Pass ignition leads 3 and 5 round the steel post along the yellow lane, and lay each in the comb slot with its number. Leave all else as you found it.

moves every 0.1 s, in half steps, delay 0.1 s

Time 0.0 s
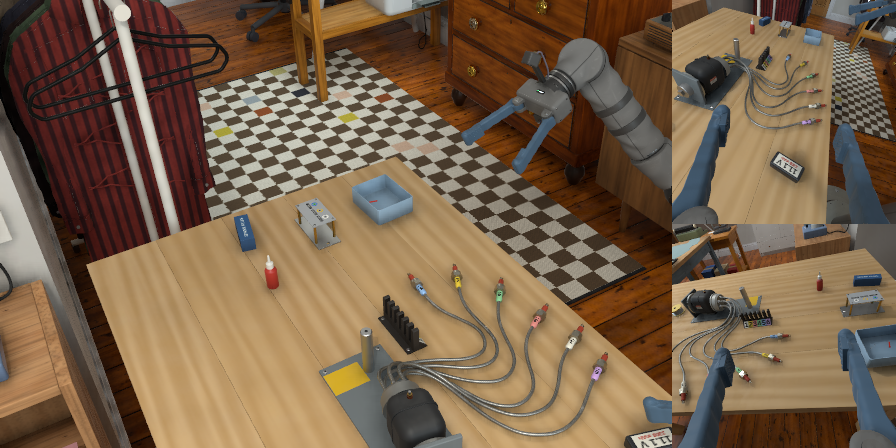C537 R559692547425543450446504584124e661723556 L598693409446544571580500561124e709677329

hold
R500500498
R496500492500496500500
R490500482500492502500
R482500470498486502500
R474500454498480504500e466502496
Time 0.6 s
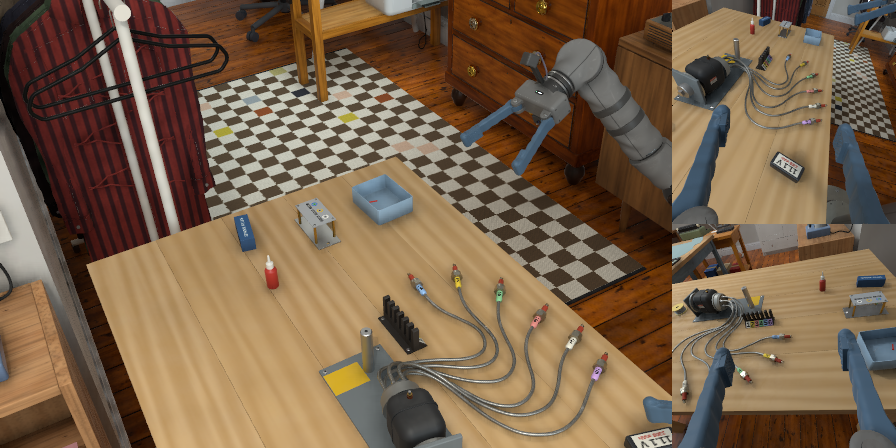C537 R558692546426543448444504583124e661723556 L598693409446544571580500561124e709677329

R468500438498474506500e456500494
R462498422498468508500e446500492
R458496408498462510500e438496494
R456496394498456510500e428494494
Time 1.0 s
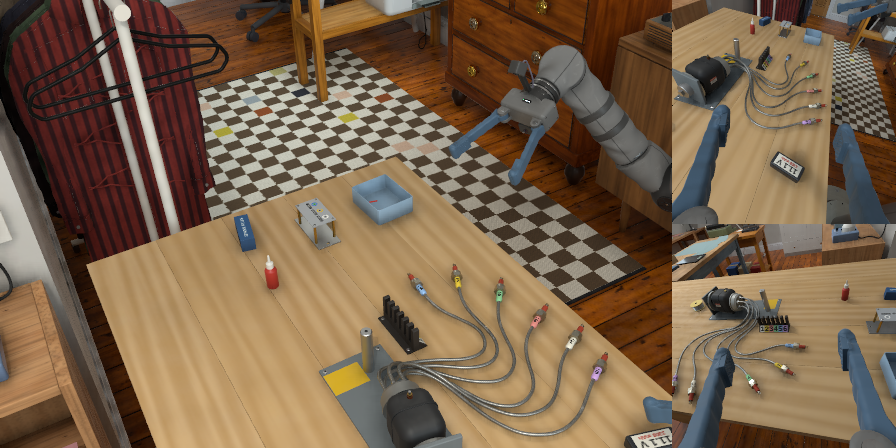C537 R553692536434540437432503573124e654723555 L598693409446545571580500561124e709677329

R458494382500450512500e420490494
R460492372500446514500e412486492
R464490364502442516500e406480492
R468490358502440516500e402474492
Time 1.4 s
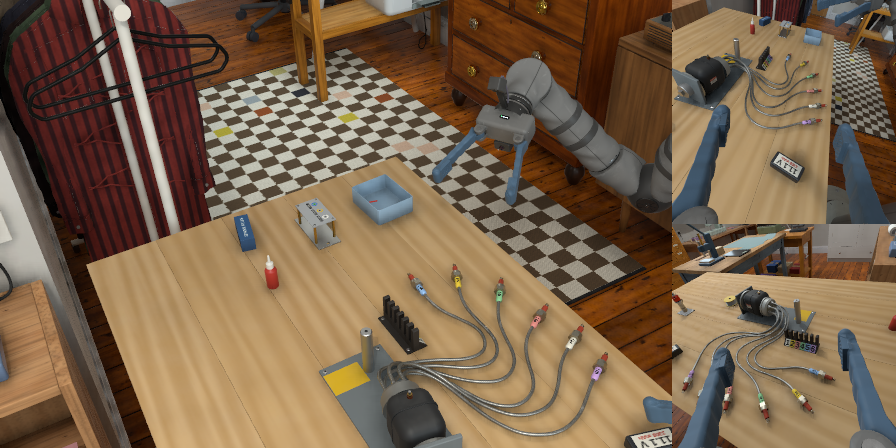C537 R546691516451536420414498551124e642722554 L598693409446545571580500561124e709677329

R477490354504438518500e400468492
R485492354506436518500e398462490
R493496356506436518500
R502502362506436516500
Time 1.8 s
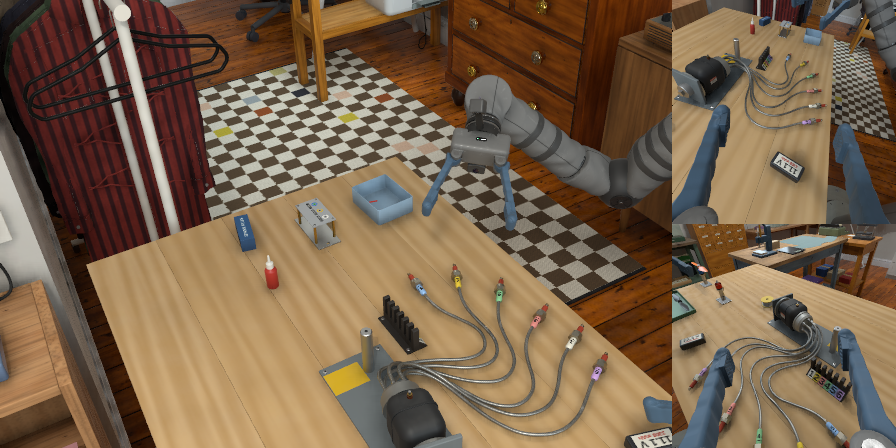C537 R542690493479535409402488518124e626717553 L598693409446545571580500561124e709677329

R510508370506438514500
R518514380508440510500e410440494
R524520392508444508500e414436496
R526528408510448504500e420434498
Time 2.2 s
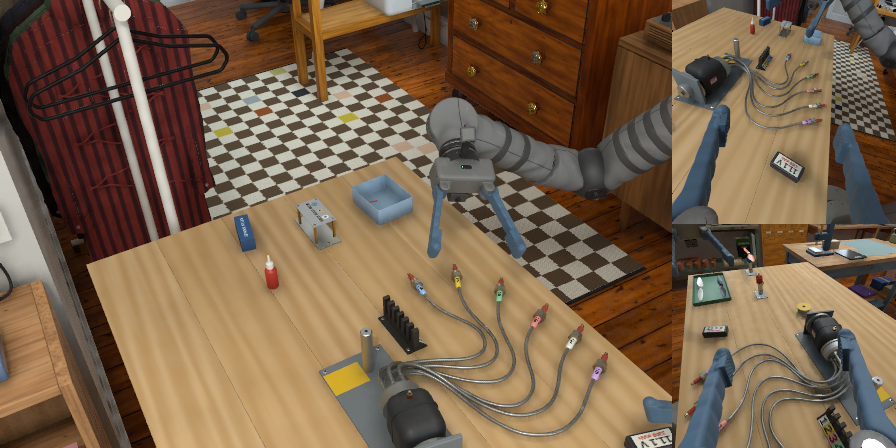C537 R544691471509538408404481482124e610709551 L598693409446545571580500561124e709677329

R526534424510452502500e428434496
R524540442512456500500e432432498
R518548460512462498500e438430500
R510552480514468496500e444428504
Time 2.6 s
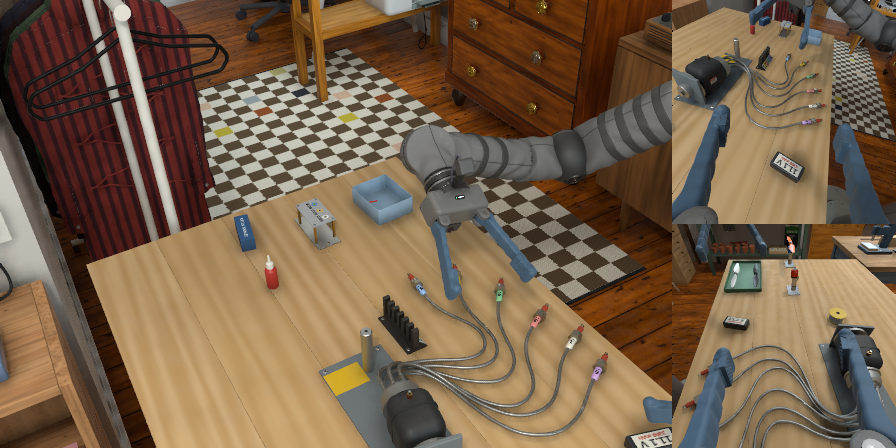C537 R548696459534543416413482455124e597698550 L598693409446545571580500561124e709677329

R502556498516474496500e450428506
R492556516516480496500e456430510
R484556532516486496500e462430512
R476554546516490496500e468432516
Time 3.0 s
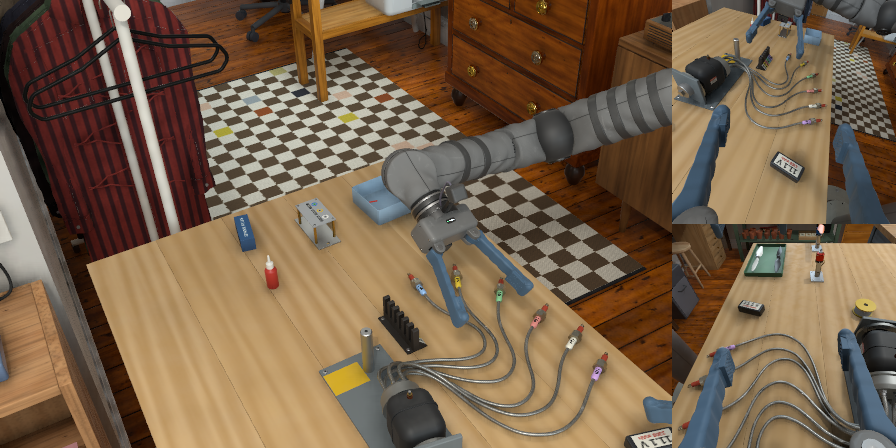C537 R548705458547549426420488441124e588686551 L598693409446545571580500561124e709677329

R470550558516494498500e472434516
R466546566516498498500e478438518
R462542574516502500500e482442520
R460538580516506500500e486446520
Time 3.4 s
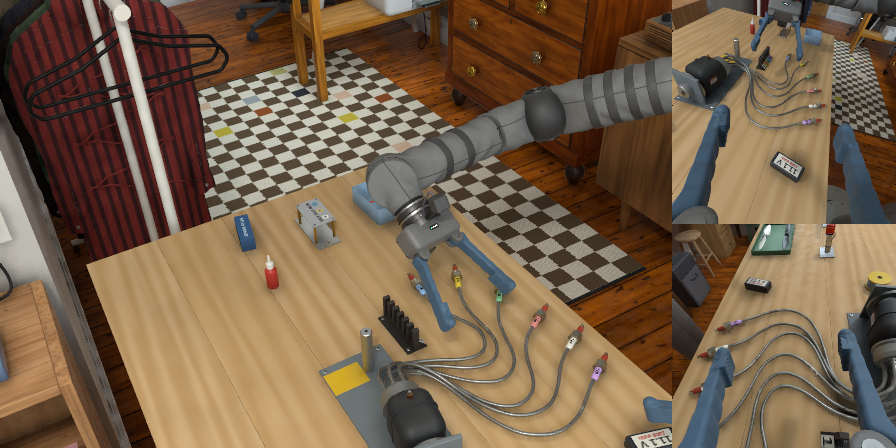C537 R544714467550554433422495438124e583675553 L598693409446545571580500561124e709677329

R460532582514506500500e490450520
R460528584512508502500e492454520
R462522582512508502500e494458520
R466518578510510502500e498462520
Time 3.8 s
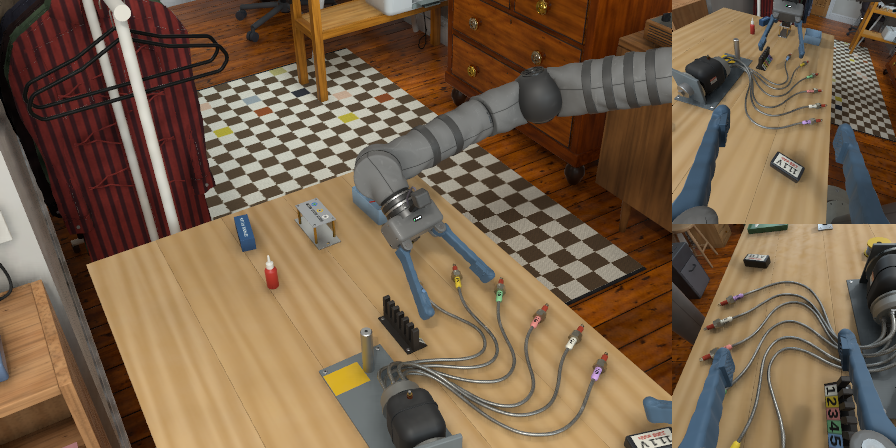C537 R537719480548559435420499440124e581667556 L598693409446544571580500561124e709677329

R470514572510510502500e498468518
R472512566508508504500e500472516
R476508558508506504500e500478512
R480504548506506502500e500482510
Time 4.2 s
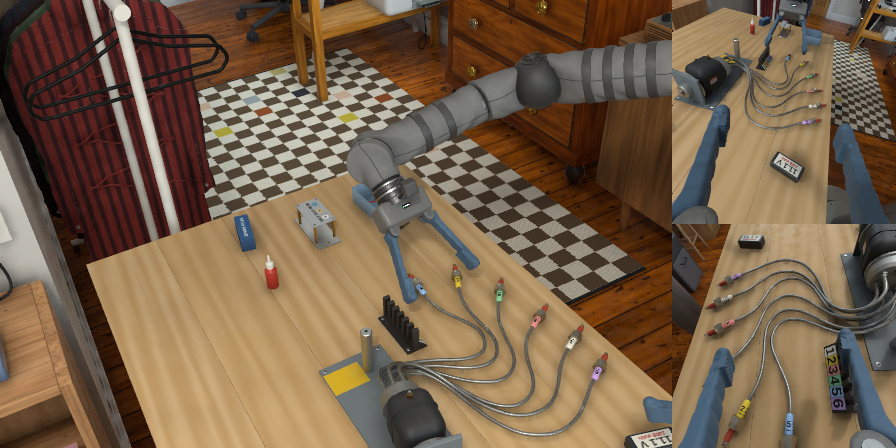C537 R532721492544563436417501444124e581661559 L598693409446544571580500561124e709677329

R486504536e500486508
R490502522502504502500
R496502512
R498500506
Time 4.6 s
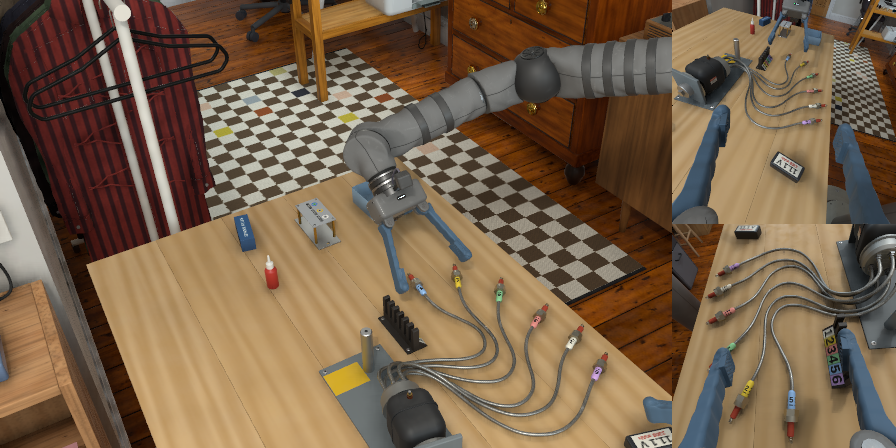C537 R530722498541565436415501447124e581659560 L598693409446544571580500561124e709677329

hold
hold
hold
R500512500500498500460
R500524500500498500460
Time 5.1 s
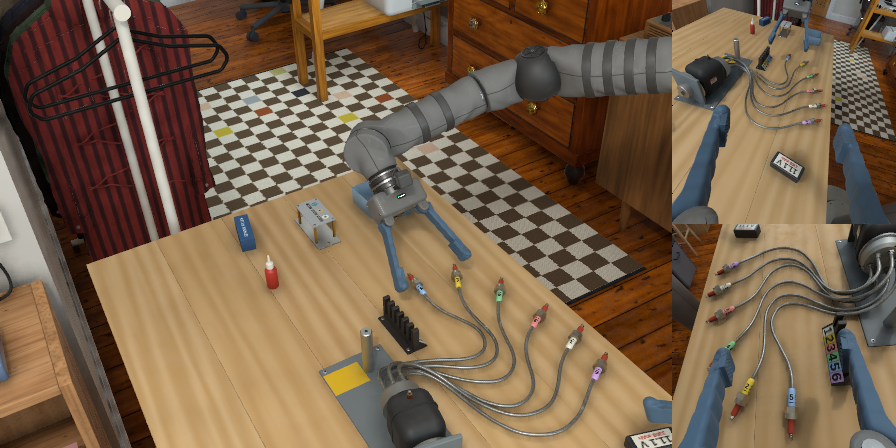C537 R530722498541565436415501447124e581659561 L598693409446544571580500561124e709677329

R502536500500496500460
R502542500500496500460
R502546500500496500460
R502546500502498500460
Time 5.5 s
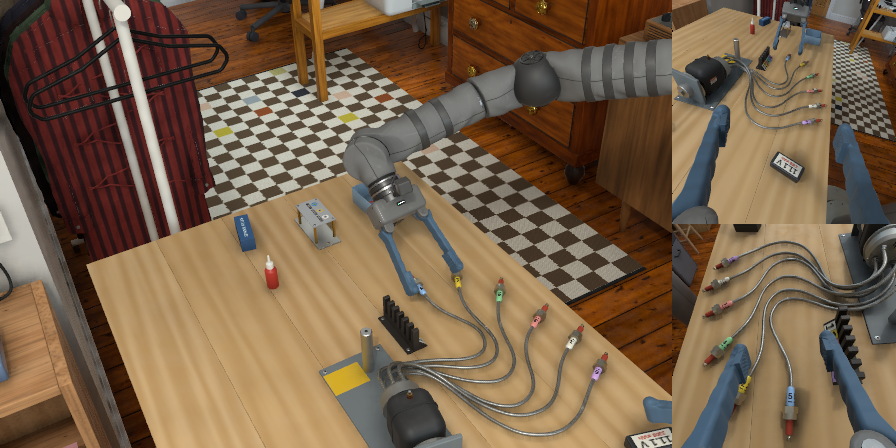C537 R530726498542565436416501446084e580661558 L598693409446544571580500561124e709677329

R502546500502498500460
R502546500500500500460
R500544500500500500460
R500540500500500500478
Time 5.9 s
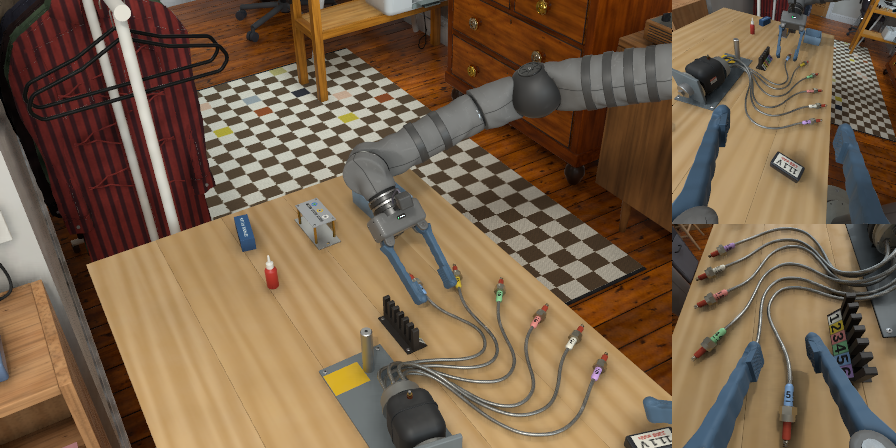C537 R530734498543565437417501445044e580664554 L598693409446544571580500561124e709677329

R500526500
hold
hold
hold
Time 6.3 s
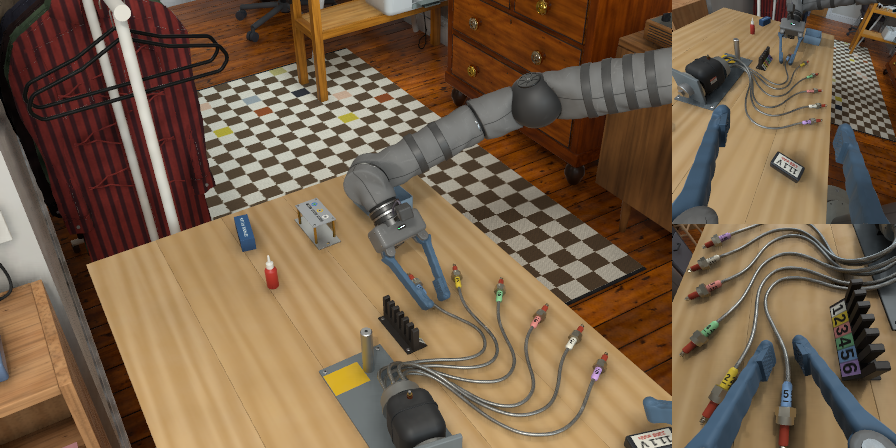C537 R530739498543565437417501444022e579667551 L598693409446544571580500561124e709677329

hold
R500500500500500500478
hold
hold
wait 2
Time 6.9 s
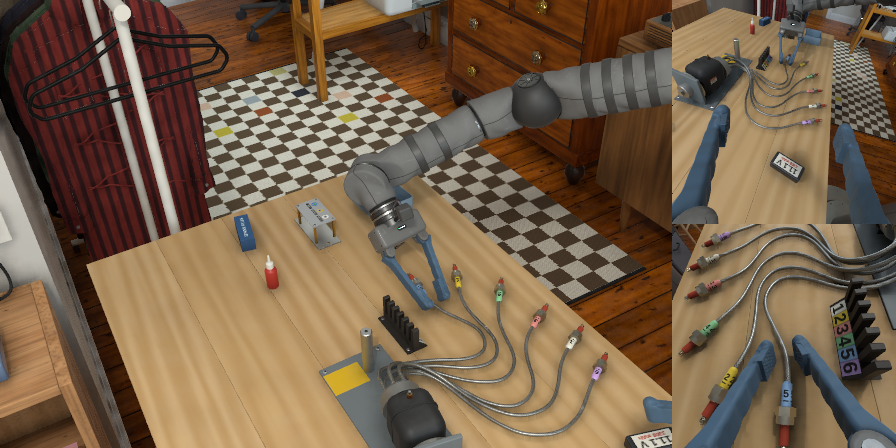C537 R530739498543565437417501444015e579667551 L598693409446544571580500561124e709677329

hold
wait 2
R498480498500504500500
R498456494498508502500
R496418488498516504500
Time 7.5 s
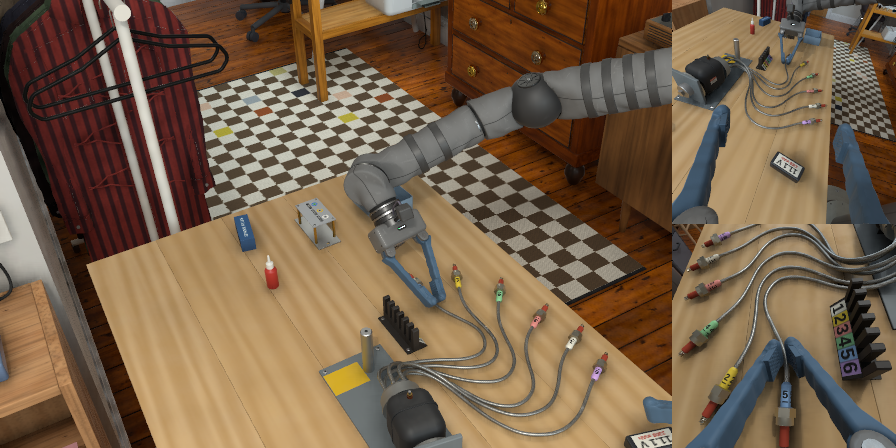C537 R530739498543565437417501445003e579667552 L598693409446544571580500561124e709677329

R496390482496522506500
R492368478494526506500
R488358476494526506500
R482356474494526506500
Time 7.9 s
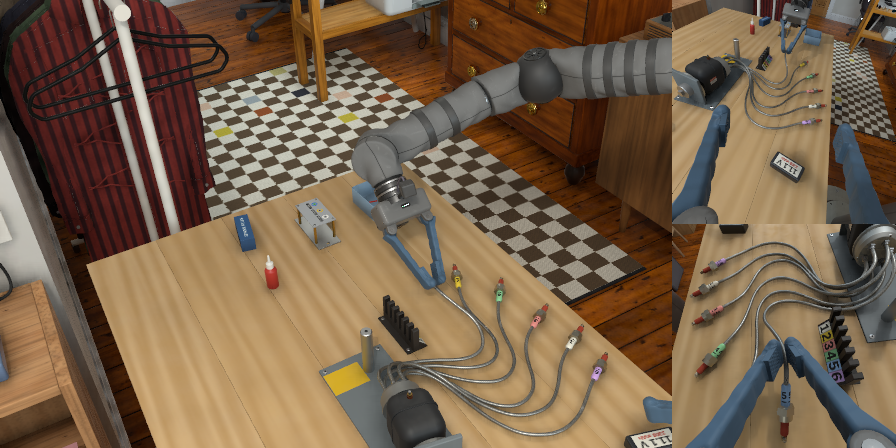C537 R529724496534565432411498454003e584660565 L598693409446544571580500561124e709677329

R476356472496526506500
R470358470496528506500
R464358470496528506500
R462360472496528506500
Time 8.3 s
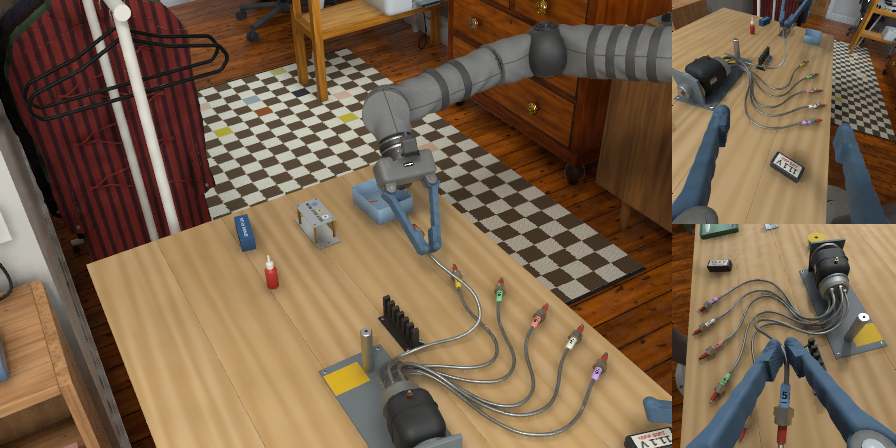C537 R526700491521565427406494468003e588652574 L598693409446544571580500561124e709677329

R460360472496526508500
R460360472496526508500
R460362470496526508500e494460496
R458362470496528508500
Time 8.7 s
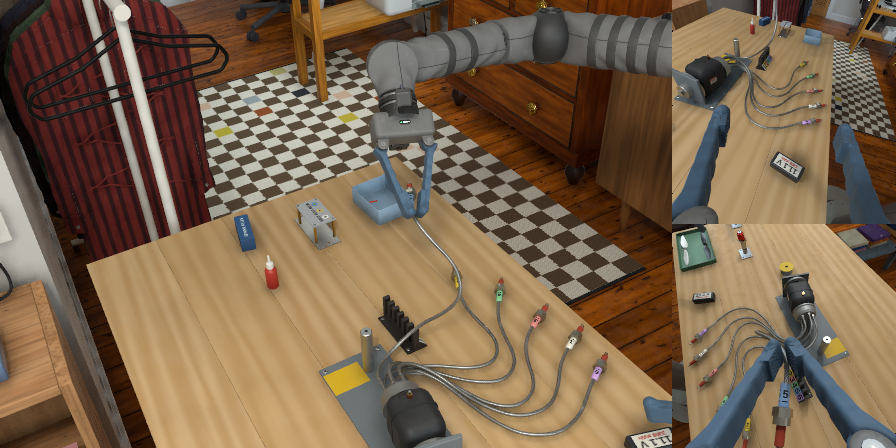C537 R520678487507564424402490482003e588646575 L598693409446544571580500561124e709677329

R454364468496530508500
R440372464496534510500
R426382458498538512500
R408402452498544512500
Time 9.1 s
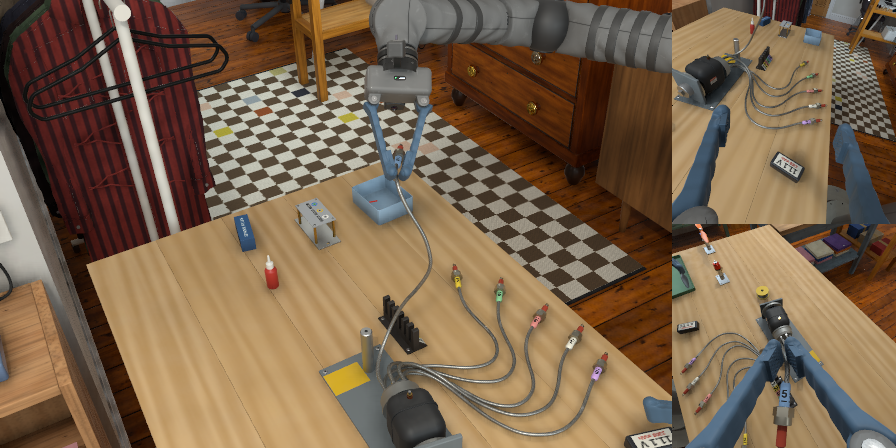C537 R512656482492563423401486499003e586640572 L598693409446545571580500561124e709677329

R396422450500548514500
R384444454500550514500
R374464460502550516500
R366486476502550516500
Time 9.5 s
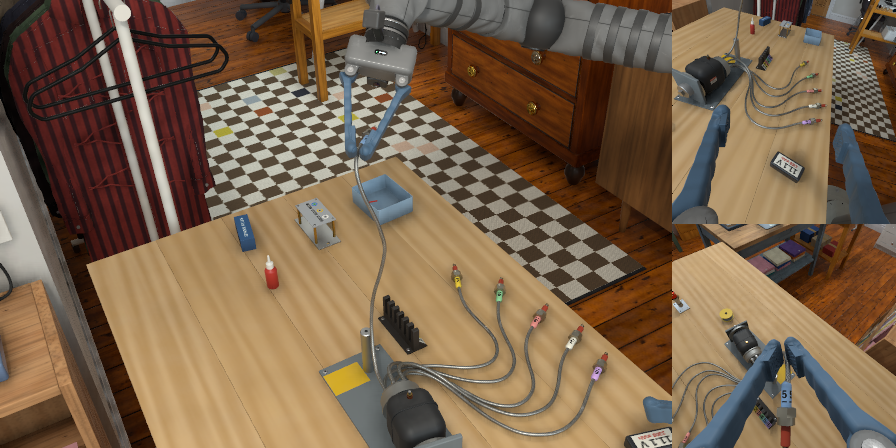C537 R496642474469562427405480523003e580635563 L598693409446545571580500561124e709677329

R360508492502548516500
R360532512502544514500
R364550528504538512500
R376568546504530510500
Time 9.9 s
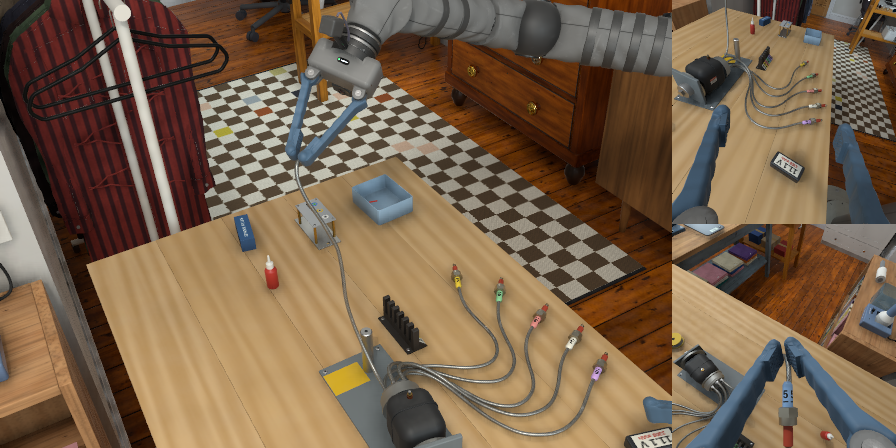C537 R475641471448559439415473546003e575633551 L598693409446545571580500561124e709677329

R390580560504524508500
R408592576
R424598584
R444604594502504500500
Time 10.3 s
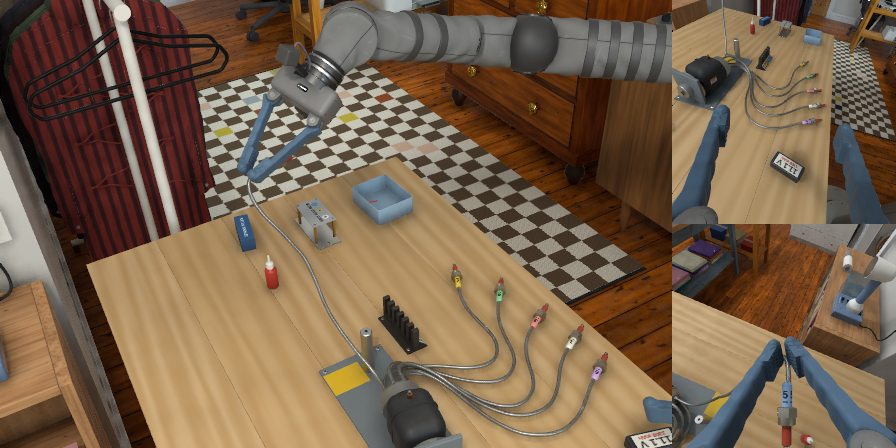C537 R456652479437558448424469557003e572636542 L598693409446545571580500561124e709677329

R462604598502502498500
R486604602502500494500
R506606600502496492500
R532606592504494488500
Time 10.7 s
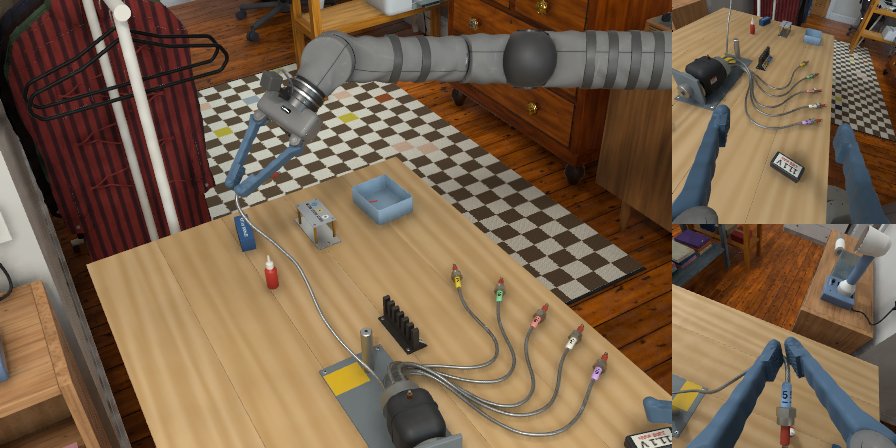C537 R448669494437559449424469557003e571641540 L598693409446544571580500561124e709677329

R554606582504492484500
R578602568504490478500
R594596558504488474500
R610580550506486472500
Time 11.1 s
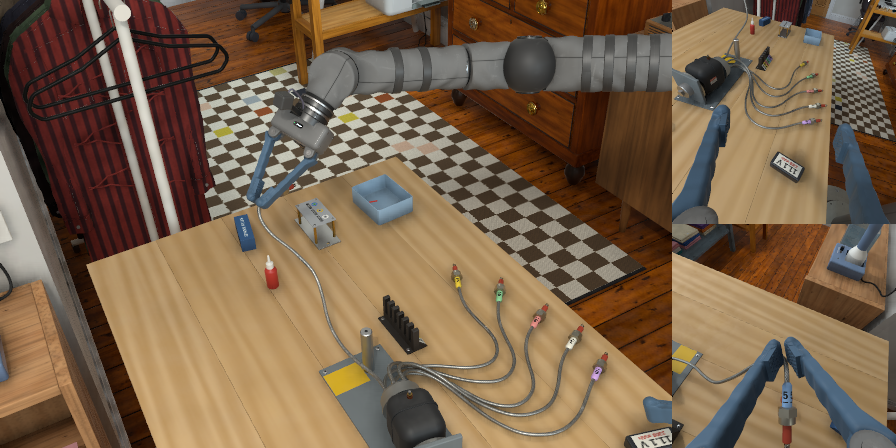C537 R455686508444564448420474554003e575649550 L598693409446544571580500561124e709677329

R624560548508484472500
R634528542508484470500
R642502538508484470500
R646484529508484472500
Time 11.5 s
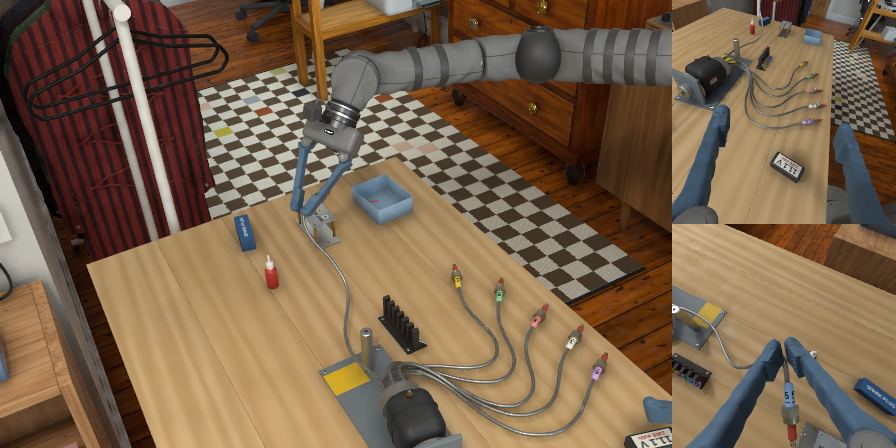C537 R474697516457574447413484547003e583651567 L598693409446544571580500561124e709677329

R648478521508486476500
R648480511506488480500
R644484505504490482500
R622488500504490486500
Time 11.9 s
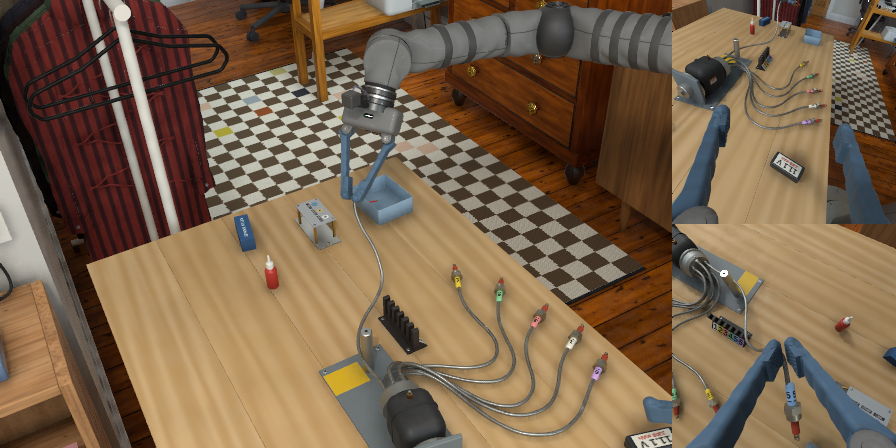C537 R497694520471581448409493541003e594646582 L598693409446544571580500561124e709677329

R594492498
R556496498
R528498498500498496500
hold
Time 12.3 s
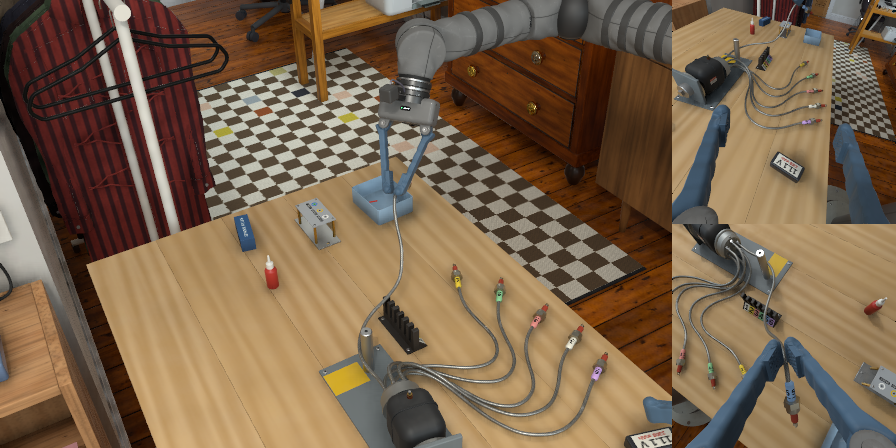C537 R514693520477583449407497537003e603642591 L598693409446544571580500561124e709677329

hold
hold
hold
hold
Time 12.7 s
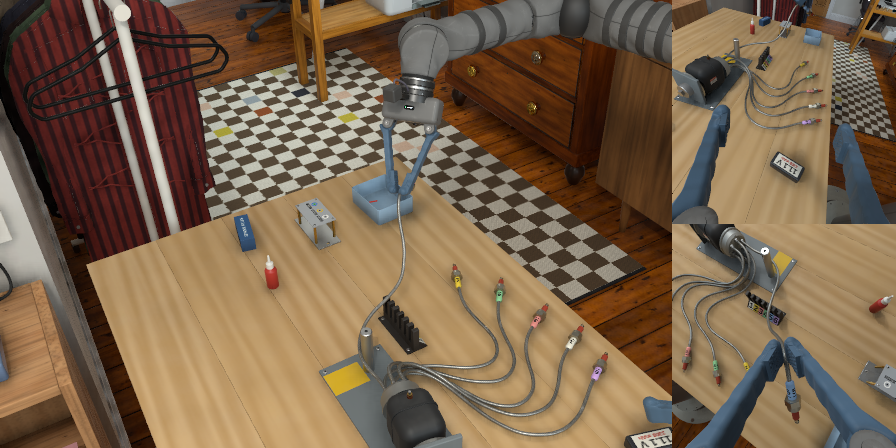C537 R515692520479583449407499536003e604642591 L598693409446544571580500561124e709677329

hold
hold
hold
R496516500
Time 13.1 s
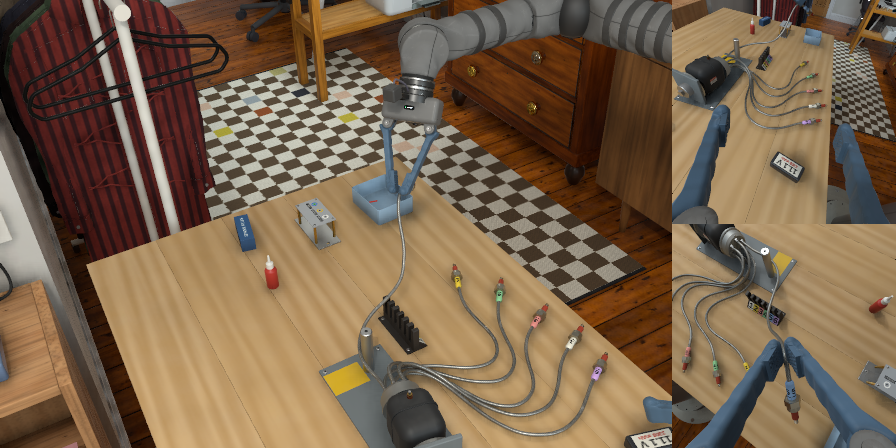C537 R515692520479583449407498536003e604642591 L598693409446544571580500561124e709677329

R496534502
R500556500
R510568498
R532568486
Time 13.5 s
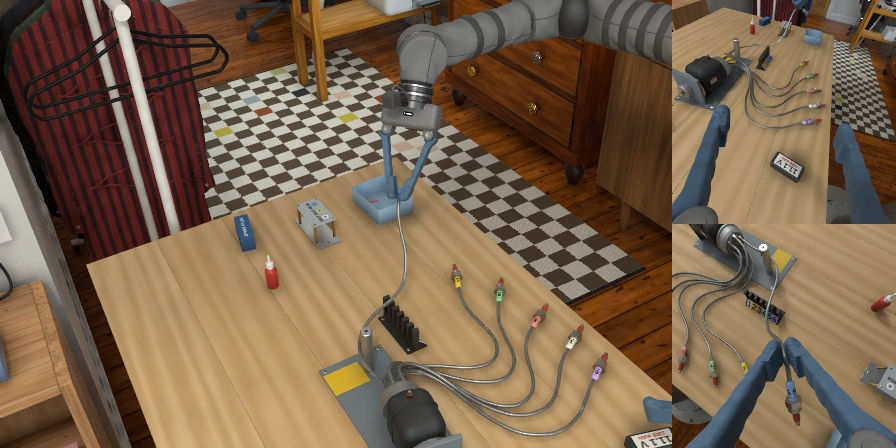C537 R515697520479583449407499536003e603643591 L598693409446544571580500561124e709677329

R556562474
R574554464
R582550458
R576542462
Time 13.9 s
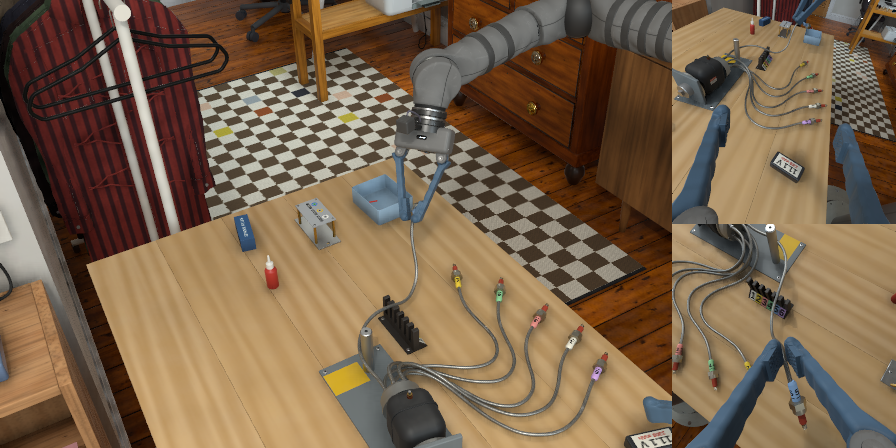C537 R522707517478583449407498537003e607643593 L598693409446544571580500561124e709677329

R566534468
R544522478
hold
hold
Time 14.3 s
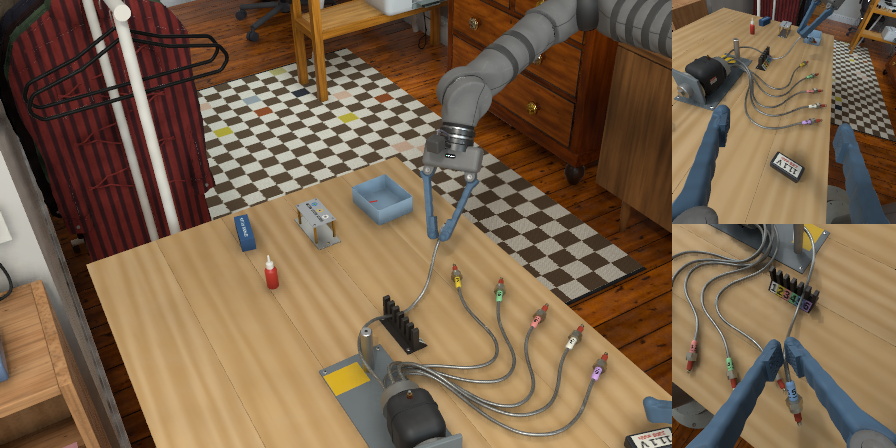C537 R533713512478583449407498537003e611641596 L598693409446544571580500561124e709677329

hold
hold
hold
hold
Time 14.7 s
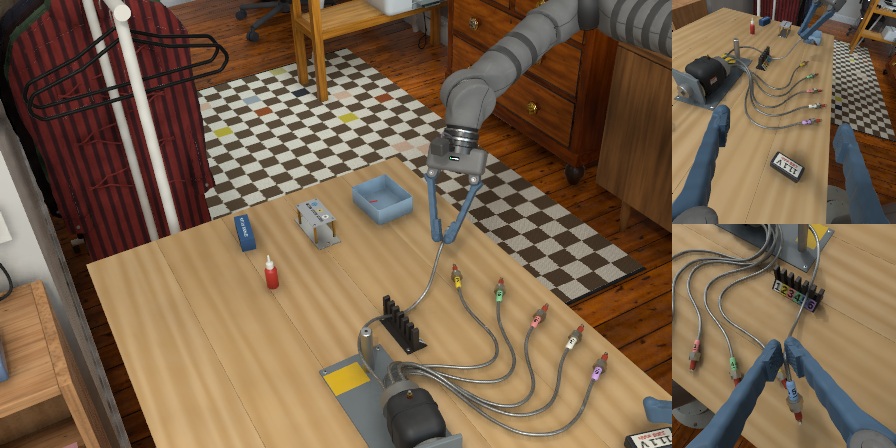C537 R534714511479583449407498536003e611641596 L598693409446544571580500561124e709677329

hold
hold
hold
hold
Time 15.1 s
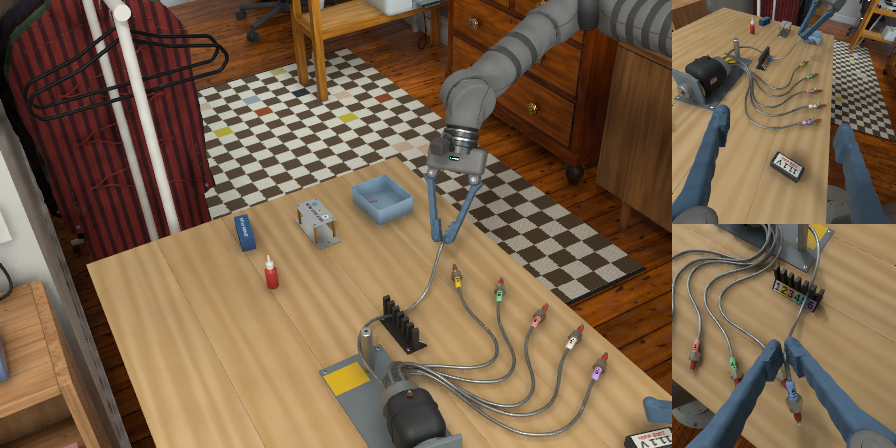C537 R534714511479583449407498536003e611641596 L598693409446544571580500561124e709677329

R490508512496494500500
R478518524492490502500
R462532542488482502500
R450542556484476502500
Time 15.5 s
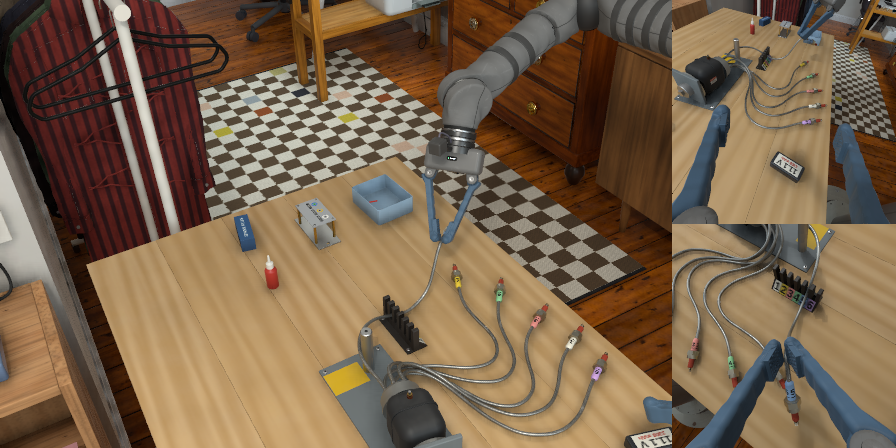C537 R532715512480582447406499534003e611641596 L598693409446544571580500561124e709677329

R442548564480474504500
R438550566478472504500
R446554560480476506500
R454560548484480506500
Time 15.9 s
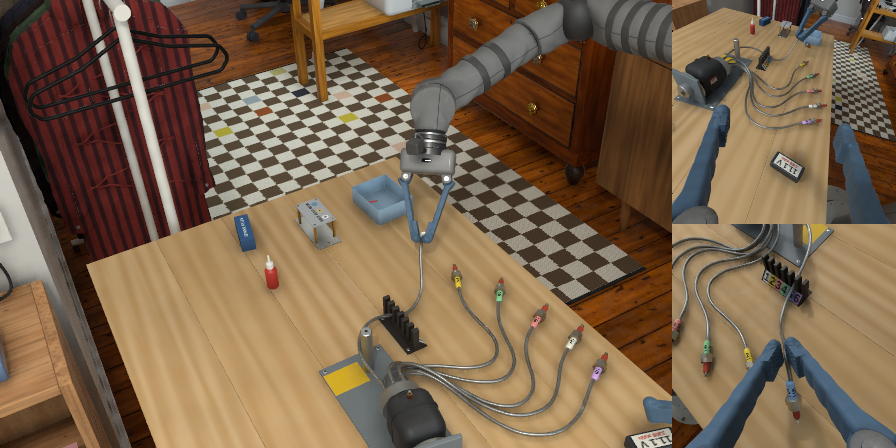C537 R524722522487576436402501521003e606646592 L598693409446544571580500561124e709677329

R470566532490486504500e462542460
R484566518
R492560508
R498552504
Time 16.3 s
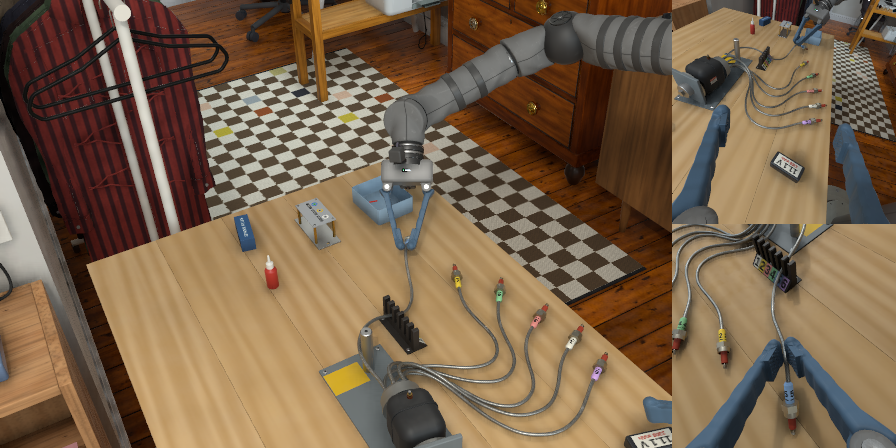C537 R518732528492570429401501511003e599654586 L598693409446545571580500561124e709677329

R500536502
R500520500
hold
hold
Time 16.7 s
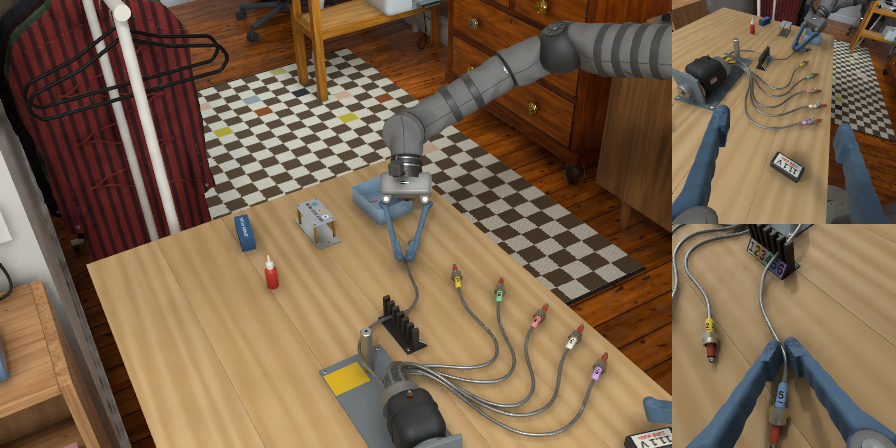C537 R517739528492571430401500511003e598657583 L598693409446544571580500561124e709677329

hold
hold
R500500500500500500519
hold
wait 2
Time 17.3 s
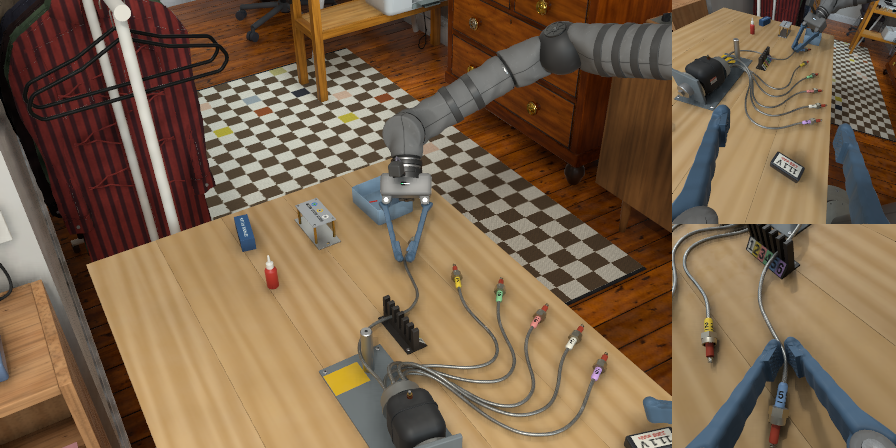C537 R517739528492571430401500511004e598657583 L598693409446544571580500561124e709677329

hold
hold
R500490500
R500474500
R504446496500502500500
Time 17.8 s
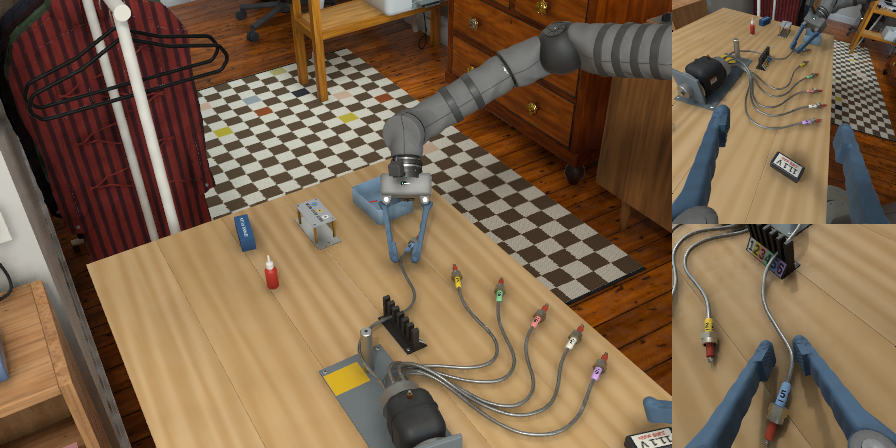C537 R517738528492571430401500511022e598657583 L598693409446544571580500561124e709677329

R508418490500504500500
R526412470500506500500
R550430444500508500500
R572456418498510498500
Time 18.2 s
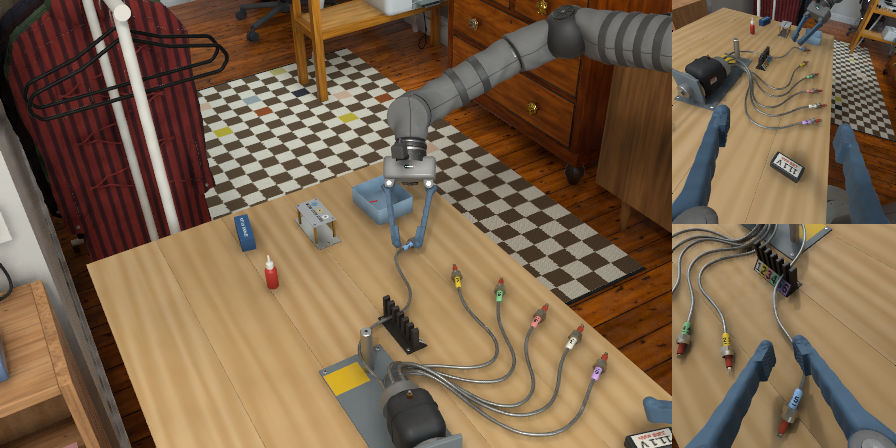C537 R520727526490571430401500514022e601652588 L598693409446544571580500561124e709677329

R584478406498510498500
R588490400498510498500
R590496400498510498500
R592500398498510498500
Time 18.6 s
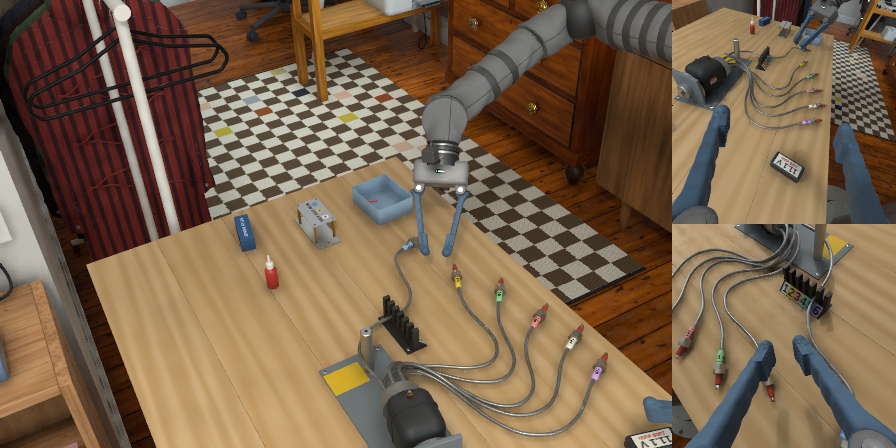C537 R533723511487571431402500520022e608645594 L598693409446544571580500561124e709677329

R590498398498510498500
R590498398498510498500
R590498398498510498500
R590498398498512498500
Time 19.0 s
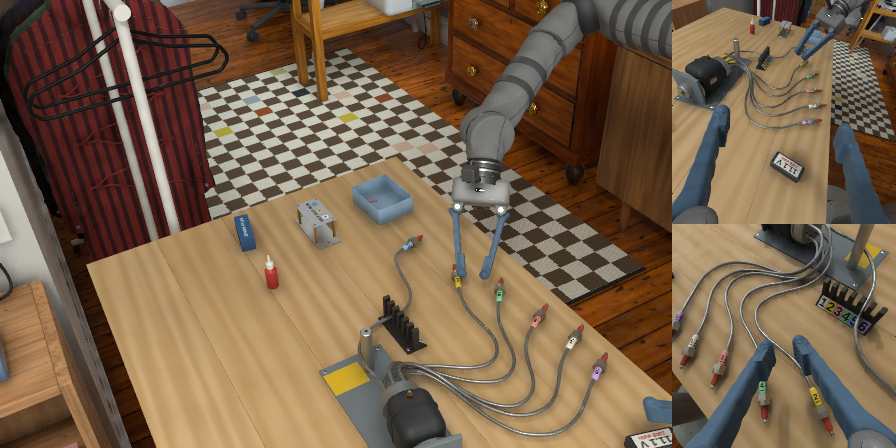C537 R548723495483571432403501525022e611643596 L598693409446544571580500561124e709677329

R590498398498510498500
R582498406498510500500
R568498422498508500500
R546498446
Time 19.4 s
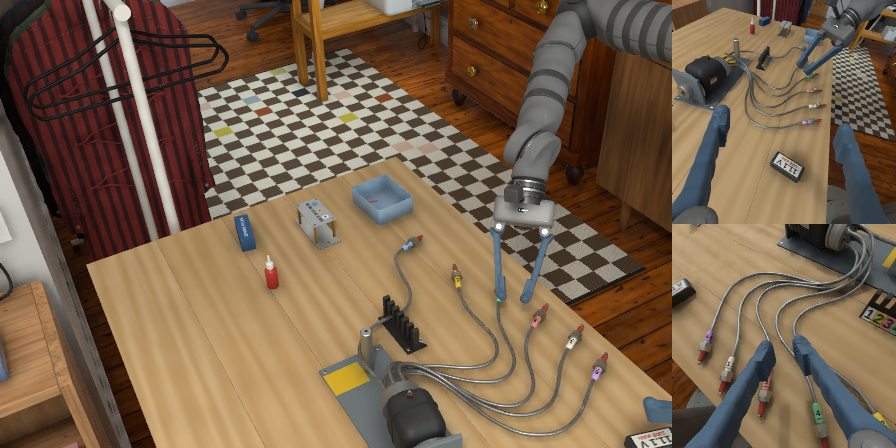C537 R562723479480571433405502531022e608646594 L598693409446544571580500561124e709677329

R526498470
hold
hold
hold
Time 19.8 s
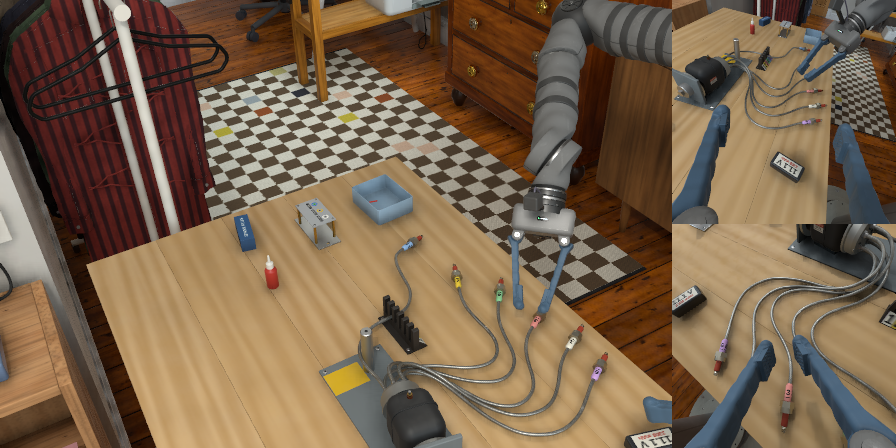C537 R566722474478571433405502532022e606649592 L598693409446544571580500561124e709677329

R500500500
R500502500500502500500
R500514500
R500530500
R500550500500504500500
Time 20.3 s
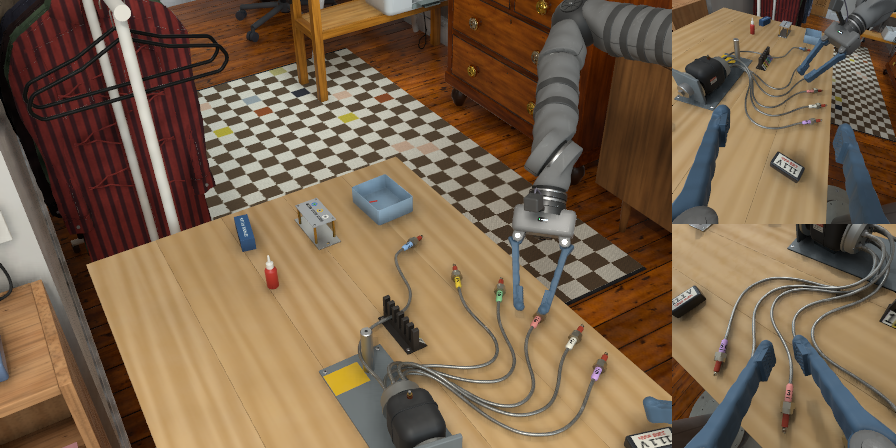C537 R566723474478571433406502533022e606649592 L598693409446544571580500561124e709677329

R500564500500504500500
R500566500500504500500e488526486
R502562500e488524486
R500552500500502500500
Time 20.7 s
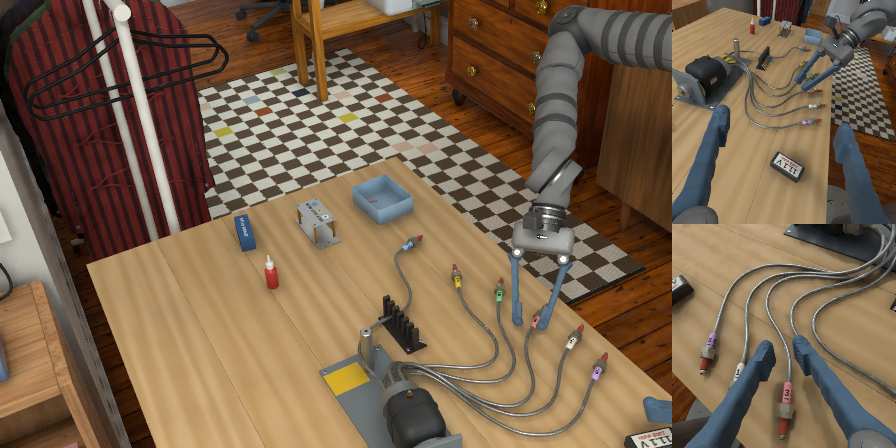C537 R567733474477571433406502535022e605653591 L598693409446544571580500561124e709677329

R502542500
hold
R500514502
R500504500
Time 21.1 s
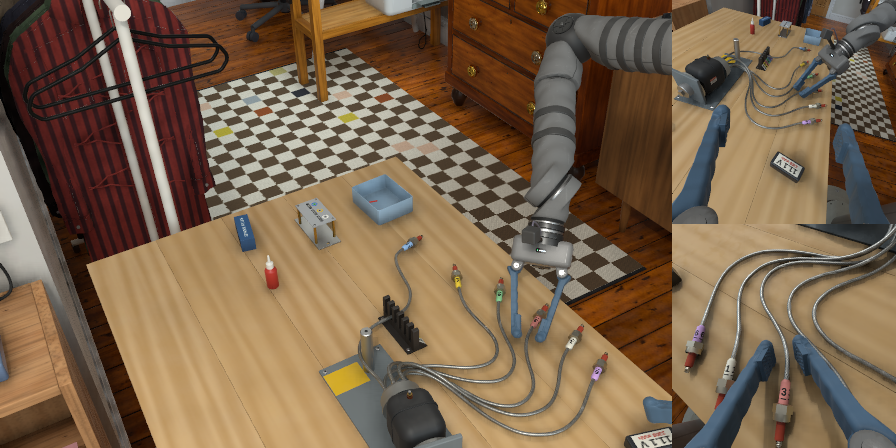C537 R567740474476570433406502535022e604656589 L598693409446544571580500561124e709677329

hold
hold
R500500500500500500478
hold
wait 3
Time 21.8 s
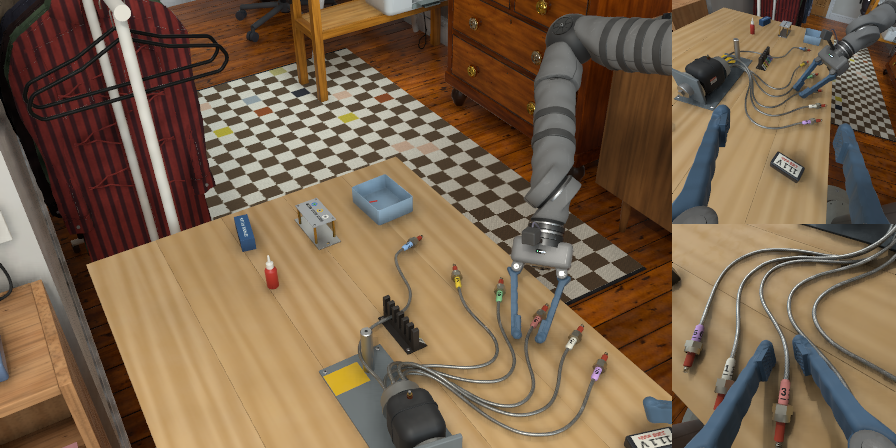C537 R567740474476570433406502535021e604656589 L598693409446544571580500561124e709677329

hold
hold
hold
R498480494502502502500
R496456488502502504500
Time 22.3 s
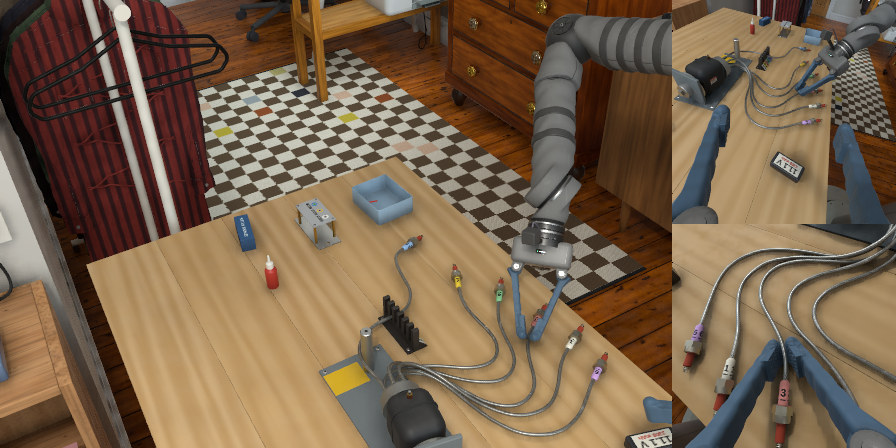C537 R567740474476570433407502535004e604656589 L598693409446544571580500561124e709677329

R494420478504504508500
R492392470504504512500
R488370466504506514500
R482362466504506516500
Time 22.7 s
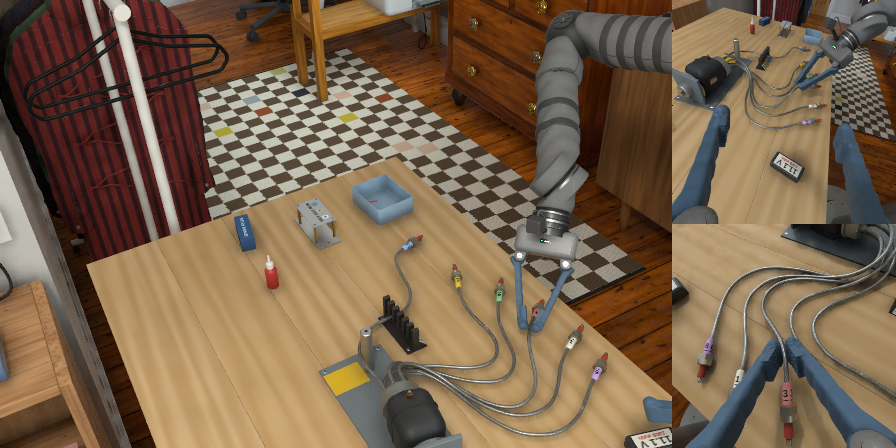C537 R566730471473571435407498537004e603654589 L598693409446544571580500561124e709677329

R472358470506506516500
R464360476506506518500
R454360480506506518500e472476480
R446364484506508518500e470474476
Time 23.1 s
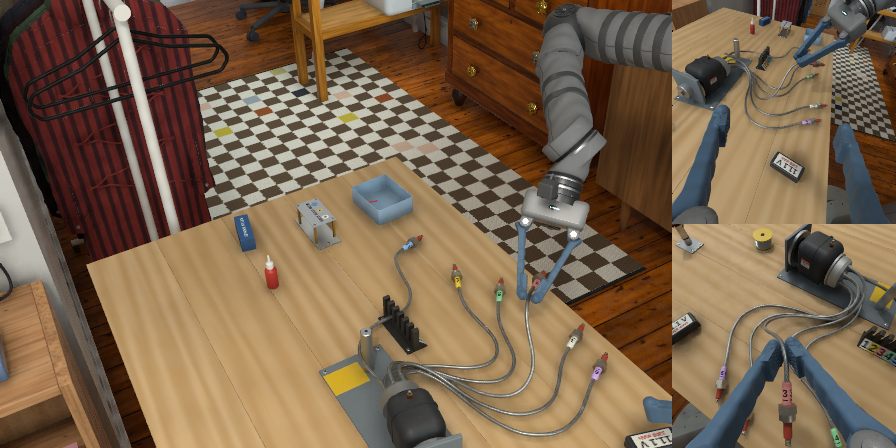C537 R562707466464570438409489540004e601651588 L598693409446545571580500561124e709677329

R438366486506508518500
R430370486506508518500
R424372486506506518500
R418376484506506516500
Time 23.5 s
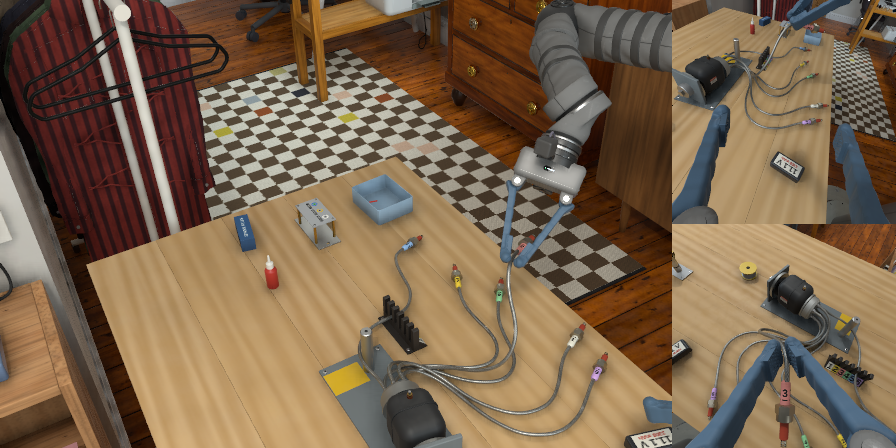C537 R553685464455568443412478543004e596647583 L598693409446545571580500561124e709677329

R414380482508506516500
R410384480508508516500
R406386480508508516500
R402390480506508518500
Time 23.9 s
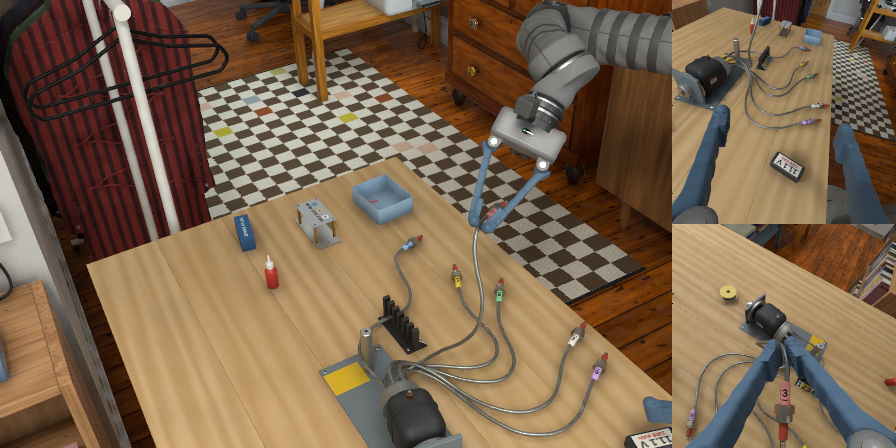C537 R539666461447567447416469545004e588644575 L598693409446545571580500561124e709677329

R394402482508508518500
R382414484510508520500
R370434486510510522500
R362450486512510524500
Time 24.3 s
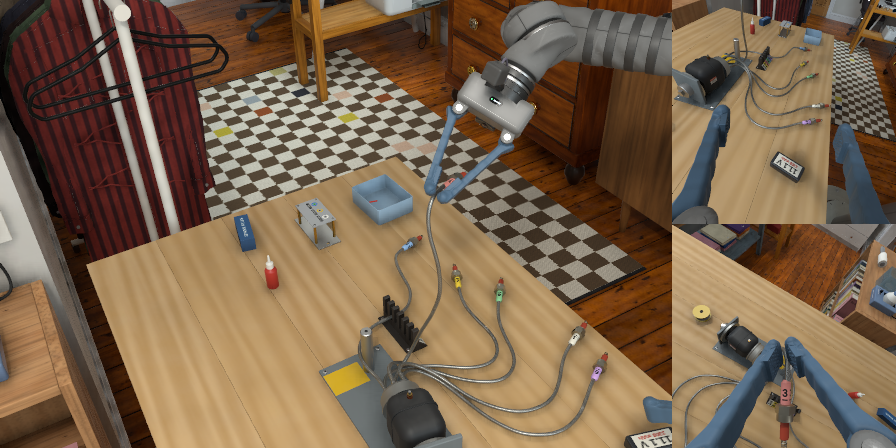C537 R522649458439564453421460546004e581639564 L598693409446545571580500561124e709677329

R358468490512510524500
R354482493512510524500
R352496501512510522500
R352512507510508520500
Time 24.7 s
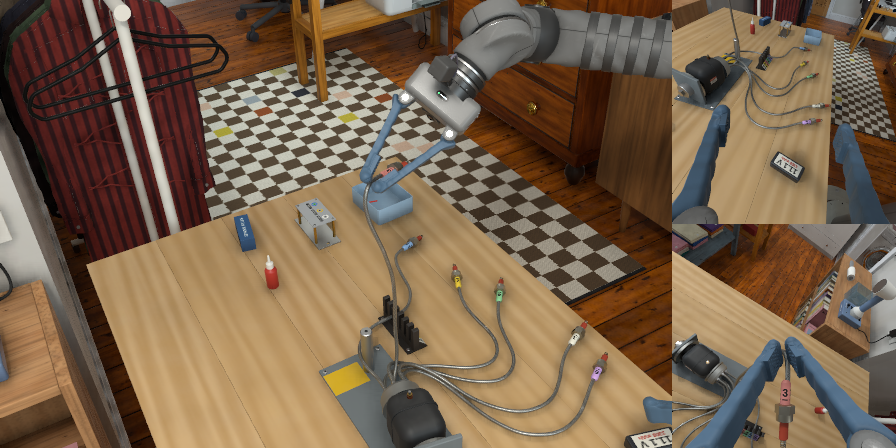C537 R499643456430559460429448547004e575636553 L598693409446545571580500561124e709677329

R356528517508506516500
R362542528506506514500
R368554538506506512500
R374562544506504510500
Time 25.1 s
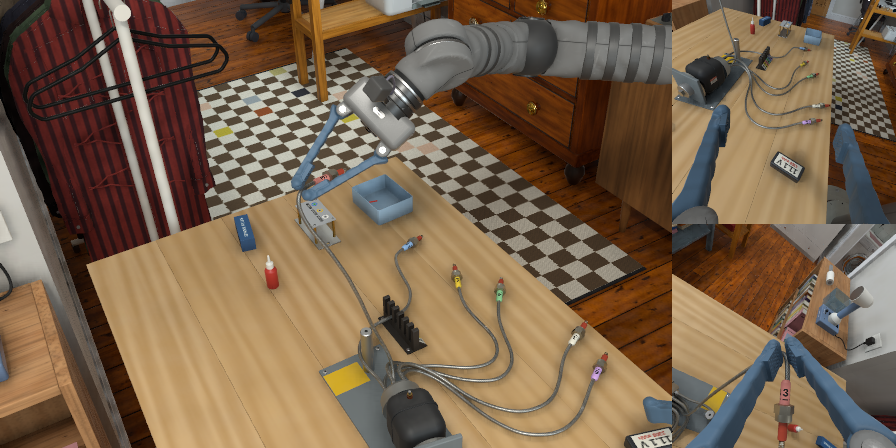C537 R476645457424555465435440546004e572638543 L598693409446545571580500561124e709677329

R382570554504504510500
R390576564
R402586574502502506500
R416592582
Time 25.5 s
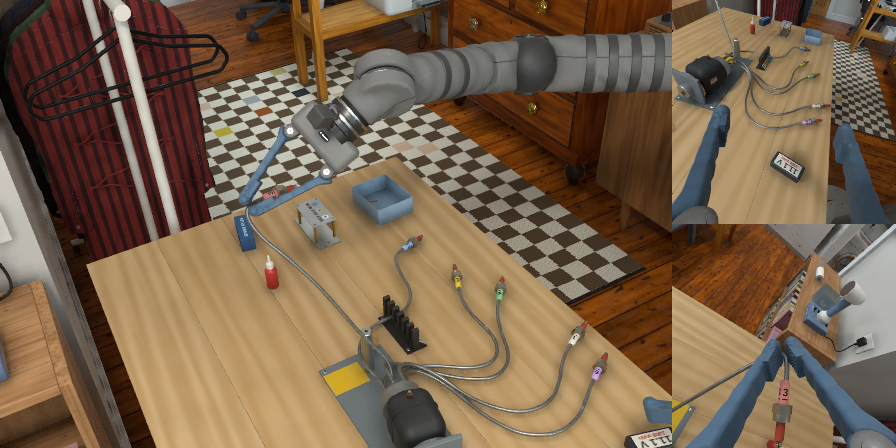C537 R456656465421552468439436546004e571643536 L598693409446545571579500561124e709677329

R428598588
R440604592
R450610592
R460612592
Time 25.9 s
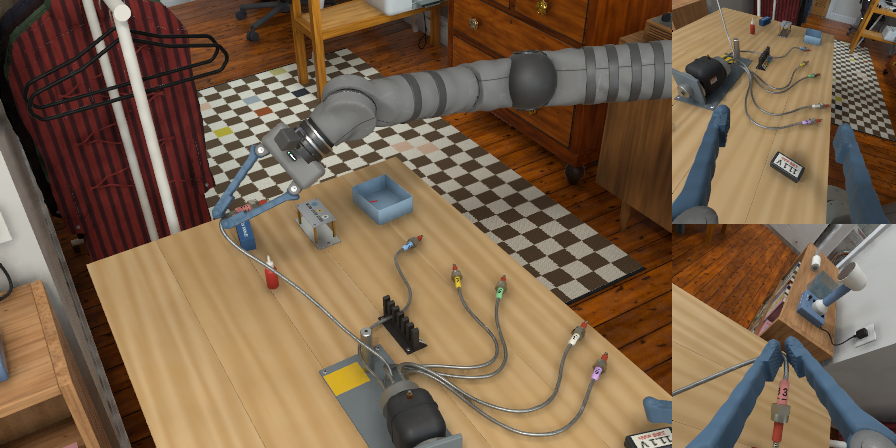C537 R443671478421552468439435545004e570648533 L598693409446545571580500561124e709677329

R474612596
R486610600
R498610602500502500500
R508608604500504496500
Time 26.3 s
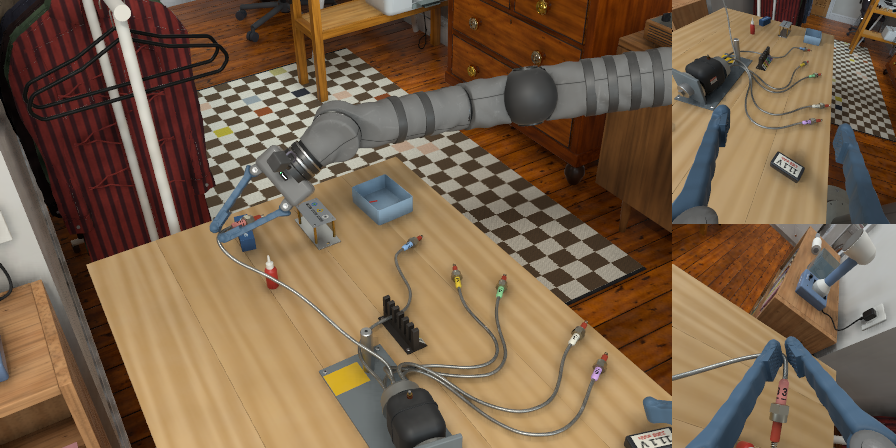C537 R438689492420551468440435546004e571655533 L598693409446544571580500561124e709677329

R522604602498506488500
R536596598494506478500
R562576596492508468500
R586558594492508464500
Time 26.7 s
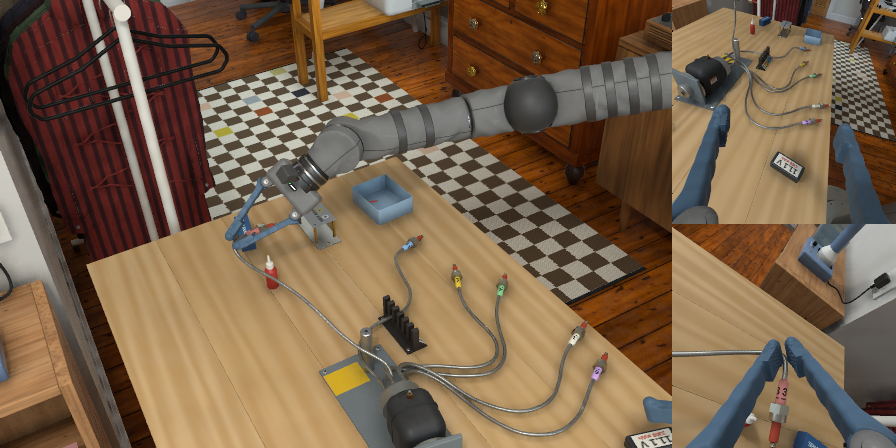C537 R441706509422555470438438548004e574662539 L598693409446544571580500561124e709677329

R606548588492506462500
R616550580492504464500
R616562568492504466500
R618572558494504466500
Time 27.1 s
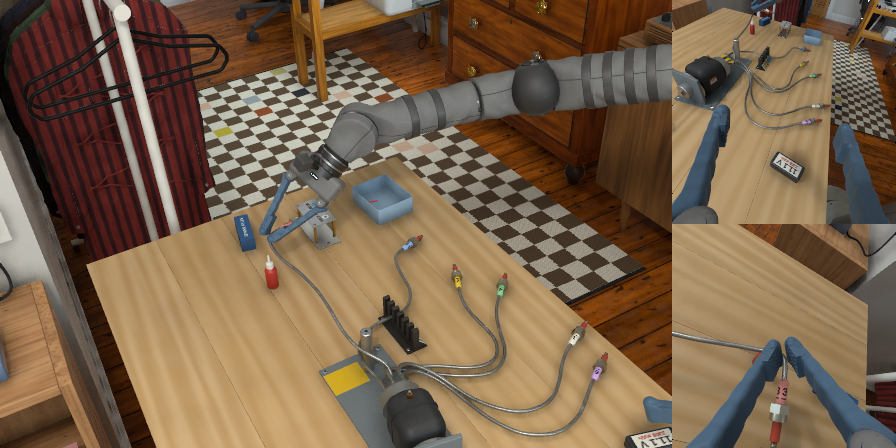C537 R455715524433568470429453553004e581663558 L598693409446544571580500561124e709677329

R624570548494502464500
R632560538494502462500
R640534524494502462500
R646510509494502464500
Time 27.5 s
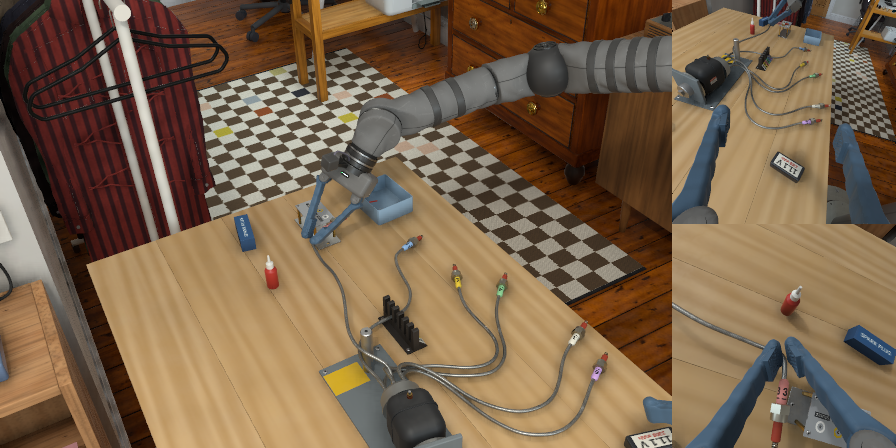C537 R475726533445578469423469556004e590662573 L598693409446544571580500561124e709677329

R646482493494500468500
R644464481496500472500
R636448466496498478500
R630438456496498482500
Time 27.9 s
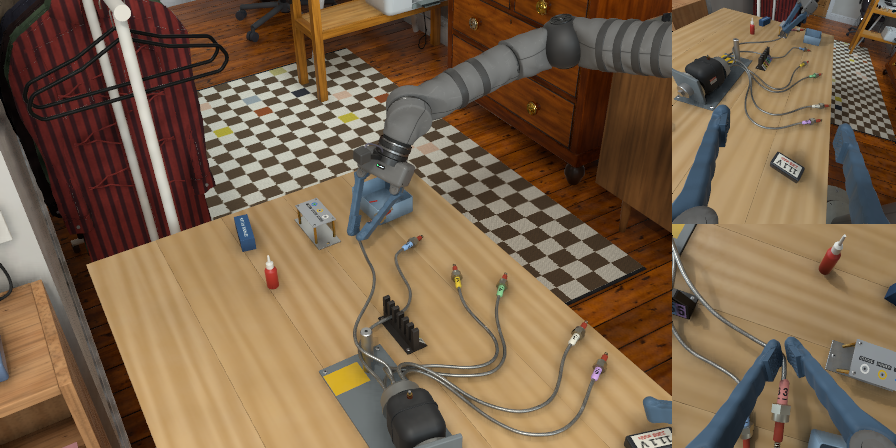C537 R497725533459585467420484558004e600654586 L598693409446544571580500561124e709677329

R620430446498498484500
R610428442498498486500
R590436446
R566450458
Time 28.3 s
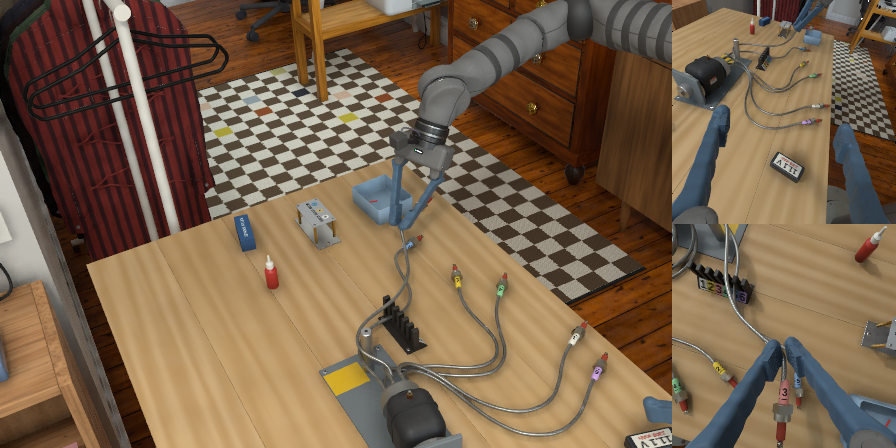C537 R517715526466588466419491558004e608644594 L598693409446544571580500561124e709677329

R540468472498500496500
hold
hold
hold
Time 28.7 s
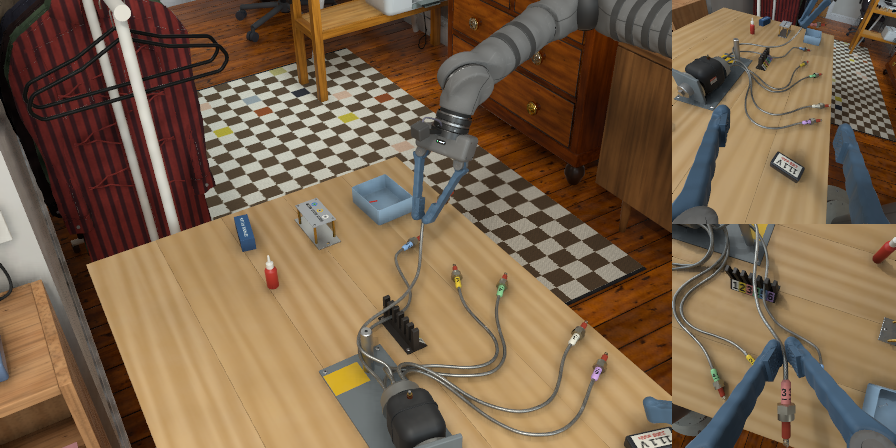C537 R526708520468588466419493558004e610641596 L598693409446544571580500561124e709677329

hold
hold
R514500492
R528502484
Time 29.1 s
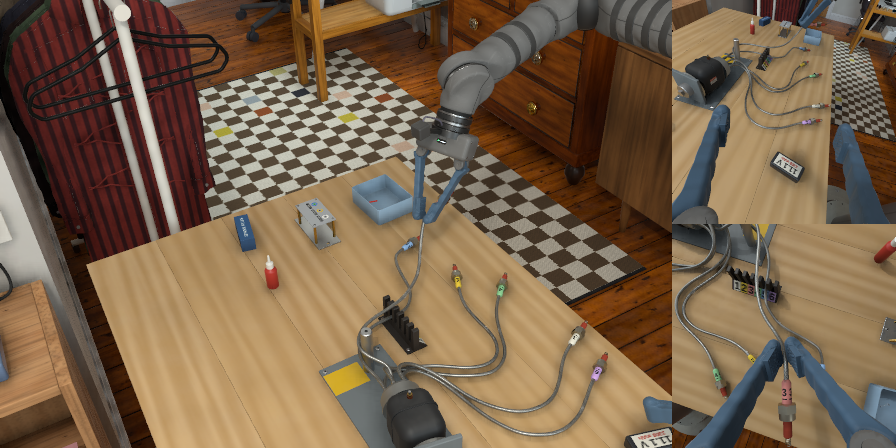C537 R526708520469588465419494558004e610641596 L598693409446544571580500561124e709677329

R542508476
R548516472
R540534476
R526550484500498498500
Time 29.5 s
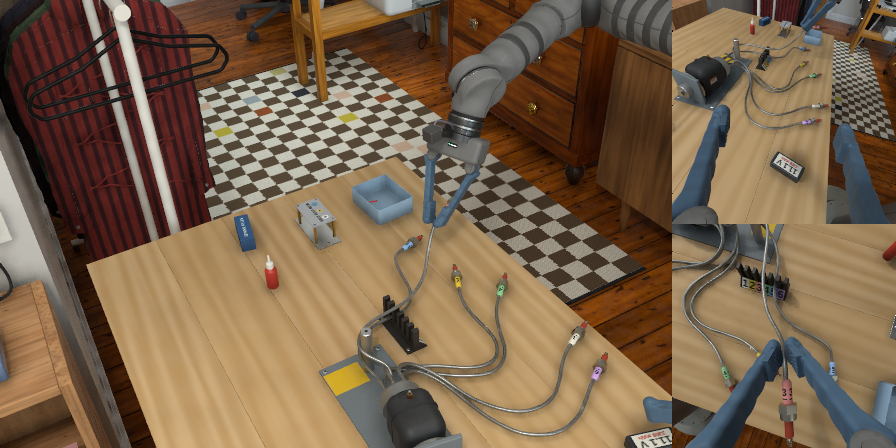C537 R531709517468588466419494558004e612640597 L598693409446544571580500561124e709677329

R518560486
R518562480
R530550460
R542536444
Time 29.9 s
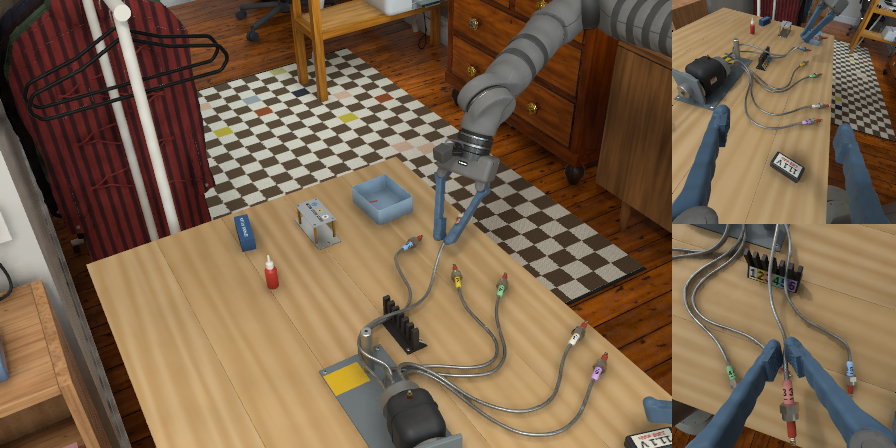C537 R535718514470589465418494557004e611641596 L598693409446544571580500561124e709677329

R542522442
R536514450
R524508468
hold
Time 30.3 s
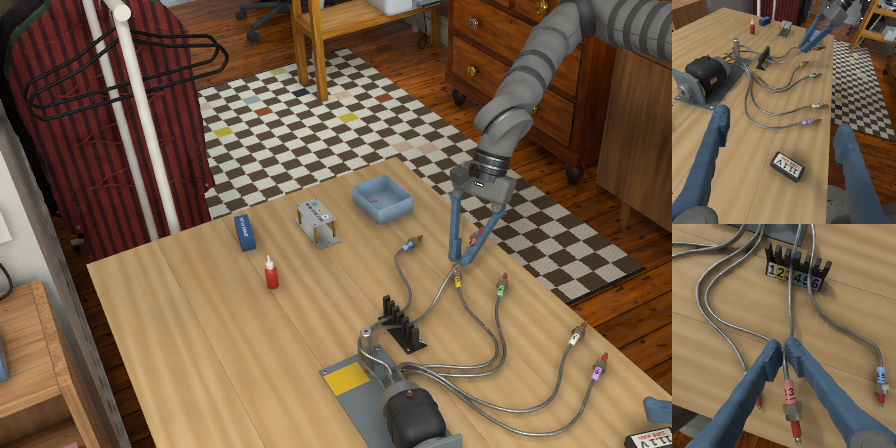C537 R542723506469589465418494557004e609645594 L598693409446545571580500561124e709677329

hold
hold
hold
hold
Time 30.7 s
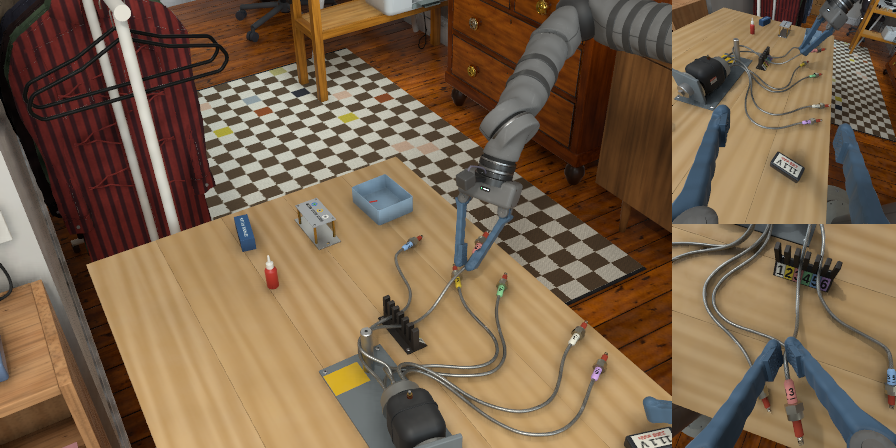C537 R543723504469589465418494557004e608646594 L598693409446544571580500561124e709677329

R488504512494492502500
R476508526488484502500
R460512542482474504500
R450512550478466504500
R444512556474462506500
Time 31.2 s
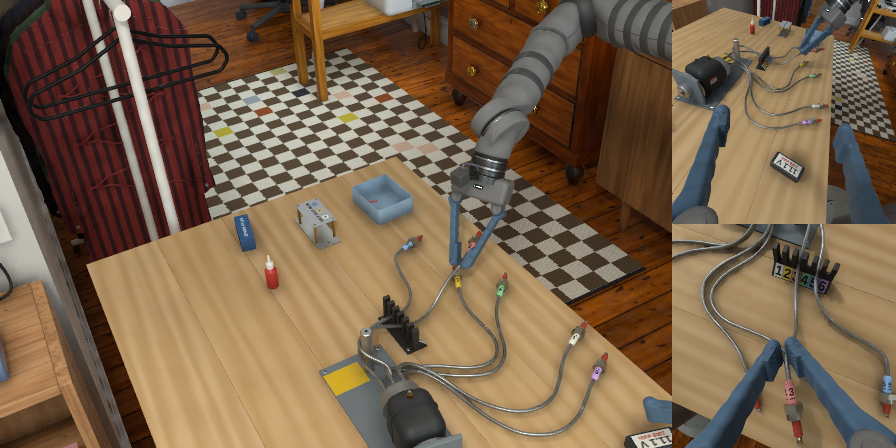C537 R540724507472587459414497551004e610644595 L598693409446544571580500561124e709677329

R442514558472462506500
R444520558472464508500
R448530552474466508500
R462544536482474506500
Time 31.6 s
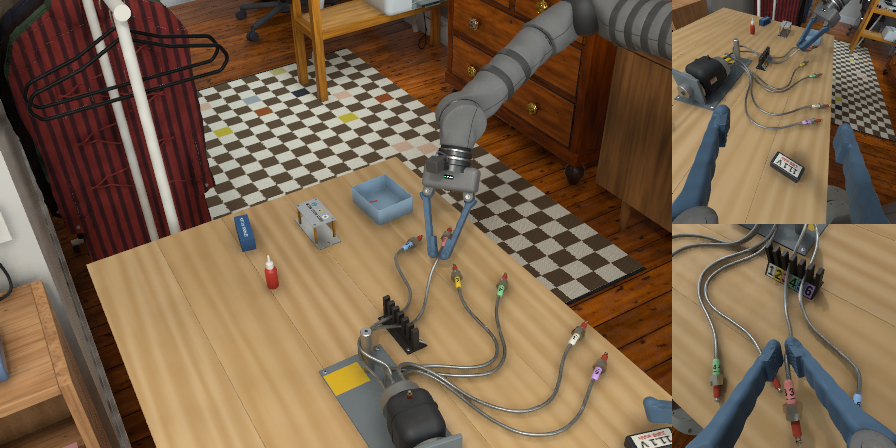C537 R531727516481579442405501533004e610645595 L598693409446544571580500561124e709677329

R476556522488484504500
R490560508
R498554504
R500536500
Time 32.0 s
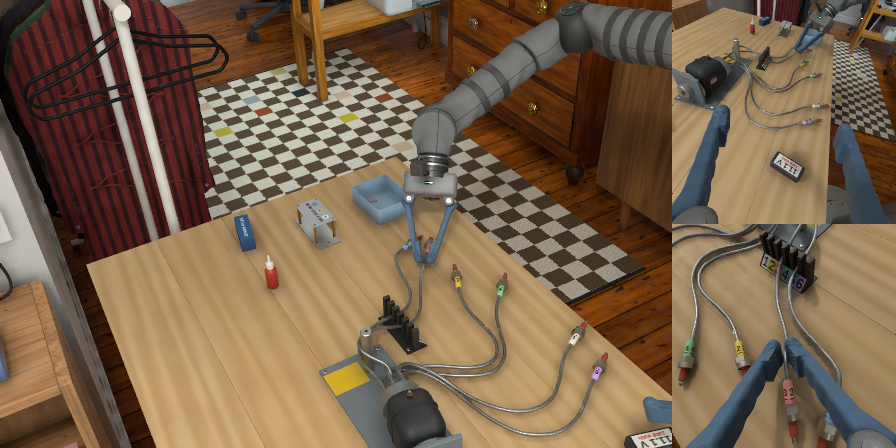C537 R526735521486573433402501521004e606652592 L598693409446544571580500561124e709677329

hold
hold
R500502500
hold
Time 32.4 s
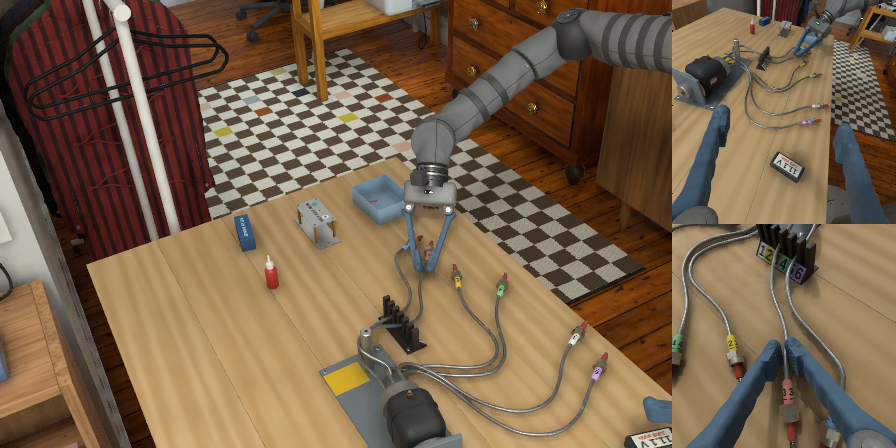C537 R526739521486573433402501521004e605654591 L598693409446544571580500561124e709677329

hold
hold
R500502500500500500526
hold
hold
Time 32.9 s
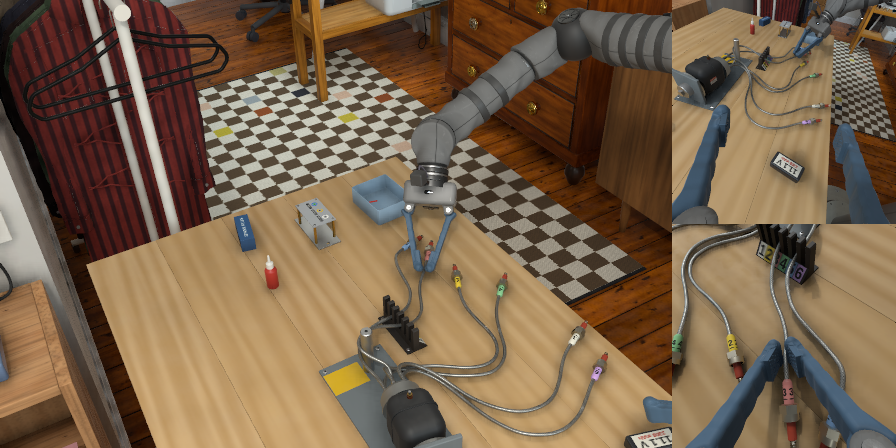C537 R526739521486573433402501521004e605654591 L598693409446544571580500561124e709677329

hold
hold
hold
R500488500
R500470500
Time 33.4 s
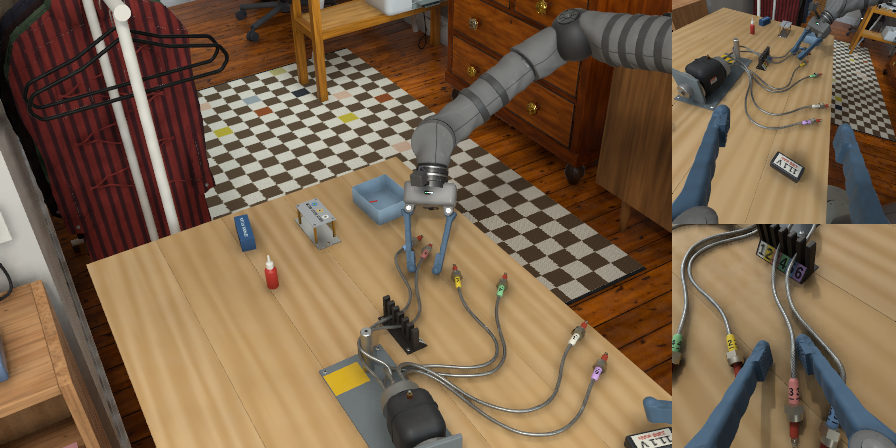C537 R526740521486573433402501521030e605655591 L598693409446544571580500561124e709677329

R496440508
R488410522
R476392544
R466388564
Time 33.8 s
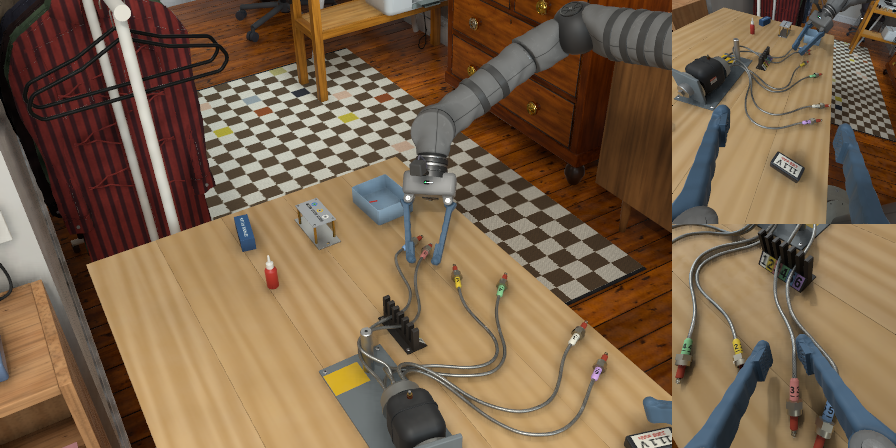C537 R526732522486573433402500521030e607651592 L598693409446544571580500561124e709677329

R458390580
R454394588
R458406582
R466424566
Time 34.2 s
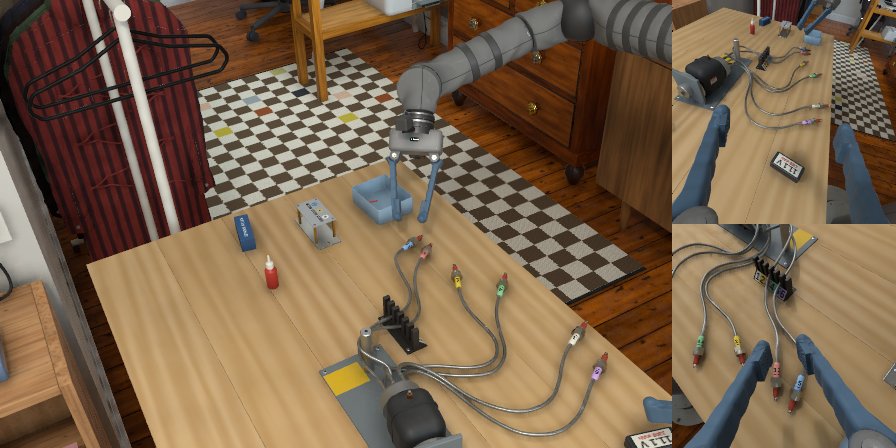C537 R519714534486573433402500521030e608646594 L598693409446544571580500561124e709677329

R478448544
R488472524
hold
hold
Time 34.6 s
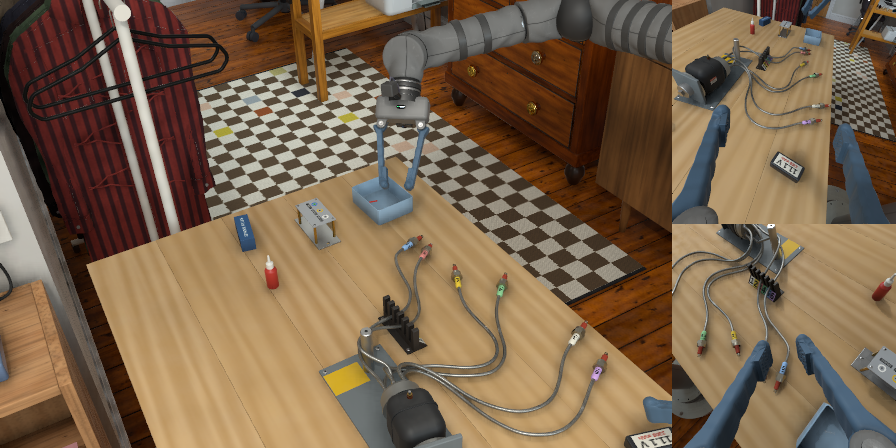C537 R515704542486573433402501521030e607645593 L598693409446544571580500561124e709677329

hold
hold
hold
R500500500
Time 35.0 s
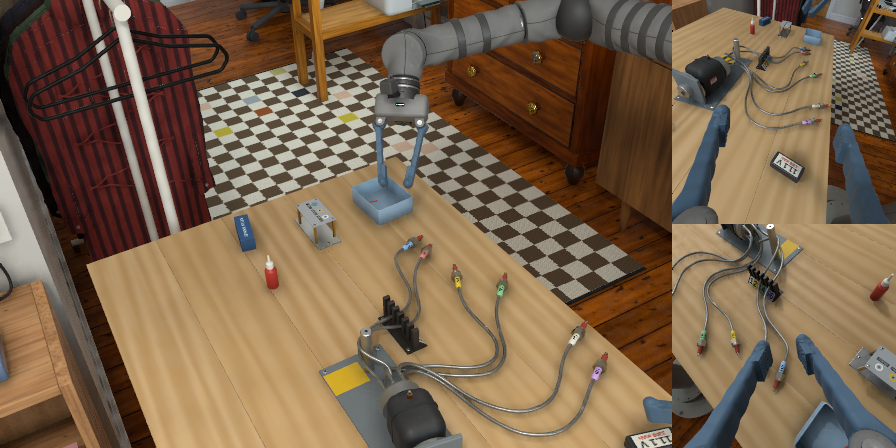C537 R515703543486573433402501521030e607645593 L598693409446544571580500561124e709677329

hold
hold
hold
hold
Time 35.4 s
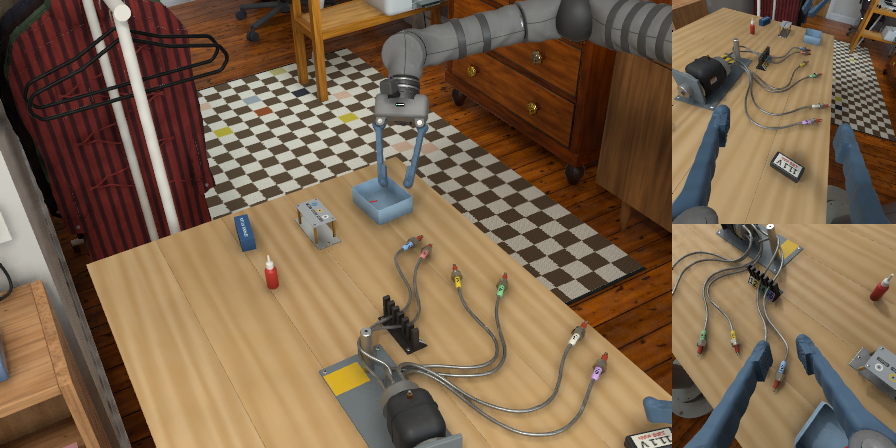C537 R515703543486573433402501521030e607645593 L598693409446544571580500561124e709677329

done
